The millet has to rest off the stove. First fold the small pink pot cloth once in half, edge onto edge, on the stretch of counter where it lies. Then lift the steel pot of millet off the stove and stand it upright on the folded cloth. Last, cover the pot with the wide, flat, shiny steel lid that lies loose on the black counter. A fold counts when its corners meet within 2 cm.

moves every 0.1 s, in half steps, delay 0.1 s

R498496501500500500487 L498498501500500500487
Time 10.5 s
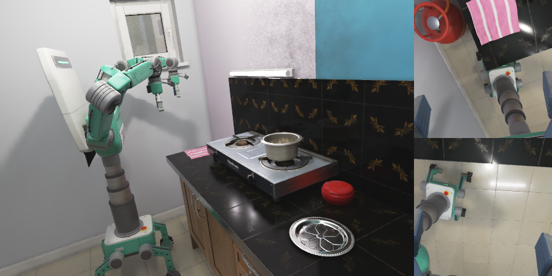C517 R430551576500600500524500403116e391520505 L440551683500600500524500403116e357495703

R498502506500496500500 L497502503500504500500
R502508515500492500474 L495508503500508500474
R507518529500482500500 L495520505500514500500
R512530541500472500485 L495530505500522500482
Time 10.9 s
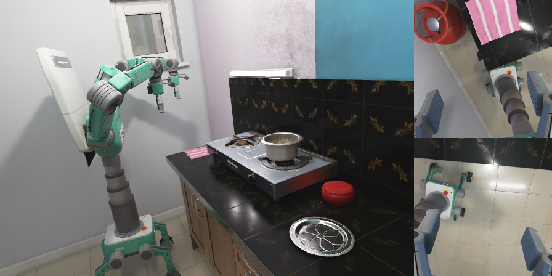C517 R431554578499600500531500405090e393520506 L440554684500600500518500402090e357496704

R516542554500464500500 L496542507498532499500
R521554566501456498486 L495554509498538499486
R525562575501450498500e557510549 L493562511500544500500
R526564578500446500486e562514554 L494564509501546498486
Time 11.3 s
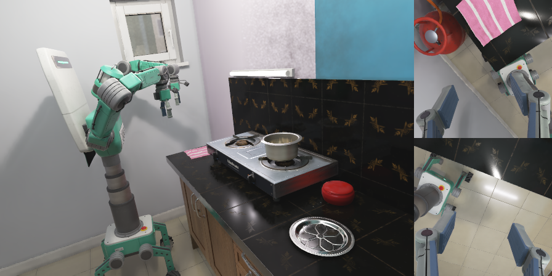C517 R436566592500600500560500420064e402520515 L440566685500600500490500400064e359497709

R526564578500444500500e560516560 L494566507501548498500
R526564580502444499491e558520561 L492566508500548500491
R524566579502446499500e557526563 L492566508500546500500
R525566577501446498496 L494566507498546499496
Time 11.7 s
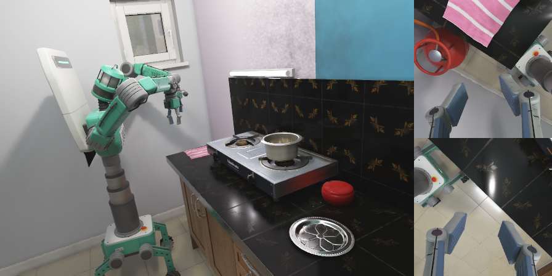C517 R442581609499600499588500452042e415524530 L439581687500600500455500411042e363500715

R523570575501448498500 L495568505498544499500
R522574572502452499495 L495572503500540500495
R519578567502456499500e545546562 L496578499501538498500
R516580562501458498495e543550562 L497582495501536498496
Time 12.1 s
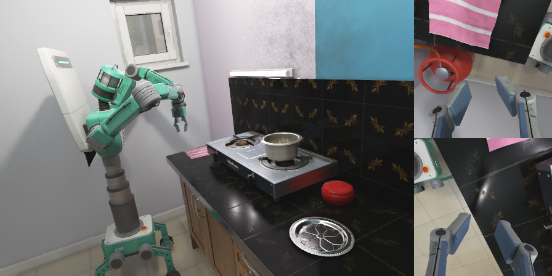C517 R448598625500600500599500487033e425531544 L438598687500600500429500429033e369505720

R512584561501462498500e539550562 L500584494500532500500
R511586559502466499500e533550563 L500584492500530500497
R509586556502466501500e529554562 L500586492500528500500
R510582555501468498500e525556561 L500582492501526498500
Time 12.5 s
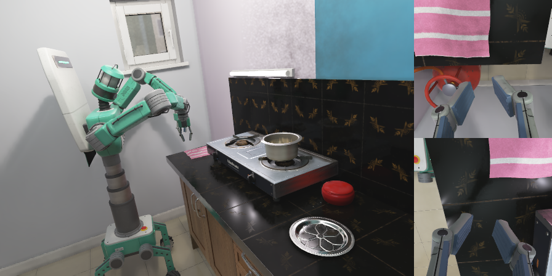C517 R450617638499600500599501515028e433542558 L439618685499600500415500448026e378514720

R510572548501472498500e520552555 L500572494499524498500
R506560539501476498497e515546545 L498558493498520499500
R505544528501482498497 L499542496500516500500
R502528517501490498500 L499528498501510498500
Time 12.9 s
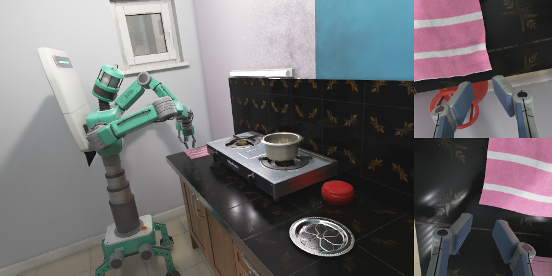C517 R452632647500600499594500533025e436551568 L439632684500600500407499462026e385522719

R499512510502494499500 L498512499501504498500
R499502504 L496502499500502500500
R498498499500500500500
hold
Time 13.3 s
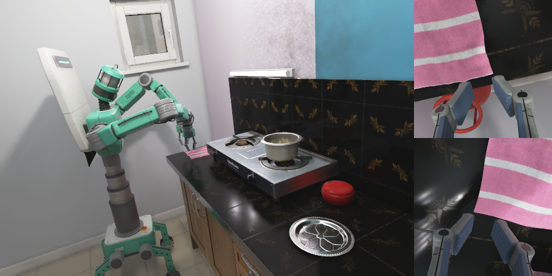C517 R453634648500600500593500536025e436552569 L439634683500600500406500465026e386523719

R498496499
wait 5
R496494499 L496494501
hold
hold
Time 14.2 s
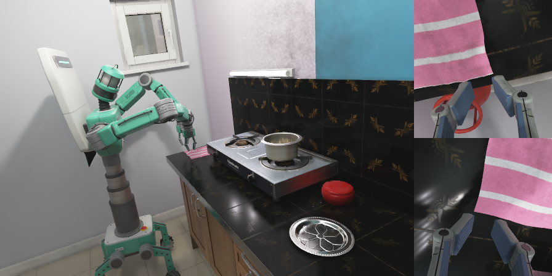C517 R453633648500600500593500536025e436552569 L439633684500600500407500464026e386522719

hold
R498498501 L498500499
R498506501 L498506499
R498516501 L498516499
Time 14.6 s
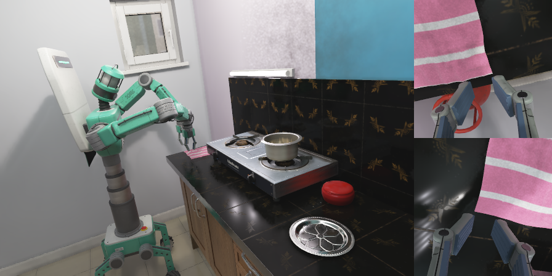C517 R452634648500600500593500536025e436552570 L439634683500600500407500464026e386523719

R500528500500498500500 L499528498500498500500
R500536500 L497536497
R499540502500498500500 L497540497500498500500
R499538502e506532510 L496538499501496498500
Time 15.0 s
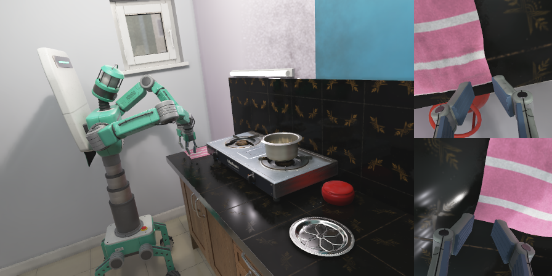C517 R453642649500600500593500537025e437556571 L439642683500600500407500463026e389527716

R498530501500498500500e505528505 L496530499
R498520501500498500500e503520505 L497522497
R498510501501498498500 L498510499
R498502499
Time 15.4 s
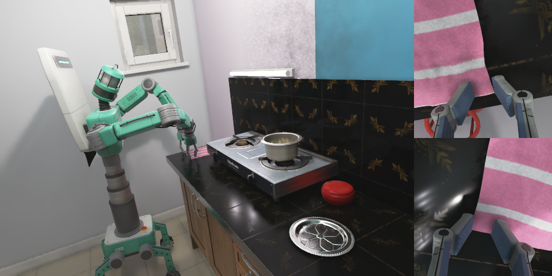C517 R453648649500600500592500538025e438560572 L439648683500600500407500462026e391530715

R498496499
hold
hold
R498500499 L498498499
R498504499 L498500499
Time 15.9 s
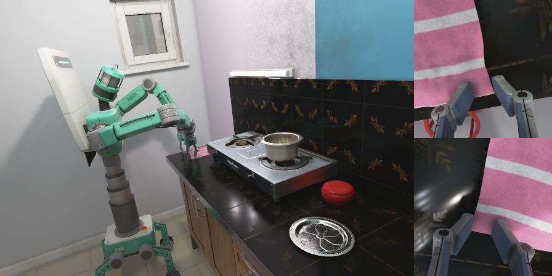C517 R453648649500600500592500538025e438560572 L439648683500600500407500462026e391530715

R498504499 L498502499
R498504501
R498504501 L498500501
R498506499 L498502501
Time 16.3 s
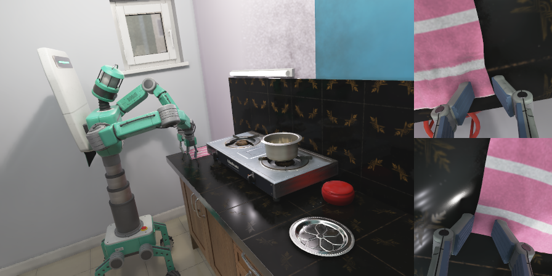C517 R453649649501600500592500538025e438560573 L439648683501600500407500462026e392530714

R496504499 L498504499
R496504499499500502490 L498504499500500500474
R498504499499500502490
R498504499499500502490 L498502499499500502500
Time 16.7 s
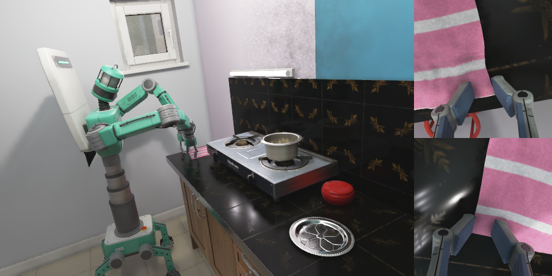C517 R453649649501600500592499538024e438560573 L439649683501600500408501462025e392530714

R496504499
R496504499500500500490
R496504499500500500492 L496502499
R496504499499500502492
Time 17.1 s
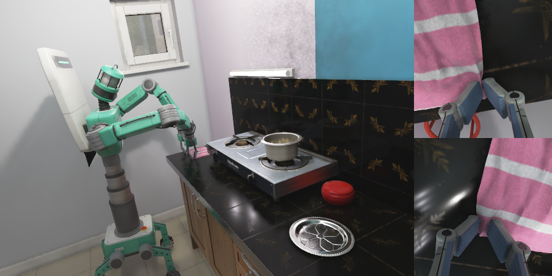C517 R453649649501600500592499538014e438560573 L439649683501600500408501462003e392531714

R498504499499500502494 L496504501
R498506499
hold
hold
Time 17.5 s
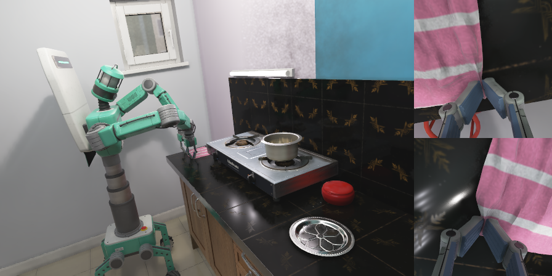C517 R453649649500600500592500538004e438561573 L439649683501600500408501462003e392531714

R498504499500500500490
hold
R498506499
hold
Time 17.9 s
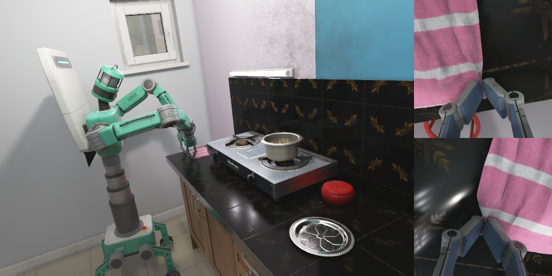C517 R453649649501600500592499538003e438560573 L439649683501600500408501462003e392531714

hold
R496498499 L496496501
R492488498 L492484498
R489468495 L489468495
R486448492 L485450494
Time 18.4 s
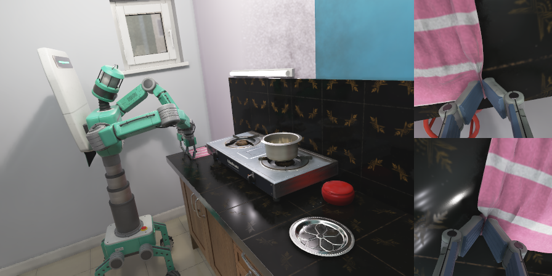C517 R452646648500600500592500538003e437558572 L438646682500600500408500462003e390528714

R480438490e495468482 L480438490
R473434486e494468478 L473434486
R466428480e491462473 L464428482
R458422478e488456470 L456422478
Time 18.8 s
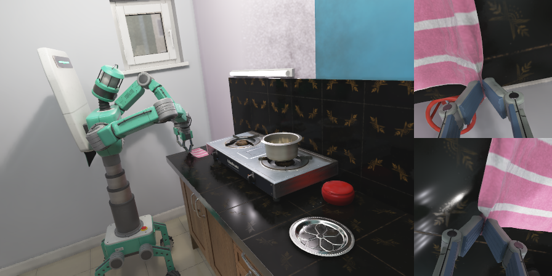C517 R447632645501600501592499538003e435549566 L433632679501600500408501462003e383518715

R453418475e486456469 L453420475
R453418475e484456469 L453422475
R455424475e483460471 L454424477
R462434479e484468477 L462432481499498502500
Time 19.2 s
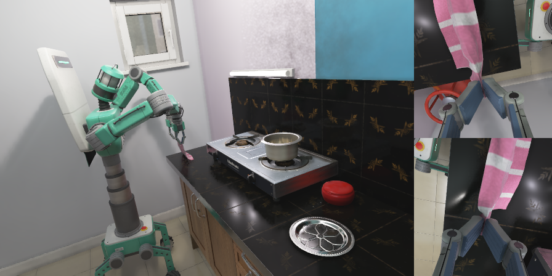C517 R437615640501600501592499538003e431538558 L423615674501600500407501462003e371506715

R482462489 L480460488
R504490501 L504492499
R530520512 L532522513
R548540521 L548540523
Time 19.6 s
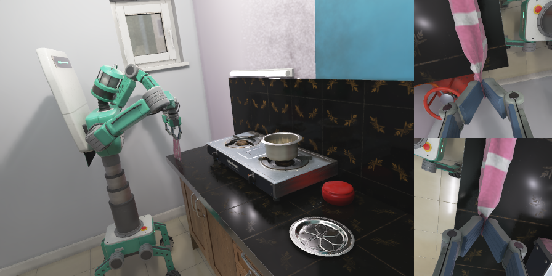C517 R437612639500600500592500538003e431537558 L423612673500600500408500461003e371506716

R557546526500498500500 L557546526
R559544526e520546534 L559546526
R557544526 L555544525
R553544525 L553544525
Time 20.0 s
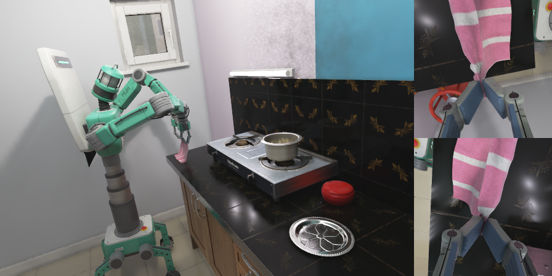C517 R451623645499600500592501539003e434546565 L436623679499600500408499461003e381516717

R550544522 L549542524
R544540520 L544538520
R533528515 L533528515
R520516510 L520518510
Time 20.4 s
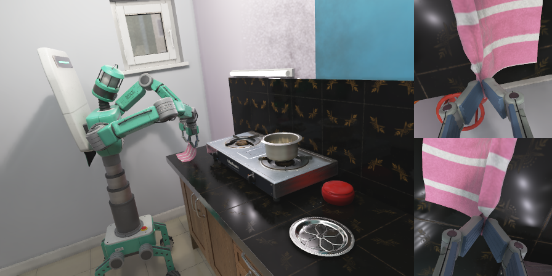C517 R461632649500600500592500539003e436553572 L447631683499600500408499461003e388525717

R507506504e504520509 L507506504
R500500500
hold
hold
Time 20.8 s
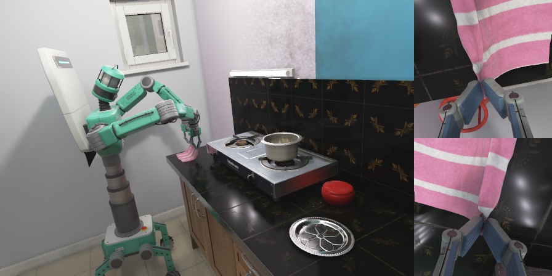C517 R462633650500600500592500539003e436554572 L448633684500600500408500461003e389526717

hold
Le506510510
Le509522527
Le511534544
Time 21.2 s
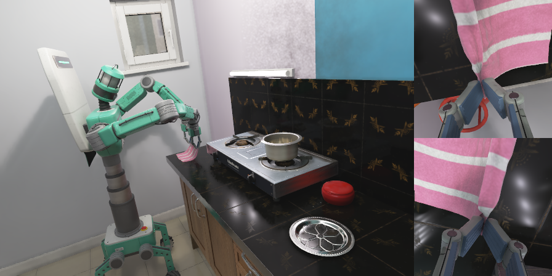C517 R462633650500600500592500539003e436554572 L448632684500600500408500461003e389528720

Le511542551
Le511544551
Le510546548
R487498494501500498500 L488498497501500496500e504528530
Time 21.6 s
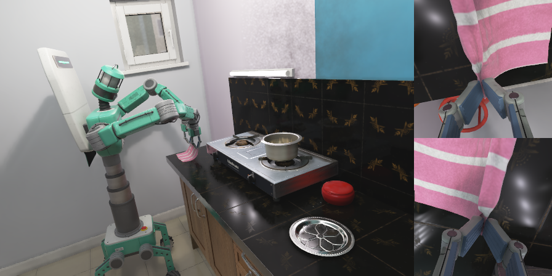C517 R462633650500600500592500539003e436554572 L448632684500600500408500461003e390535731

R476500489501502496500 L477502492502500494500
R459498483503502490500 L461500483503502490500
R448500478506500487500 L448502478505502489500
R445504475506500487500e496482468 L444506477506502487500
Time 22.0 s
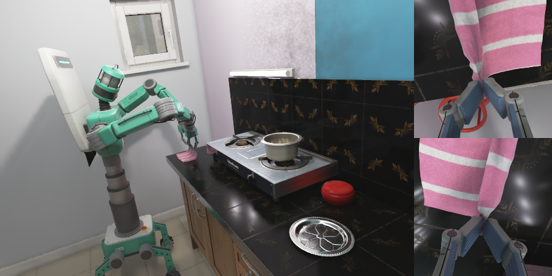C517 R454634647507600503592492538003e435549567 L440634681507600502408507462003e388531730

R447508475505502489500e497488472 L448510478506500487500
R454520479506502487500e498492483 L453518481506500485500
R459528483506500485500e500496492 L461526483508500486500e500480448
R464532486506500487500e501502498 L464532486506500487500
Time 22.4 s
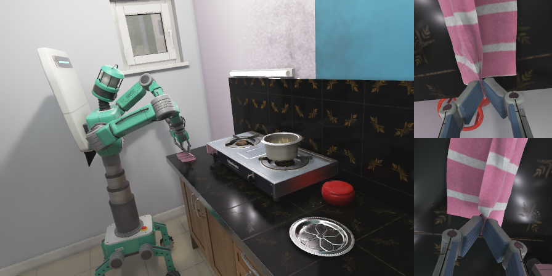C517 R444638642518598507591481537003e435547563 L431638676518598507409519463003e386523720

R468534487506500487510e502506501 L468534489506500487510
R474530491503500490505e504514507 L474530491505500491505
R477526492501500496514e505516505 L479526492501500496514
R485516496 L485518496
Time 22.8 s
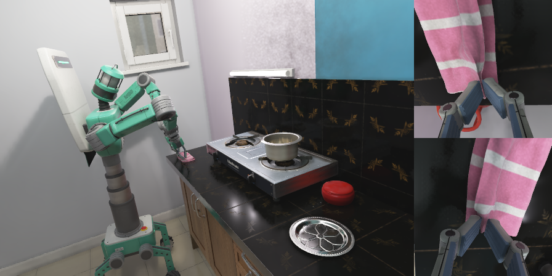C517 R439645640524597510590474536008e435548563 L425645674524597510410526464007e387522709

R488508499500500500516 L486510498500500500517
R486502496 L486502496
R485500494 L485500496
R483498493 L481498493
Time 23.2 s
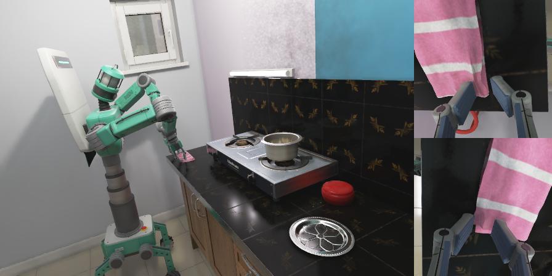C517 R436647639524597510589474536024e435549563 L422647673524597510410526464024e387522706

R477498492 L477498492
R474492491 L475494491
R475484491499500502500 L475486493499500502500
R485468496496500507500e497488489 L485468496496500507500
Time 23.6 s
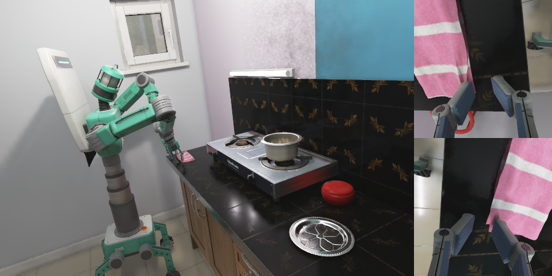C517 R431646637524597510590474536024e435547563 L418646671524597510410525464024e386520704

R498452501494500513500e494484486 L496450501495500511500
R514436510491500518500e494480486 L514436508493500519500
R527426514489500524500e494488490 L527428514489500526500
R529434516491500526500e499496498 L529436516489500526500
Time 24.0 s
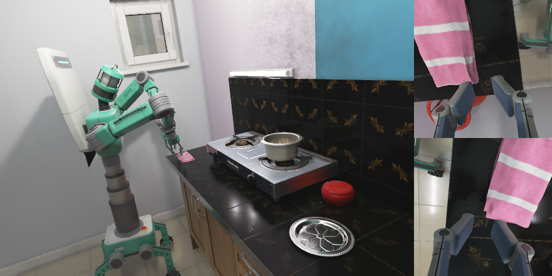C517 R434633638511599504592489537024e433543560 L420633672511599504408511463024e383520722

R524450513492500521500e501504504 L523450515492500521500
R512470508495500511500 L513470506495500511500
R501488502 L504488501
L498496499
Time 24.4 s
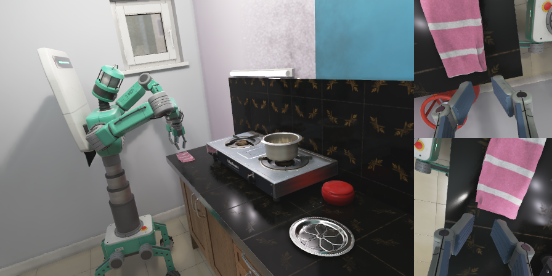C517 R438626640500600500593500537024e433543560 L424626674501600500407500463024e383523731

hold
hold
hold
R501492496500506500500 L499492504500494500500
R502486492500516500500 L499488510500486500500
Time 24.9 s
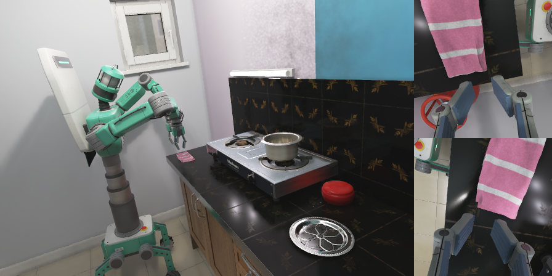C517 R438626640500600500593500537024e433543560 L424626674501600500407500462024e382523731

R506480487500528500500 L499480518500478500500
R507474481500538500500 L501472525500468500500
R511466476500550500500e492482477 L503464534500458500500e480484519
R513458475500560500508e488478474 L504460538500450500508e476482520
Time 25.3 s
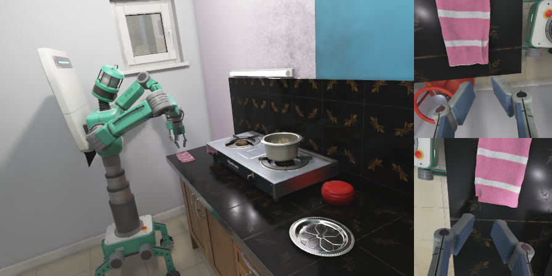C517 R440622636500600500599500514024e431538556 L425622679500600500417500444024e378519733

R512458478500564500500e486476482 L505460536500444500500e476478512
R511462482500568500515e487476488 L506462531500442500515
R508468492500570500500e487476501 L509466519500442500500
R506474502498570499522e489476511 L512474509500442500523
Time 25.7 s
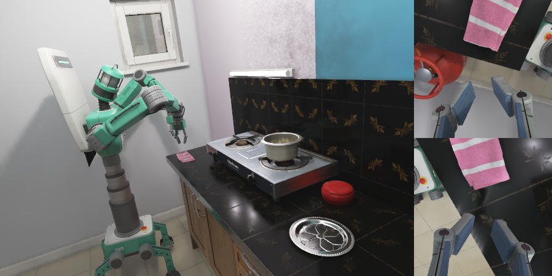C517 R443614632500600500593500464032e428532552 L426614686501600499448500415026e372514735

R502478515498570499500e491478525 L515480498500442500500
R500484523500568500503 L515484490500444500503
R499488527500566500500 L514486485500446500500
R499488527500564500500 L514488485500448500500
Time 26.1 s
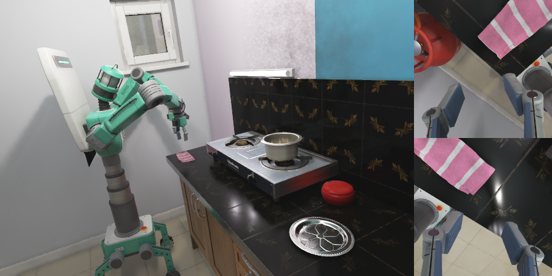C517 R444610635500600500562500422050e425527559 L430610685500600500489500401050e372510727

R498488522500554500500e495490528 L512490487500454500500
R497490518500542500500e497496520 L509492488500464500500
R499494512500530500500 L506494491500474500500
R498496508501520498500 L504494495500484500500
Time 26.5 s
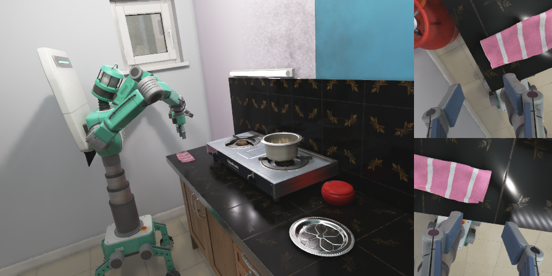C517 R444608640500600499529500404050e423524564 L433609682500600500521500402050e372508721

R497496503501510498500 L499494498500492500500
hold
L498498501
hold
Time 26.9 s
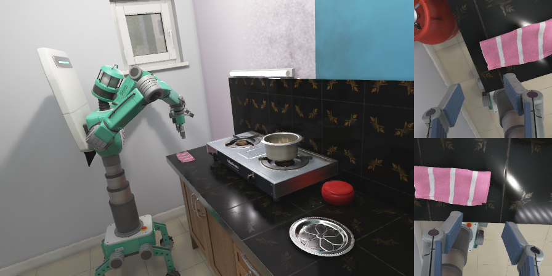C517 R444608641500600500522499403050e423523564 L433608682500600500526500404050e372508720

hold
R498496501
B500499500
B500496500
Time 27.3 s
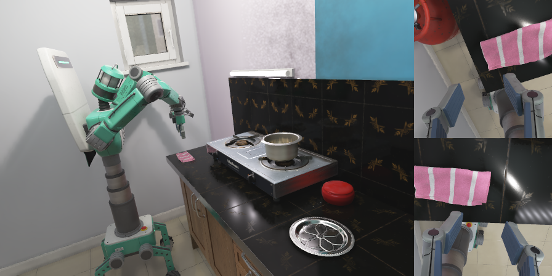C517 R444608641500600500523499403050e423523564 L433608682500600500526500404050e372508720

B501492501
B502487501
R500498494502500501500 B502482501
B503478502
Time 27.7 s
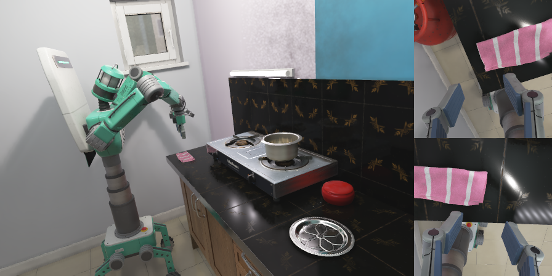C517 R445608637500600499523499403050e425523559 L435608678500600499527499404050e374508715

B503475502
B504471502
B504467502
B505463503
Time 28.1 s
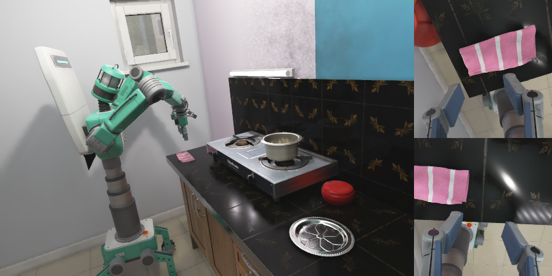C517 R450608625500600500524500403050e430523548 L439608666500600500527500404050e378508703

B505459503
B505455503
R499498496 B506452503
B506449504
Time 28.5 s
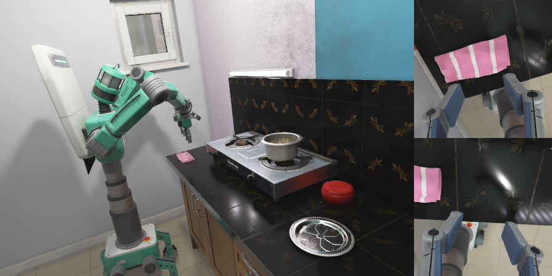C517 R457608608500600500525500403050e438523530 L446608649500600500528500404050e385508686

B507446504
B507443504
B507440504
B508437504
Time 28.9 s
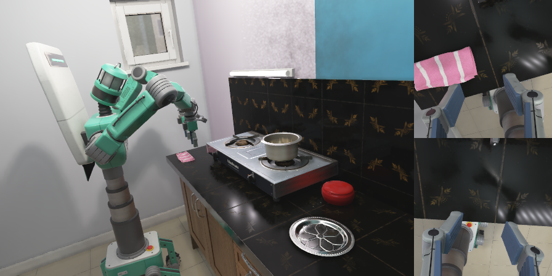C517 R467608587500600500526500403050e448523508 L455608627500600500529500404050e393508663

B508435505
B508433505
B509432505
B509430505
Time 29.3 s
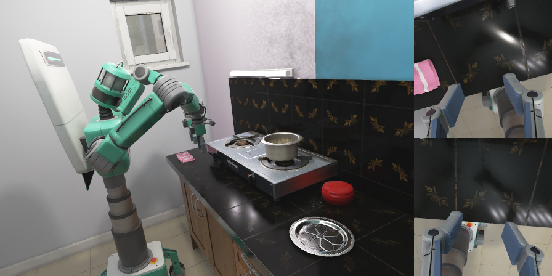C517 R478608561500600500527500404050e461523483 L466608601500600500531500405050e403508637

B509429505
B509428505
B509428505
B509427505
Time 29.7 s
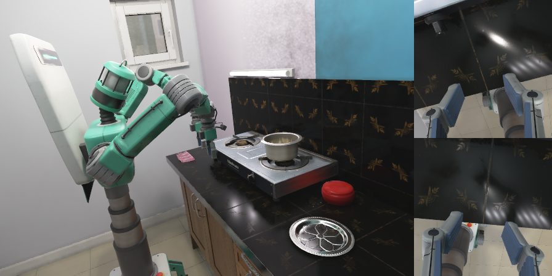C517 R491608533500600500529500404050e475523455 L478608574500600500532500405050e415508608

B509425505
B509425505
B510426505
B510427505
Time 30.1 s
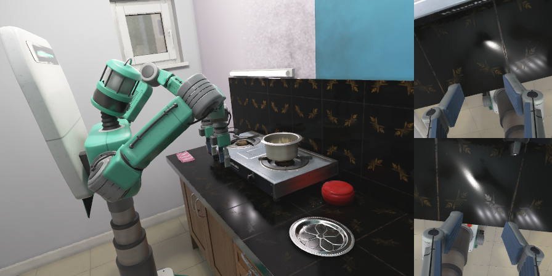C517 R504608505500600500530500405050e490523427 L491608545500600500534500406050e427508579

B509427505
B509428505
B509430505
B509431505
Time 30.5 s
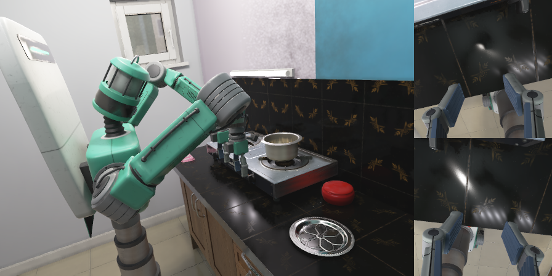C517 R518608478500600500532500405050e505523400 L504608518500600500535500406050e440508551

B508433505
B508435505
B508437505
B508439504
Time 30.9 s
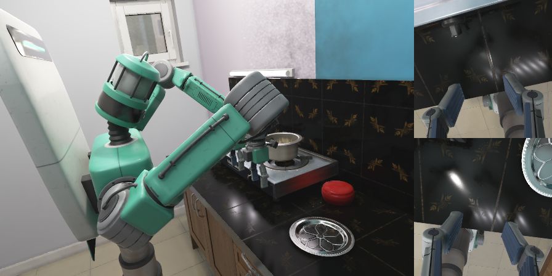C517 R531608454500600500533500406050e519523375 L516608493500600500536500407050e451508525

B507442504
B507445504
B506448504
B506451503
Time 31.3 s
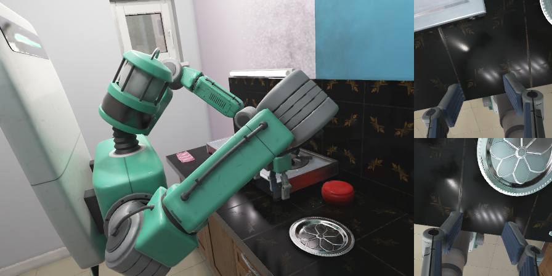C517 R542608433500600500534500406050e531523355 L527608472500600500538500407050e462508504

B506454503
B506457503
B505461503
B504465502
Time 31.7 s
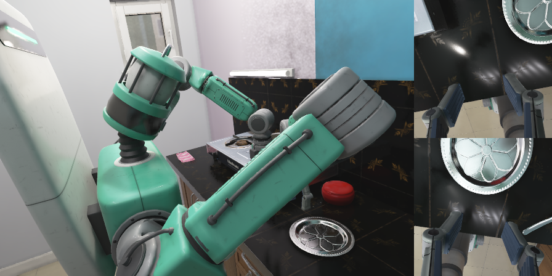C517 R551608417500600500535500406050e540523339 L536608456500600500538500408050e470508487

B503469502
B503473502
B503478502
B502482501
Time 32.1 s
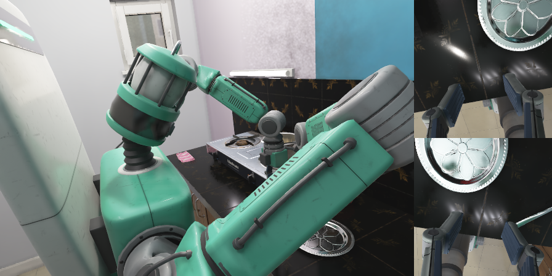C517 R557608407500600500536500407050e546523329 L541608446500600500539500408050e475508477

B502486501
B501490501
B501494501
hold
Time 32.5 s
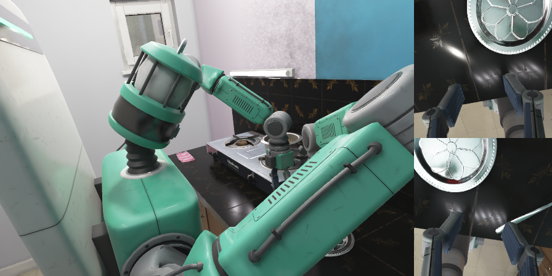C517 R559608403500600500536500407050e549523325 L543608442500600500539500408050e477508473

hold
hold
hold
hold
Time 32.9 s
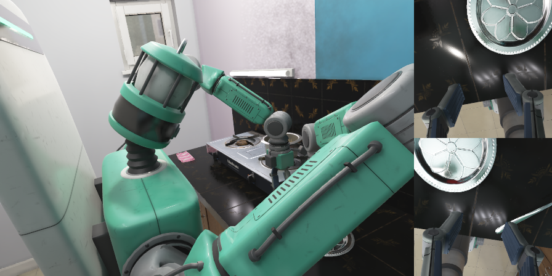C517 R559608404500600500536500407050e549523325 L543608443500600500539500408050e477508473

hold
R502506501 L502506501
R507518504 L507518504
R516536509 L514536508
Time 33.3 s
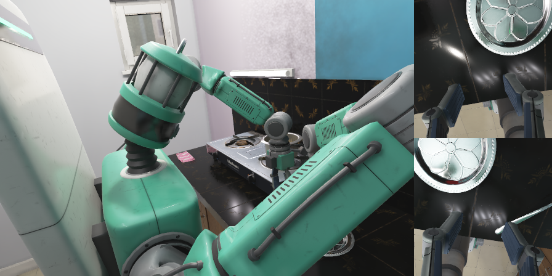C517 R560610404500600500536500407050e550524325 L544610443500600500539500408050e479509472

R522550512 L522550510
R527564514e524546527 L528564512
R531570515e526556528 L529572514
R530568512500498500500 L527566514500498500500
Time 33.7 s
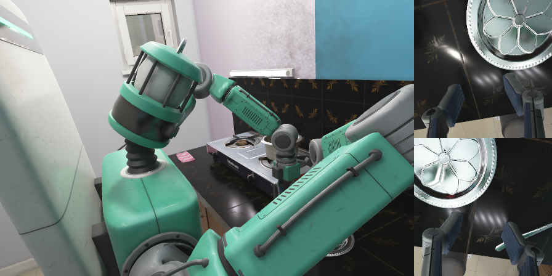C517 R566624407500600500536500407050e554533331 L550624446500600500539500408050e488518472

R524556511 L524556511
R516536509 L514538508
R509522505 L507522504501500498500
R501510502 L504508501
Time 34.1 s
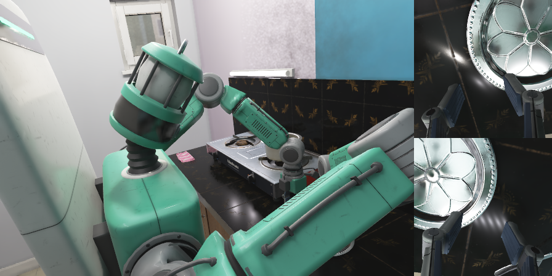C517 R571634409500600500537500407050e556540335 L554634448500600500540500408050e493525471

R498500499
hold
hold
R504504501 L501504502
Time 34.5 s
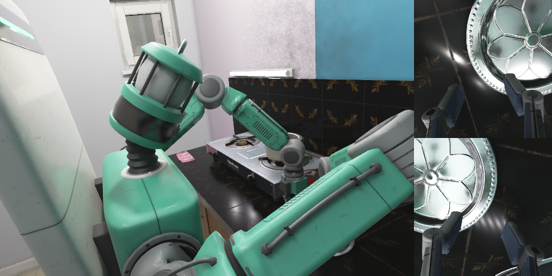C517 R571634409500600500537500407050e556540335 L555635448500600500540500408050e493525471

R511512505 L509512506
R518526509 L518524509
R524534511 L524532511
R523536508e512542516 L522536510e525546509
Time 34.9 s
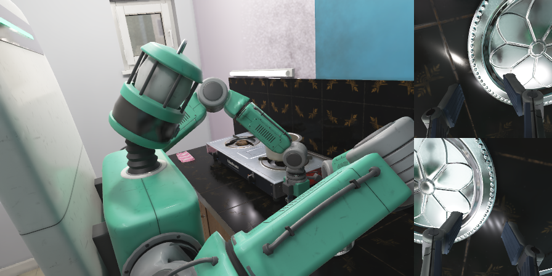C517 R575640410500600500537500407050e557544338 L559640449500600500540500408050e497531471

R517532507e511540513 L516534509
R507528504 L507528504
R499524502 L500522500
R496516499 L498514499
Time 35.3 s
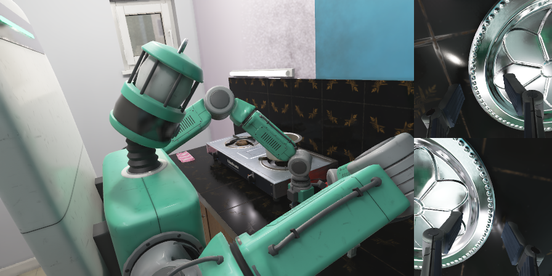C517 R578647412500600500537500407050e558550340 L561647451500600500540500408050e500537472

R498508499 L498510499
hold
hold
R498498499500500500473 L498498499500500500473
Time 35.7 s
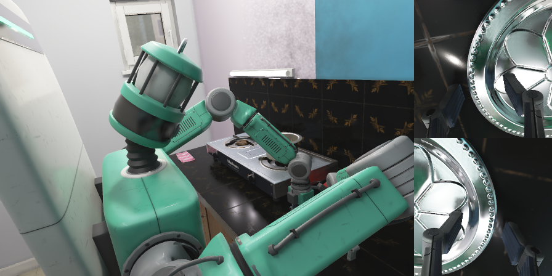C517 R577649412500600500537500407050e559551341 L561648451500600500540500408050e500538472

hold
hold
hold
hold
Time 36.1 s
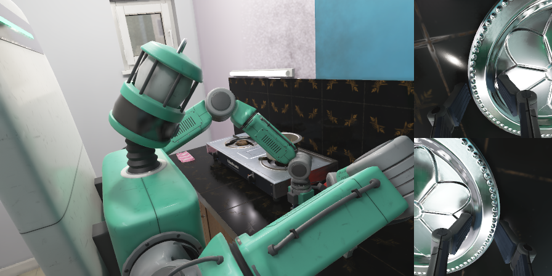C517 R577648412500600501537501407028e559551340 L561648450500600499540499408029e500538472

hold
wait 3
R501498498 L498498499
R500494500 L499494498
R498488501 L497486495
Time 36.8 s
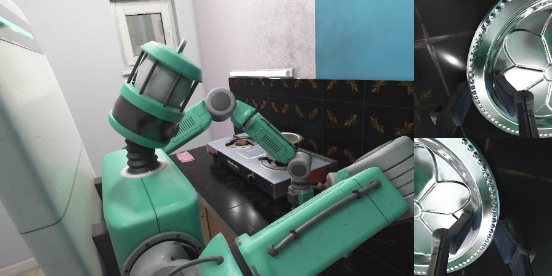C517 R577648412499600501537501407028e559551340 L561648450500600499541499409028e500538472

R493476502 L495476495
R489466501 L492468492
R484458498 L485458488
R477450494e494474492 L479448484
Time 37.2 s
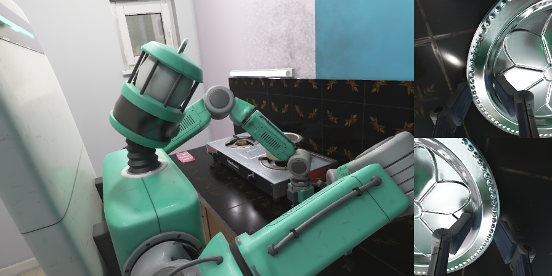C517 R576644412499600501537501407028e558546338 L561644450500600499541499409028e498533472

R468440489e492466485 L470440479
R461436485e488460484 L463436475
R453434483e484454481 L456434471
R446436479e481452478 L448436469
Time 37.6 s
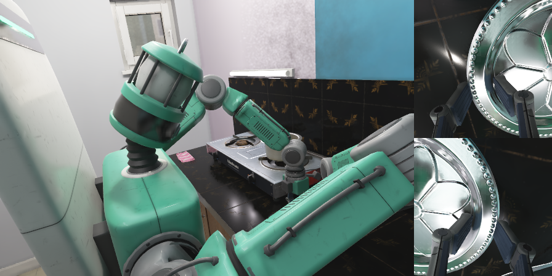C517 R570632408500600501537501407028e555537332 L554632446500600499541499409028e491522471

R438440475e480452476 L441440465
R431444473e480456476 L434444461
R433452473e479460478 L436452462
R440462475e481468485 L443462466
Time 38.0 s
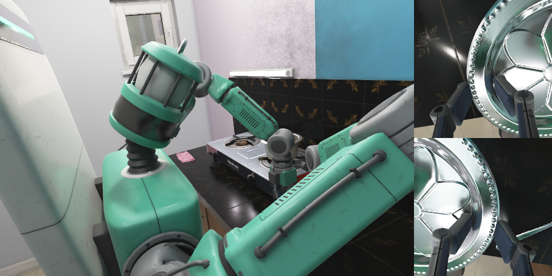C517 R557620402500600501537501407028e551526325 L541620440501600499541499409028e481510469

R457472484e486478492 L459472474
R471480492e490486497 L474480482
R484488498e496496505 L487488488
hold
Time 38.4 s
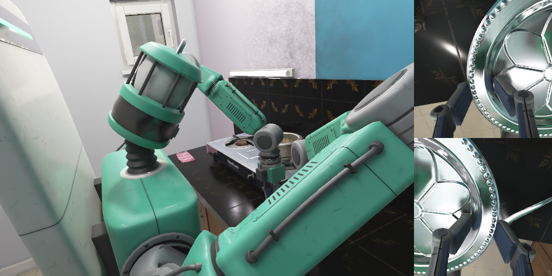C517 R549615398500600501537501407028e548522322 L533615436500600499541499409028e476506468

L497496495
hold
hold
B500503500
B500508500
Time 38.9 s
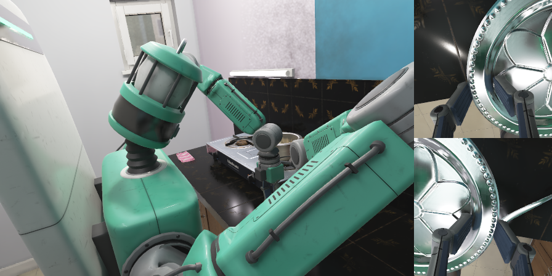C517 R549615398499600501537501407028e548522322 L533615436500600499541499409028e476506468

B500513500
B500518500
B500524500
B501529501
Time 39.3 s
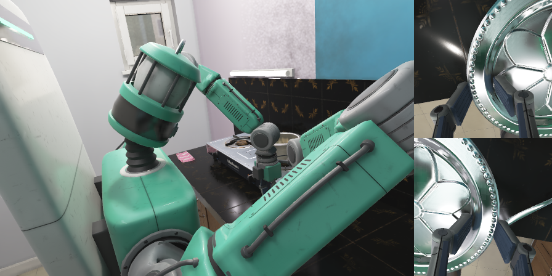C517 R547615403499600501537501407028e545522330 L531615441500600499541499409028e473506476

B501534501
B500538500
B500542500
B500546501
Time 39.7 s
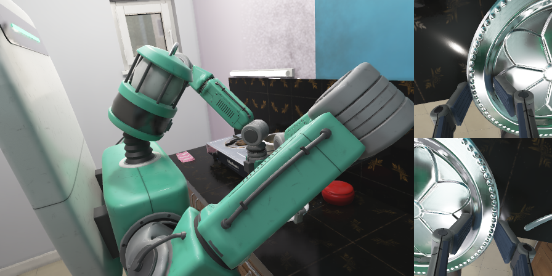C517 R541615418499600501537501407028e539522345 L525615456500600499541499409028e467506491

B500551501
R496496507 B500555501
B500558501
B500561501
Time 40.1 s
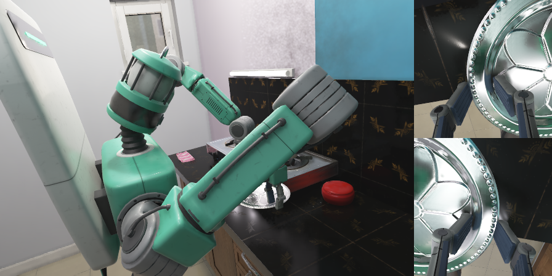C517 R532615440499600501538501407028e531522368 L516615478500600499541499409028e457506513

B500564501
B501566501
B501569501
B500571501
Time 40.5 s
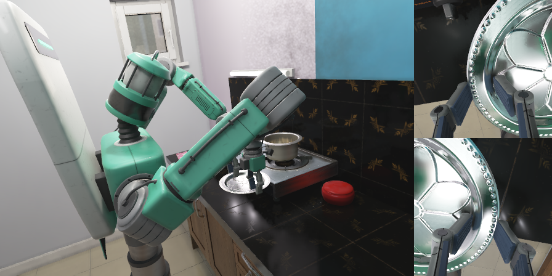C517 R521615467499600501538501407028e520522395 L505615505500600499542499409028e446506541

B500571501
B501572501
B501574501
B500574501
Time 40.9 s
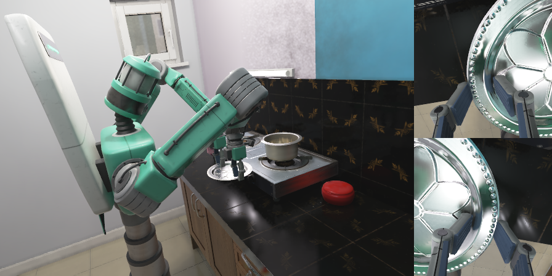C517 R509615496499600501538501408028e508522425 L493615535500600499542499409028e434506570

B500574502
B500573502
B500572501
B500570501
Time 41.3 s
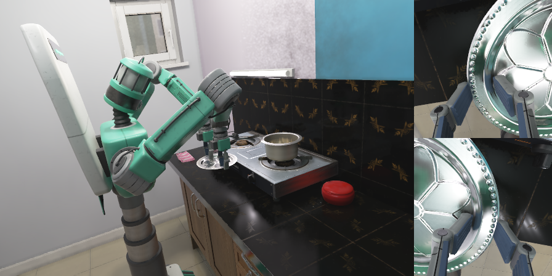C517 R497615527499600501539501408028e496522455 L480615565500600499542499409028e421506600

B500569501
B501567501
B501565501
B500562501
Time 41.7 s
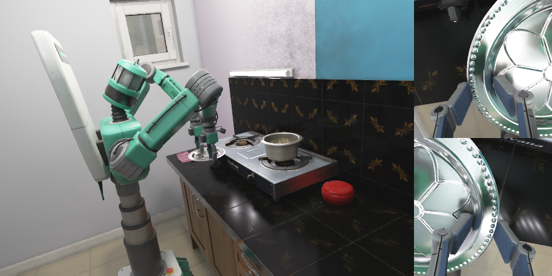C517 R485615555499600501539501408028e485522483 L469615593500600499542499409028e410506627

B500559501
B500555501
B500551501
B500547501
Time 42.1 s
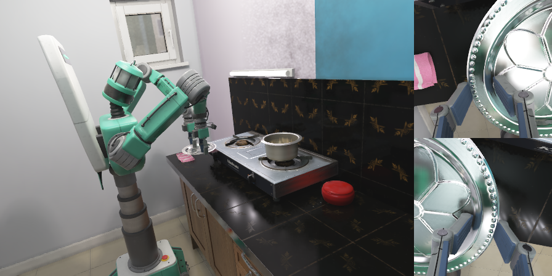C517 R475615579499600501539501408028e475522505 L458615617500600499543499410028e400506650

B501543500
B501538500
B500534501
B500530501
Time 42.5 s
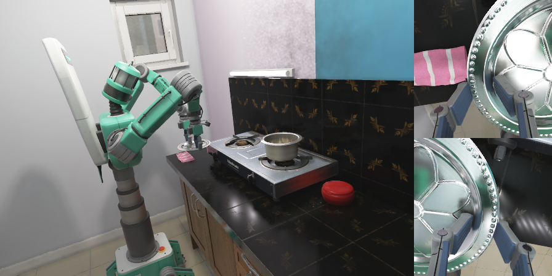C517 R468615597499600501539501408028e469522522 L451615634500600499543499410028e393506666

B500524500
B500519500
B500514500
B500509500
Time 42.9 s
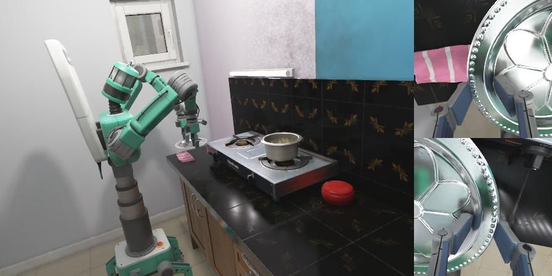C517 R464615606499600501539501408028e465522530 L447615644500600499543499410028e390506674

hold
hold
hold
Le508510510
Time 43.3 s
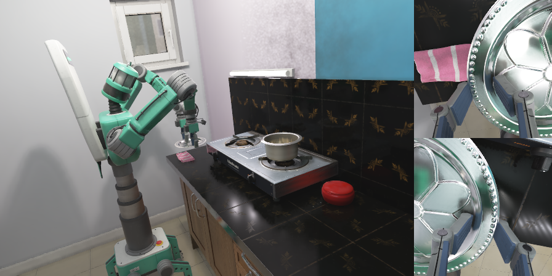C517 R464615607499600501539501408028e465522530 L447615645500600499543499410028e389506675

Le512524539
Le517536561
Le519546565
Le519554565
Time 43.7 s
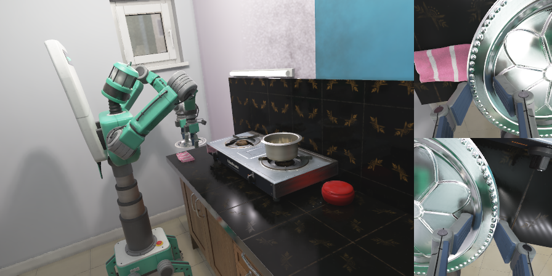C517 R464615607499600501540501408028e465522531 L447615644500600500543500410028e391512686

Le519560565
Le521566562
R496496501 L498496491e521566551
R496500491 L499500481e521544520
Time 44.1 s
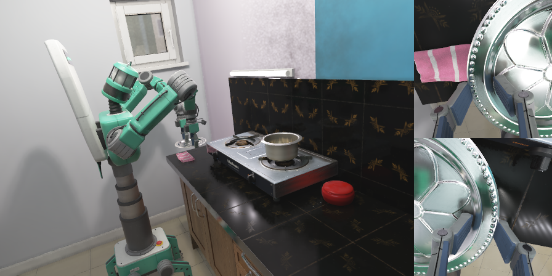C517 R464615607499600500540501408028e465522531 L447615645500600500543500410029e394524700

R497502472 L502504463e525518486
R498508446 L501508436e536508458
R500512423 L503512414e545506440
R501514411 L504516402e549508426
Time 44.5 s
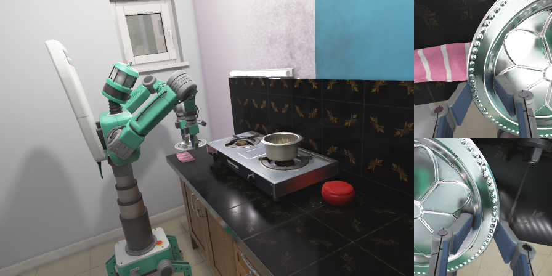C517 R464617598500600500539501408028e465522521 L447617636500600499543499410029e400526694

R501516407 L503518397e548512422
R501520413 L502522403e546516423
R500526423 L503528414e543520427
R499538444 L501542436e538528438
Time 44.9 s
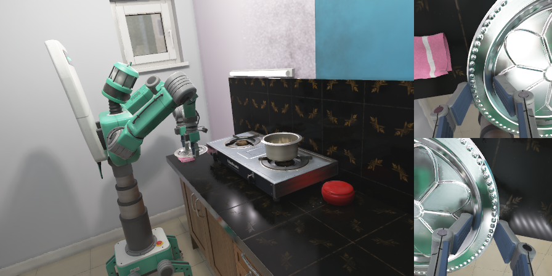C517 R465622578499600501539501408028e465523504 L448622616500600500543500410029e409529678

R497552464 L499556456e534534451
R497562481 L499564473e531540461
R497566489 L499568481e529542462
R496562491 L498566485e526540466
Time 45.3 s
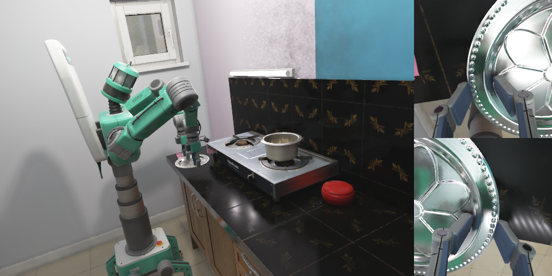C517 R465635570499600501539501408028e468529504 L449635608500600499543499410029e415536671

R496554493 L498556485e523536469
R497542495 L496542491e517530476
R499528498 L497528495e511520482
R499514498 L496516499e507514489
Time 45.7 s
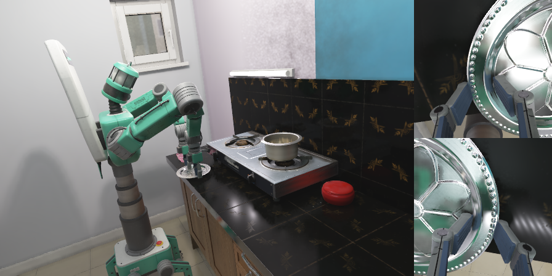C517 R465647568499600501539501408028e472534507 L449647606500600499543499410029e418542667

R499504498499500498522 L495506503502502499522e505510495
R498500499 Le503506497
R498500499496502499500 L495502503
hold
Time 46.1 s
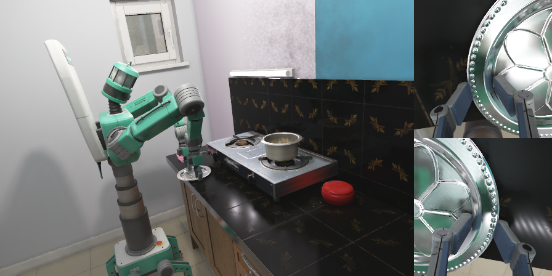C517 R465648567500600501539501408029e472535507 L448648606501600499542499409038e419542667

L498500501502500501500
hold
hold
hold
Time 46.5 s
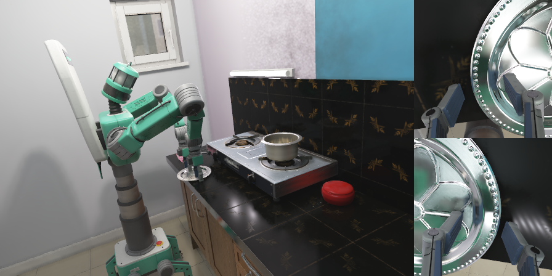C517 R465648567500600500539500408050e472534508 L448649606500600500542500409051e419542666

hold
R498496501
R497496503
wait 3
R498490499 L497492503
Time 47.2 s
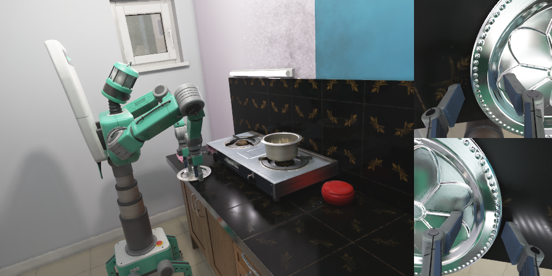C517 R465648568500600500539500408050e472534508 L448649606500600500542500409051e419542666

R498480499 L496482505
R502466494500504500500 L493468511
R507452489500508500500 L486456519
R514436481500512500500e475478448 L481442532
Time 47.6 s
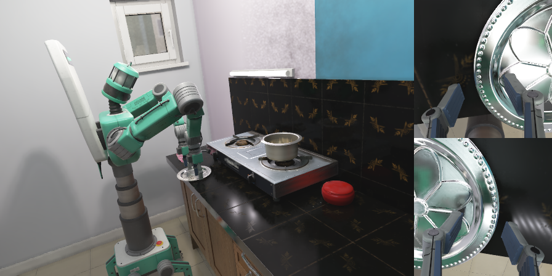C517 R466643567500600500537500407050e469531503 L447644607500600500542500409051e416538669

R517422476500514500500e468478435 L476430543e469462554
R525414469501518498500e461478429 L471424552
R532412467501522498500e459482431 L467424559
R541416465501526498500e462490434 L466430565
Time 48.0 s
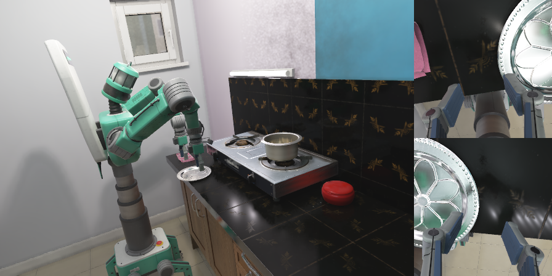C517 R471626561501600501525501403050e460525488 L442629617501600500542500409051e407527682

R549422464502528499500 L465438569
R561430465507530498500 L464448571
R570434465509532496500 L462456572e443484565
R577440467510532494500 L462462572e443492565
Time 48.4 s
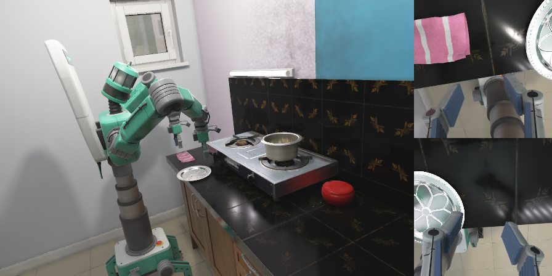C517 R484610553502600505503505400050e453526475 L435617632501600500542500409051e393521697

R585444469512534493500 L463468575e439496564
R585448469512534493500 L463472575e436498559
R586448467512534493503 L461472574e432502558
R586446467512534493500 L461470574e431504556
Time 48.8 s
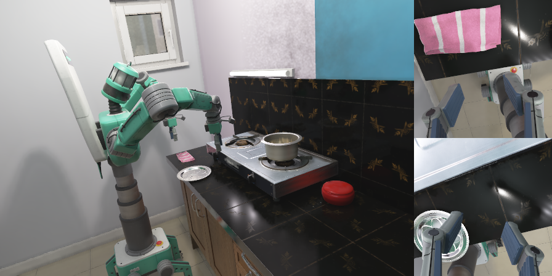C517 R502598545509599514479515404050e450528469 L427610648501600500542500409051e377520711

R586446467515534492500 L461470574e428508553
R584452465515534492500 L461472574e427512548
R584460459514532494500 L462476571e428518545
R582468452514528494500 L465478567e433520540
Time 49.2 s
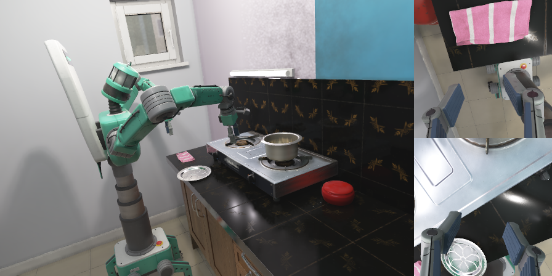C517 R522588537518596521456527414053e450530468 L419604664501600500542499409051e360523723

R579480445515524492500 L468480566e437522535
R575490439515520492500 L469484562502498501500e440522529
R567498437514518494500 L470488556e448524525
R555500442512514493500 L475490547504498501500e459522520
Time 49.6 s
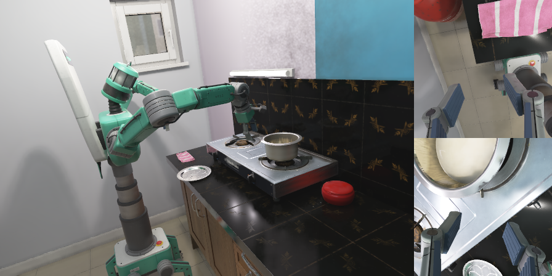C517 R539585524526592528443538427053e452535465 L412601678501600500543500410051e345528731

R544500454510510494500 L481492538
R532500467505508495500 L486494527
R518500480503506497500 L489494518
R506498491
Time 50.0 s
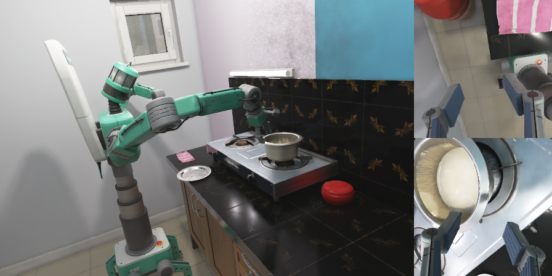C517 R549586515531589532439545434053e453538464 L409599685500600501543501410051e339531733

R500496500501500498500 L495498503
hold
R496496501
hold
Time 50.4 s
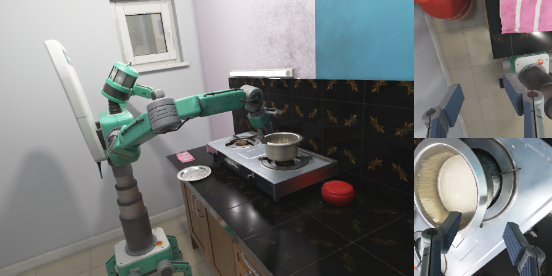C517 R549586514532589533439546435053e453538464 L408599686500600501543501410051e339531733

hold
L498498501
R495494503 L497498503
hold
hold
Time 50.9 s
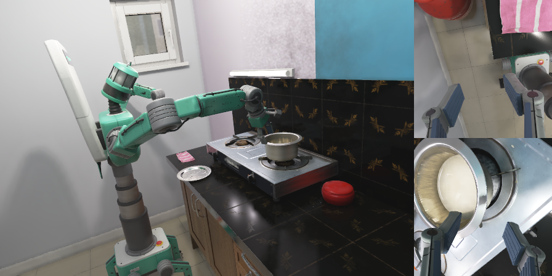C517 R549586514532589533439546435053e453538464 L408599686500600501543501410051e339532733

L498498501
hold
R499500502
R503506505
R508514510
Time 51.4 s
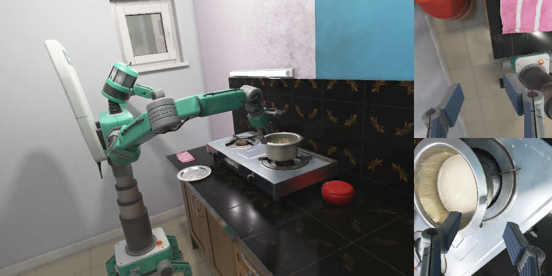C517 R550587515532589533439546435053e453539465 L408599686500600501543501410051e339532733

R514526516
R518534517
R516534517
R512532516
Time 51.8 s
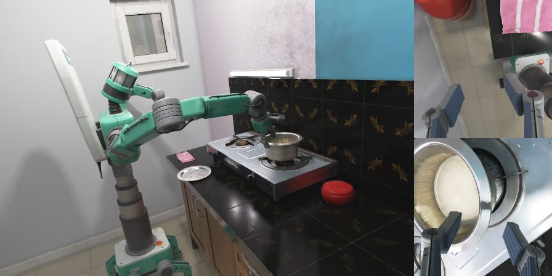C517 R554594518531589533439545435053e458540469 L408599686500600502543501410051e339532733

R509528513e519516514
R506522510
R502514507
R500506506
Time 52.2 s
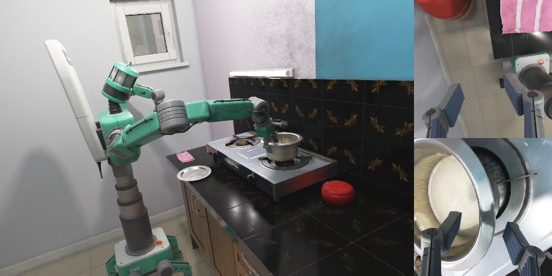C517 R556600520532589533439545435053e460542470 L408599686500600502543501410051e339531733

hold
hold
R496494501500500500460
R496496499500500500460
R498496499500500500460
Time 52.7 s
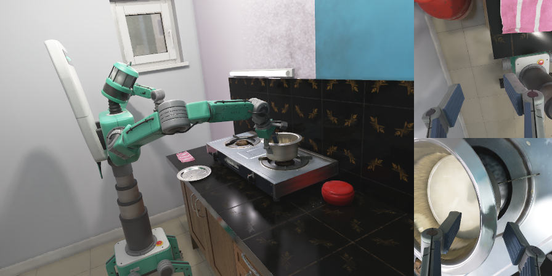C517 R556601521532589533439545435053e460542471 L408599686500600502543501410051e339531733

R498496501500500500460
R497496503500500500475
hold
hold
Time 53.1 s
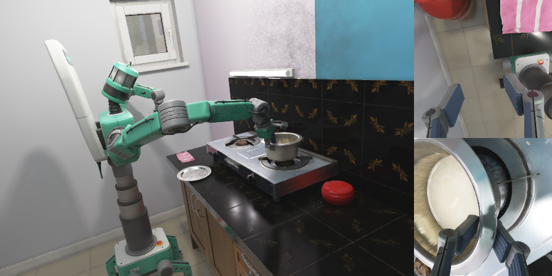C517 R556601521531589533439545435009e461542471 L408599686500600501543501410051e339531733

R496494499
hold
hold
hold
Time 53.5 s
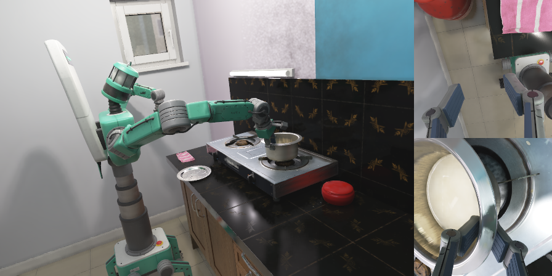C517 R556601521531589533439545434006e460542471 L408599686500600501543501410051e339531733

hold
R498494501
Re505516497
Re506528491
Re507534489
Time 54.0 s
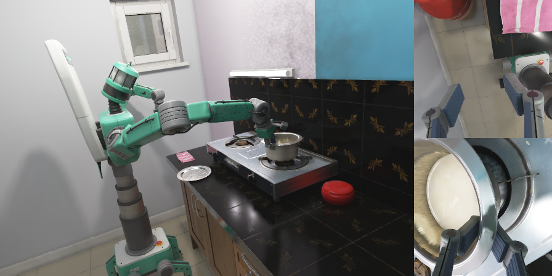C517 R556601521531589532439545435006e461545469 L408599686500600501543501410051e339531733

Re506532491
Re506530493
Re509530496
R496492501
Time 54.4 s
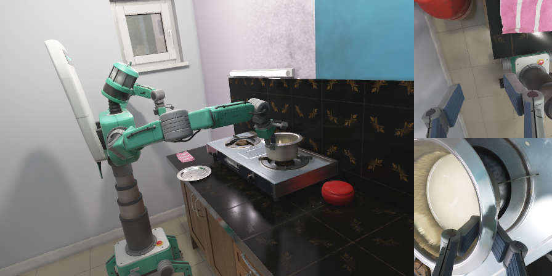C517 R556601521531589532439545435006e462552467 L408599686500600501543501410051e339531733

R496488501
R493478504
R488470507
R481462516503498497500
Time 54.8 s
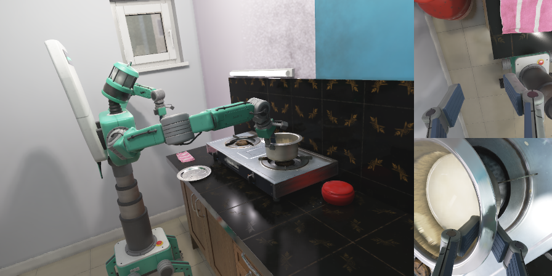C517 R556599521530590532438544434006e461551467 L408599686500600502543501410051e339532733

R471456523504496495500
R459458535504494495500
R448466548503494497500
R439476558502492499500e492496492
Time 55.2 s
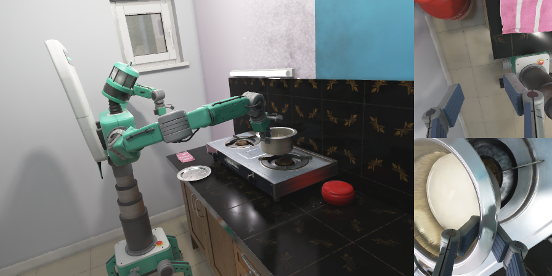C517 R549593527530589533441545433005e459548465 L408599686500600502543501410051e339532733

R431482564503490497500e494500492
R424486566505490497500e492498492
R419488569504488499500e495494496
R417492571502488499500e498492501
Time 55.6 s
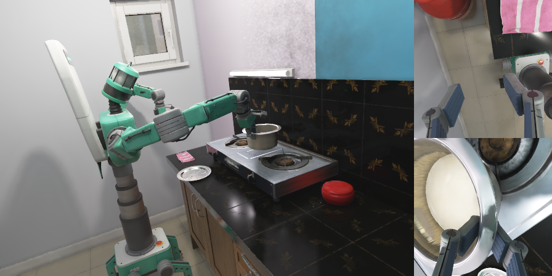C517 R534591541528589535446545429005e457547464 L408599686500600501543501410051e339532733

R417496571502488499500e501492504
R414496572504488499500e502488509
R415494570504488499500e505486514
R415494570503488497500e507484519
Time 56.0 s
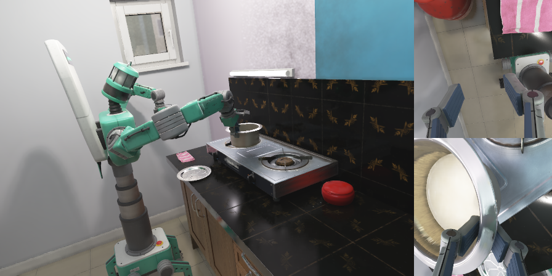C517 R516591556524590537452545424005e457544465 L408599686500600501543501410051e339532733

R417494571503488497500e510480525
R415494570504488499500e511478530
R415496570504488499500e511476534
R417494569502488499500e515474544
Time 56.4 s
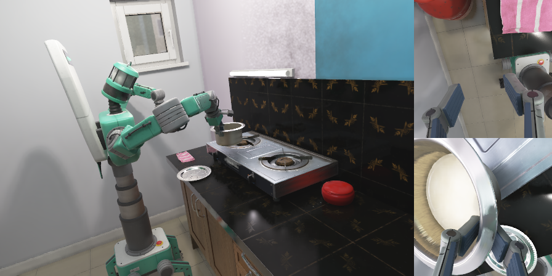C517 R498592572522589539459545420005e459538472 L408599686500600502543501410051e339531733

R417494569502488499500
R417496571504488499500
R417496571504488499500
R417494571504488499500e511468565
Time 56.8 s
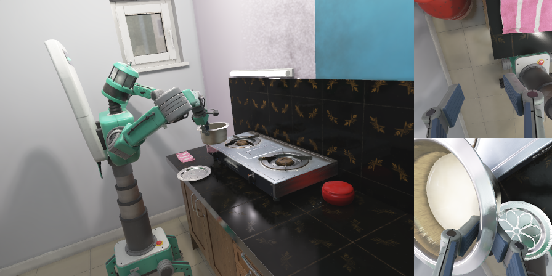C517 R481593587518590541466544417005e461530484 L408599686500600502543501410051e339531733

R417494569504488499500e512474570
R419496567504488499500e509474575
R421500568504488499500e505472580
R428506567504490499500e504476586
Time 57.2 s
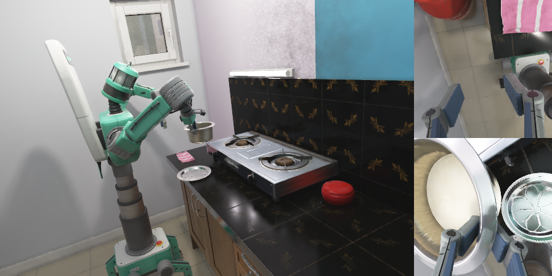C517 R463593603514590542474544414005e463522501 L408600687500600501543501410051e339531733

R434514567504490499500e505484588
R442526567504490499500
R453536566504490499500
R461544566504492501500
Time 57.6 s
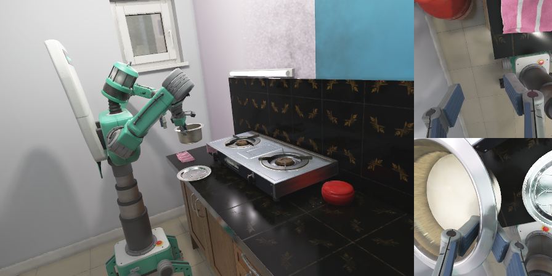C517 R449599618511590543481544412005e463519521 L408600687500600501543501410051e339531733

R466548563504492501500e507522589
R472550559504492499500e508530583
R476552551504494499500
R480552542504496499500
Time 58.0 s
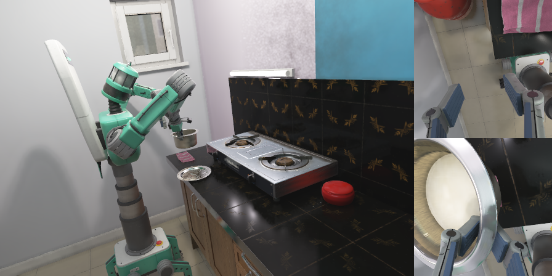C517 R441612632508590543486544411005e464523541 L408600687500600501543501410051e339531733

R487552532e508540556
R492548523504498499500e516552542
R496546514e517548529
R498542506
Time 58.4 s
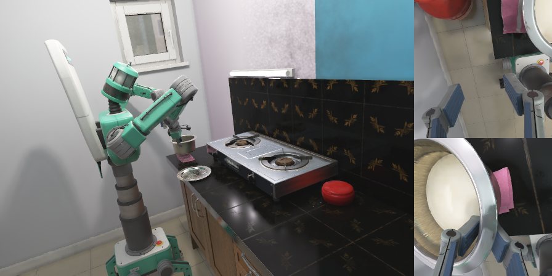C517 R438624640507590543488544411005e466532551 L408600687500600501543501410051e339531733

R499532502
R500524500
R501514498
R499508498
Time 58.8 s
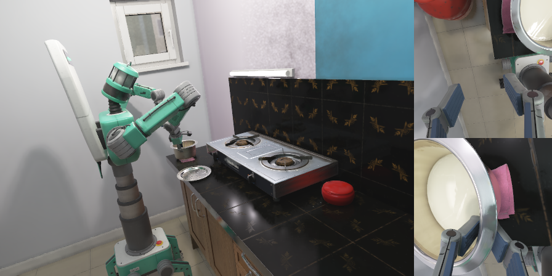C517 R438633641507590544488544411005e467537554 L408600687500600501543501410051e339531733

R499504496
R499508498500500500540
hold
R499506498498500499500
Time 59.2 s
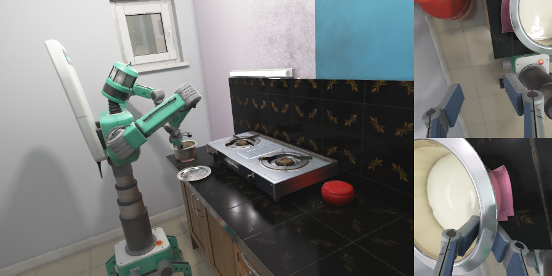C517 R438633641507589545487546412005e468537554 L408599686500600501543501410051e339531733

hold
hold
hold
hold
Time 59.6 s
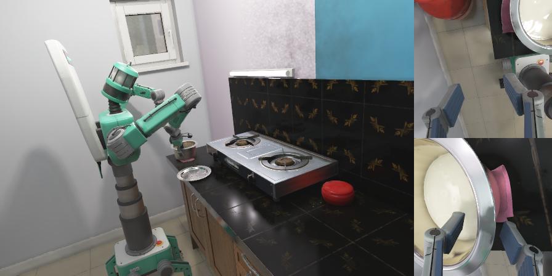C517 R438634641507589545487545412046e468538555 L408600687500600501543501410051e339531733

hold
hold
hold
R501498496
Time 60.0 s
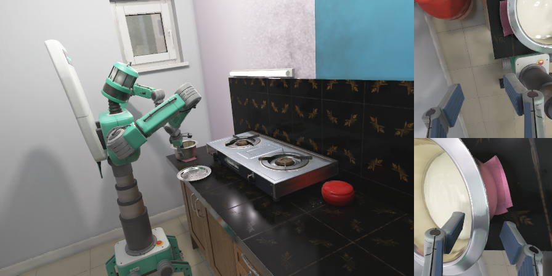C517 R438634641507589544487545412046e468538555 L408600687500600501543501410051e339531733

R502498494
R502498494
hold
hold
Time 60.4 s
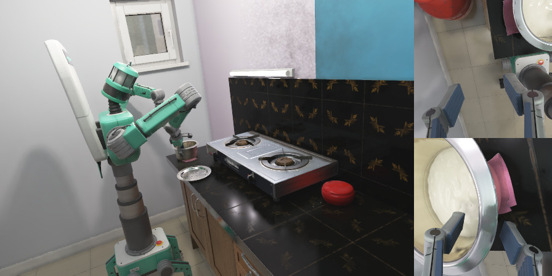C517 R439634640507589544487545412046e468538554 L408600687500600501543501410051e339531733

R499498498
hold
R497492495 L500498492
R496484491 L504500485
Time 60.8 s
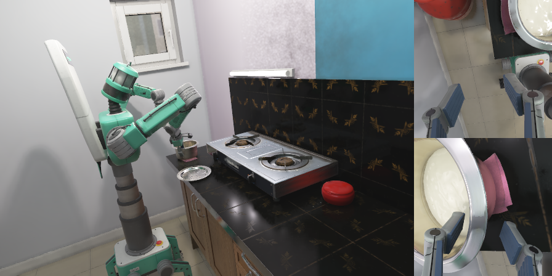C517 R438634640507589544487545412046e468537554 L408600687500600501543501410051e340531733

R498470483 L509502474
R499456473 L515506459
R500452461498496499500 L522510444
R506458448494492498500 L527514431e570476471
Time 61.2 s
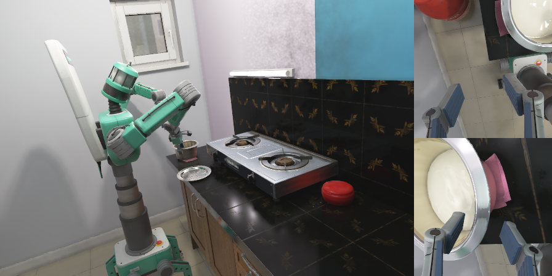C517 R438627636507589544488545412046e467531547 L411601680500600501543501410051e348526729

R513466435488488499503e504476441 L534518422e585480463
R521476425484484500500e508488434 L538524415e591480454
R526482418482482499500e511494430 L541528410e596482443
R528484414482482497500e509500428 L540528407e595488439
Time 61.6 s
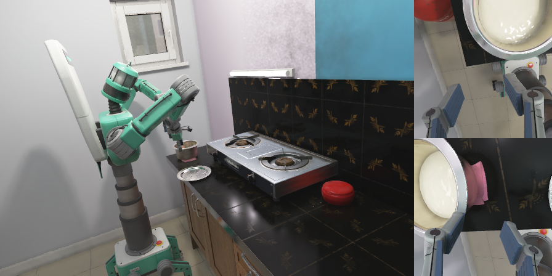C517 R442621622504593537497537407046e468527532 L418607663500600502543502410051e368520718

R526484414480482497500e509502428 L540528407e592494436
R526486414480480499500e507506429 L540528407e589500431
R528494412480480499500e504508431 L539526409e584506428
R529502408480480497500e504512433 L538522407498502499500e578510426
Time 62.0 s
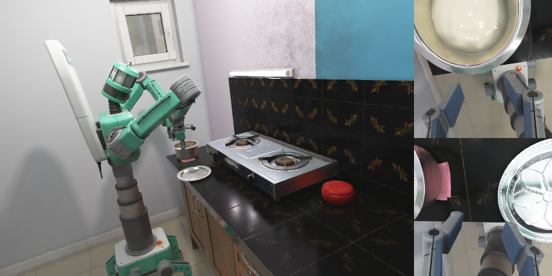C517 R448618603501597524512524404049e469527516 L427613643500600502543502410051e388519702

R529508408478480496500e503516437 L538520407498504499500e572514424
R530514407478480498500e500518440 L538518407499504498500e565518422
R529520408480482499500e499520442 L535522408499504498500e561524421
R526524412482482497500e500522446 L534526414499504498500e556528424
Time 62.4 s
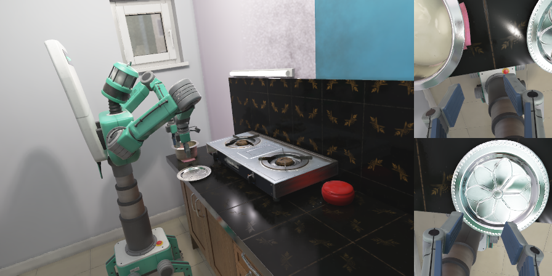C517 R455621583499600509527509404049e469531501 L436619623500600502541502409051e402523684

R522534425484486498500e501524457 L528538427500504500500e552536431
R518544443490492497500e505528472 L522554444e545542442
R514544464494496498500e509526484 L514556464e534538458
R508534479e508520494 L507544481e524530473
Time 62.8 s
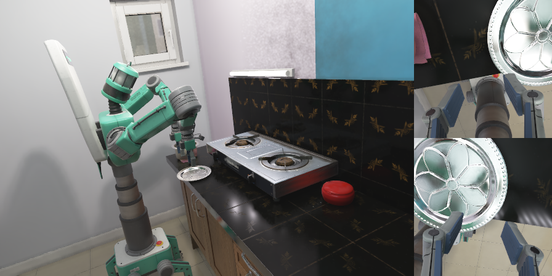C517 R460629568500600501535501406049e469536493 L442629607499600502539502408051e412530670

R502518492e505512497 L502524492499502498500
R496504499e502508499 L499508498
hold
hold
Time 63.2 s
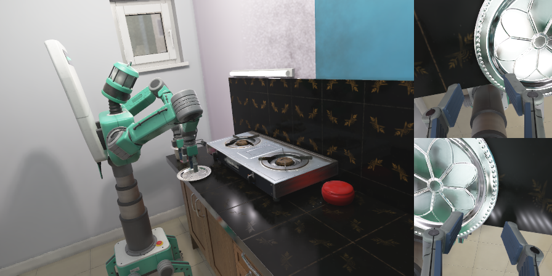C517 R460634566500600500536500407049e470538493 L443634605500600502538502408051e414533669

hold
hold
hold
R497498503
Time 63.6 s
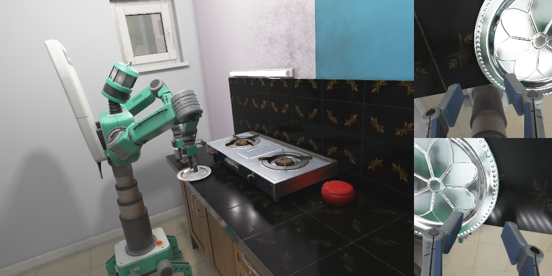C517 R460633566500600500535500407049e470538493 L443634605500600502538501408051e414533669

hold
hold
R498496501
hold
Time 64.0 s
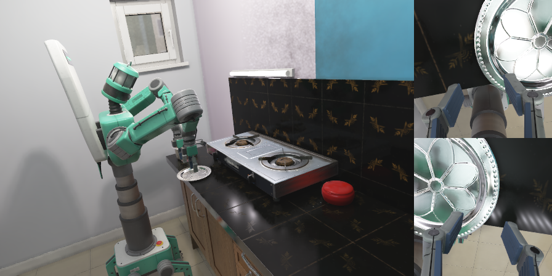C517 R460634566500600500535500407049e470538494 L443634605500600502538501408051e414533669

hold
hold
hold
hold
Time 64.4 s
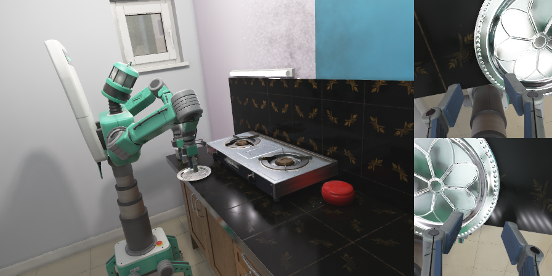C517 R460634566500600500535500407049e470537494 L443634605500600502538501408051e414533669

hold
R504510501 L506510502
R510526501 L514524502
R517540498 L523540500
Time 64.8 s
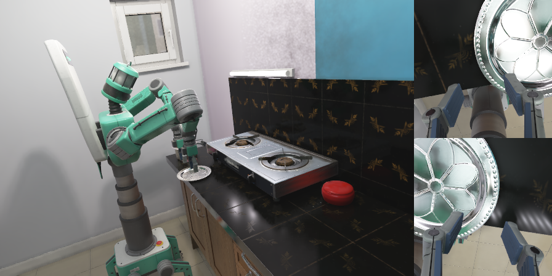C517 R461635566500600500535500407049e471539494 L444636605500600502539502408051e415535668

R519548497 L525546499
R513544499e516530511 L516542500e519540491
R504532501e512526508 L506532502
R498520501e509518506 L501522502
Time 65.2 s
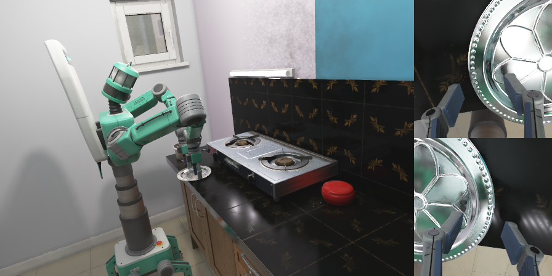C517 R465646566500600500535500407049e474544497 L449646605499600502538502408051e419542666

R498512499e505514505 L498514501
R498506499
L496500501
hold
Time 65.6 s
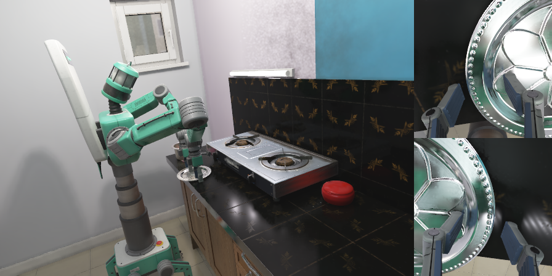C517 R465648566500600500535500406049e475546497 L449648605500600501538501408051e419543665

R498498501498500499474 L498500501500500500473
hold
hold
hold
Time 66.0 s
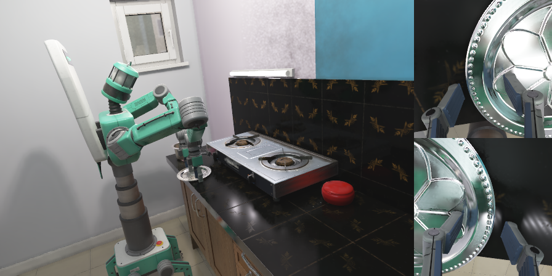C517 R465648566500600499535499406048e475546498 L449648605500600501539501408051e419543665

hold
hold
L495502505
R501500498498500499494
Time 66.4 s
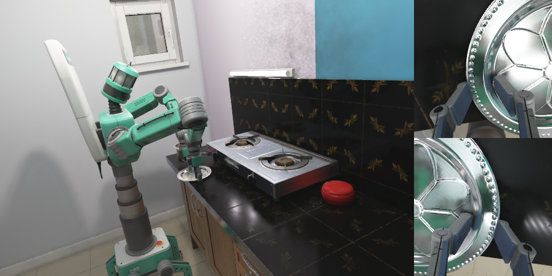C517 R465648566500600501536500407029e475546497 L449648604500600500539500408029e419543665

L495502505502500501494
hold
hold
hold
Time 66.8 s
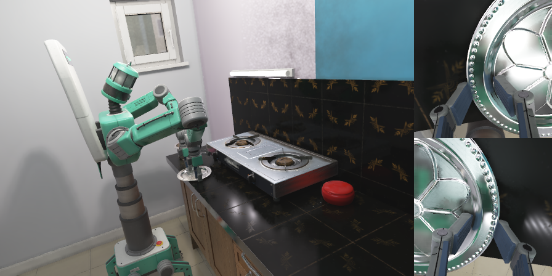C517 R465648566500600501536501407028e475546497 L449648604501600500539500408029e419543666

hold
hold
hold
hold
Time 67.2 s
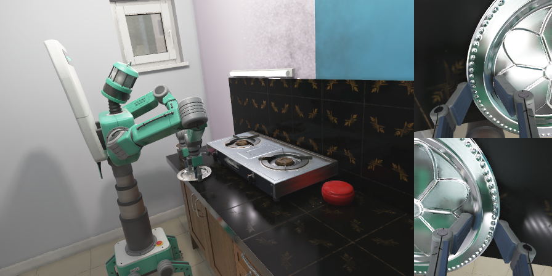C517 R465648566500600501536501407028e475546497 L449648604501600500539499408029e419543666

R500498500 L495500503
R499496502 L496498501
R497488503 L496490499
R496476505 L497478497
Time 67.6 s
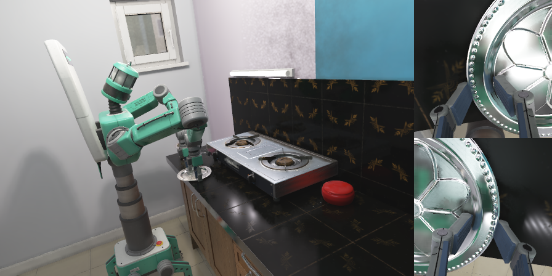C517 R465648566500600501536501407028e474545497 L449648604500600500539500408028e419542666

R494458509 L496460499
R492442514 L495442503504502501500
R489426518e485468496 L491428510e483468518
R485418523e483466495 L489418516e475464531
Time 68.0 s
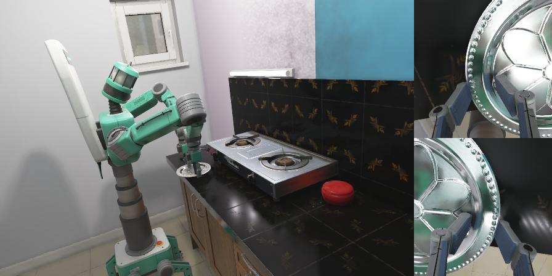C517 R464639568500600500536500407031e472539496 L449639605500600502539502408032e416536668

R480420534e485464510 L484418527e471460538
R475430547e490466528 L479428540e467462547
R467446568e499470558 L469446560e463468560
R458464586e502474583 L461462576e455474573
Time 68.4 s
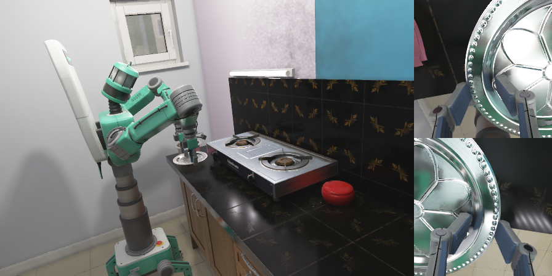C517 R461624575501600499536499407032e469531503 L445624613500600502539502408032e408527679

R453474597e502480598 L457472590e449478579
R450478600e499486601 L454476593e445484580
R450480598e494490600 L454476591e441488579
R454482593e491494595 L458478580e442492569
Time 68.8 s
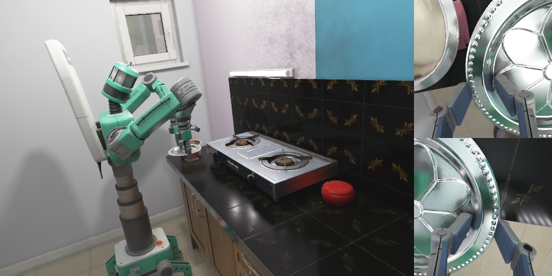C517 R451619595500600499536499407029e469527524 L436619633500600501539501408029e395523697

R464486571e490498574 L468484558e455496550
R475490547e493500550 L480488536e471498529
R485494525e496502528 L491490512e488500513
hold
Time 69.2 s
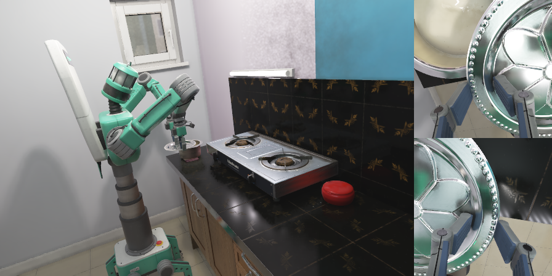C517 R445617608500600499536499407029e467526535 L430617646500600501539501408029e387522706

R497496503
hold
hold
hold
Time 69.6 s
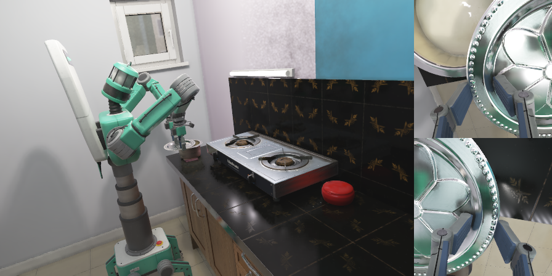C517 R445617608500600500536500407029e467526535 L430616646500600501539501408029e387522706

hold
R502498523 L507496512
R508500546 L514498533
R516502571 L522502558
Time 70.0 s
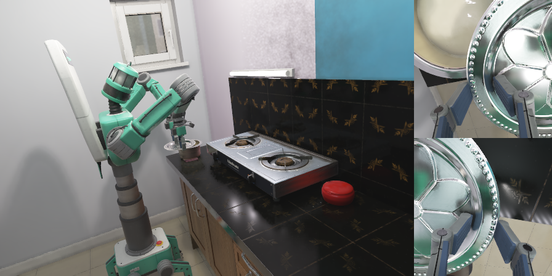C517 R446617610500600500536500407029e467527538 L431617648500600501539501408029e385523708

R523504589e497530574 L527504576e478526542
R523506598e495538579 L529504585e475530545
R524508596501502498500e491538578 L529504583e479528538
R519512584e489538572 L526508571e486524529
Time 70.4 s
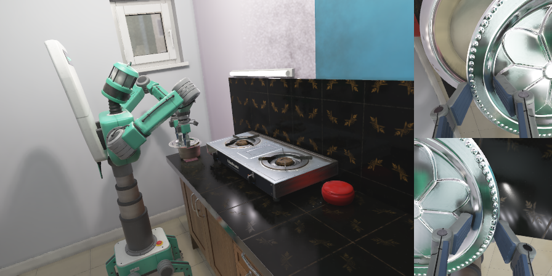C517 R452619628500600499536499407029e466534553 L436619666500600501539501408029e379529718

R515518566 L520514555e495522519
R509524544 L512520530e503520511
R504524522 L507520512
R502516507 L504514501
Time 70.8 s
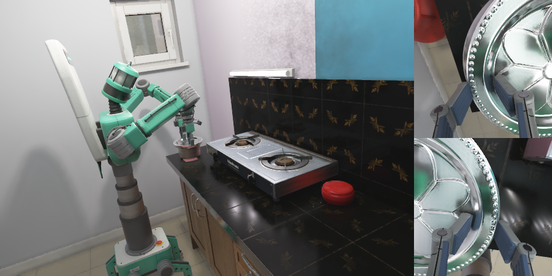C517 R456624640500600500536500407029e465540561 L440624678500600501539501408028e378533722

R500508500501502498517 L501504498502500501518
hold
L499500496502502501500
hold
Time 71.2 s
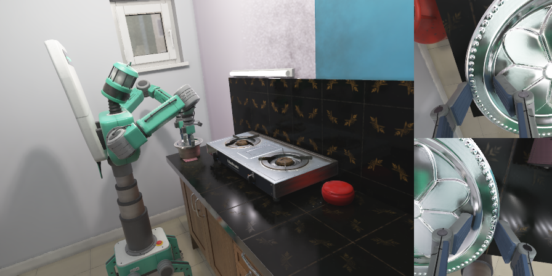C517 R456625640501600501536501407028e465540561 L440625678500600501539501408036e378534722

L500498500
hold
hold
hold
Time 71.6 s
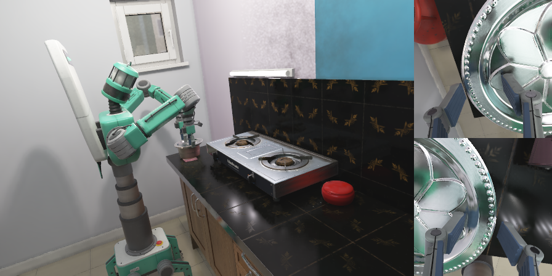C517 R456626641501600501535500406044e465540562 L440625679500600501538501408047e378534722

hold
hold
R497502495 L499496496
L502496494
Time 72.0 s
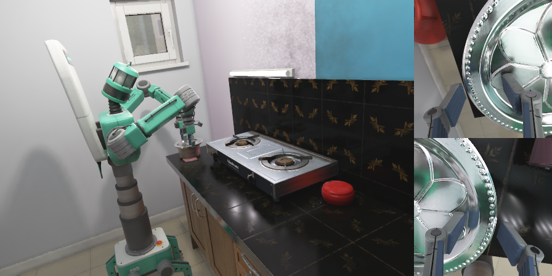C517 R456626641501600501535500406044e465540562 L440625679500600501538501408047e378533722

L502496494
hold
hold
hold
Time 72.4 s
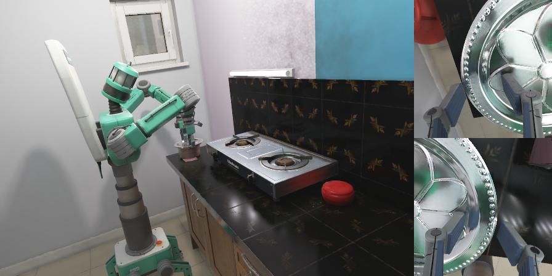C517 R456626641501600501535500406044e465540562 L441625678500600501538501408047e379533721

R499494496 L499488498
R497484495 L499478498
R494464490 L492462498
R490446485 L484448500
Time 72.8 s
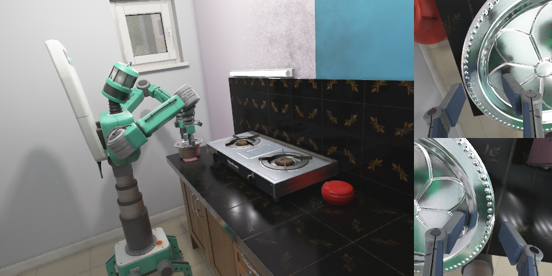C517 R456624640500600500535500406046e465538561 L440622678500600501538501408047e376531721

R482434474e496470476 L471434500e459482512
R474430466e496468468 L460428502e450484515
R473428462e495464465 L455428506e444482514
R473432462e492464467 L457432505e447482511
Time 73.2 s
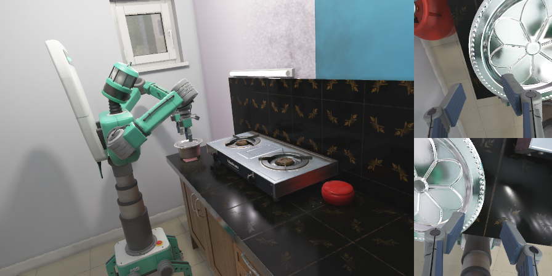C517 R452610635501600500535500406046e463529553 L434608679500600501538501408047e365526724

R479448469e494474476 L468448504e462490508
R487466480 L479466502
R494484490 L489484501
hold
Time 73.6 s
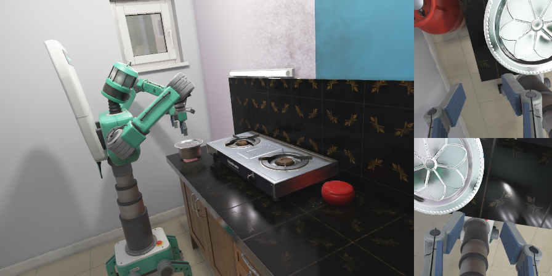C517 R448600629501600500535500406046e462524548 L427599681500600501538501408047e358525725

hold
hold
hold
hold
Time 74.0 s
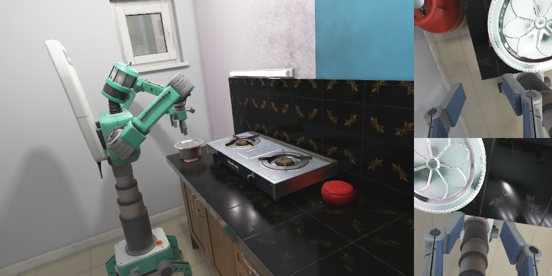C517 R448600629501600500535500406046e462524548 L427599681500600501538501408047e359525725

R499498496
R500498494
hold
hold
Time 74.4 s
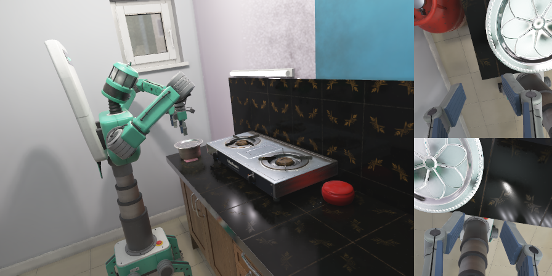C517 R448600629501600500535500406046e462524548 L427599681500600501538501408047e359525725

hold
hold
hold
hold
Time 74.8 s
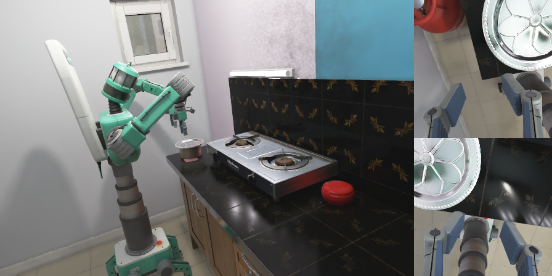C517 R448600629501600500535500406046e462524548 L427599681500600501538501408047e359525725

hold
hold
hold
hold
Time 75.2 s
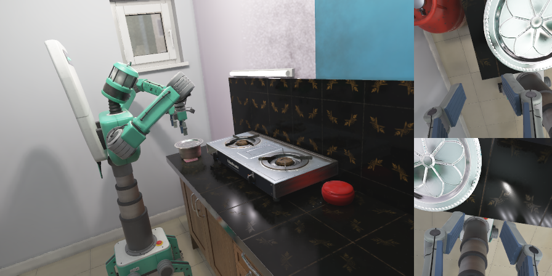C517 R448600629501600500535500406046e462524548 L427599681500600501538501408047e359525725

hold
hold
hold
hold
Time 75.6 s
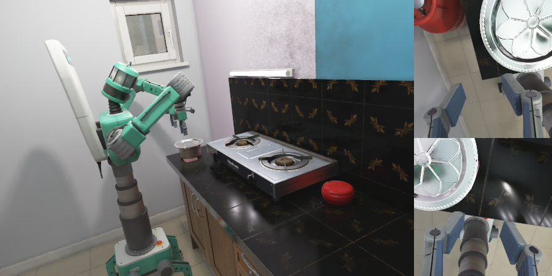C517 R448600629501600500535500406046e462524548 L427599681500600501538501408047e359525725

hold
hold
hold
hold
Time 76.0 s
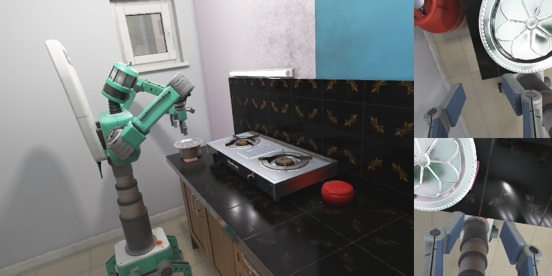C517 R448600629501600500535500406046e462524548 L427599681500600501538501408047e359525725

hold
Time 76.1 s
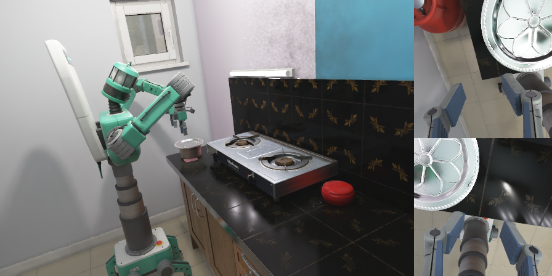C517 R448600629501600500535500406046e462524548 L427599681500600501538501408047e359525725

hold
hold
hold
hold
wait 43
done
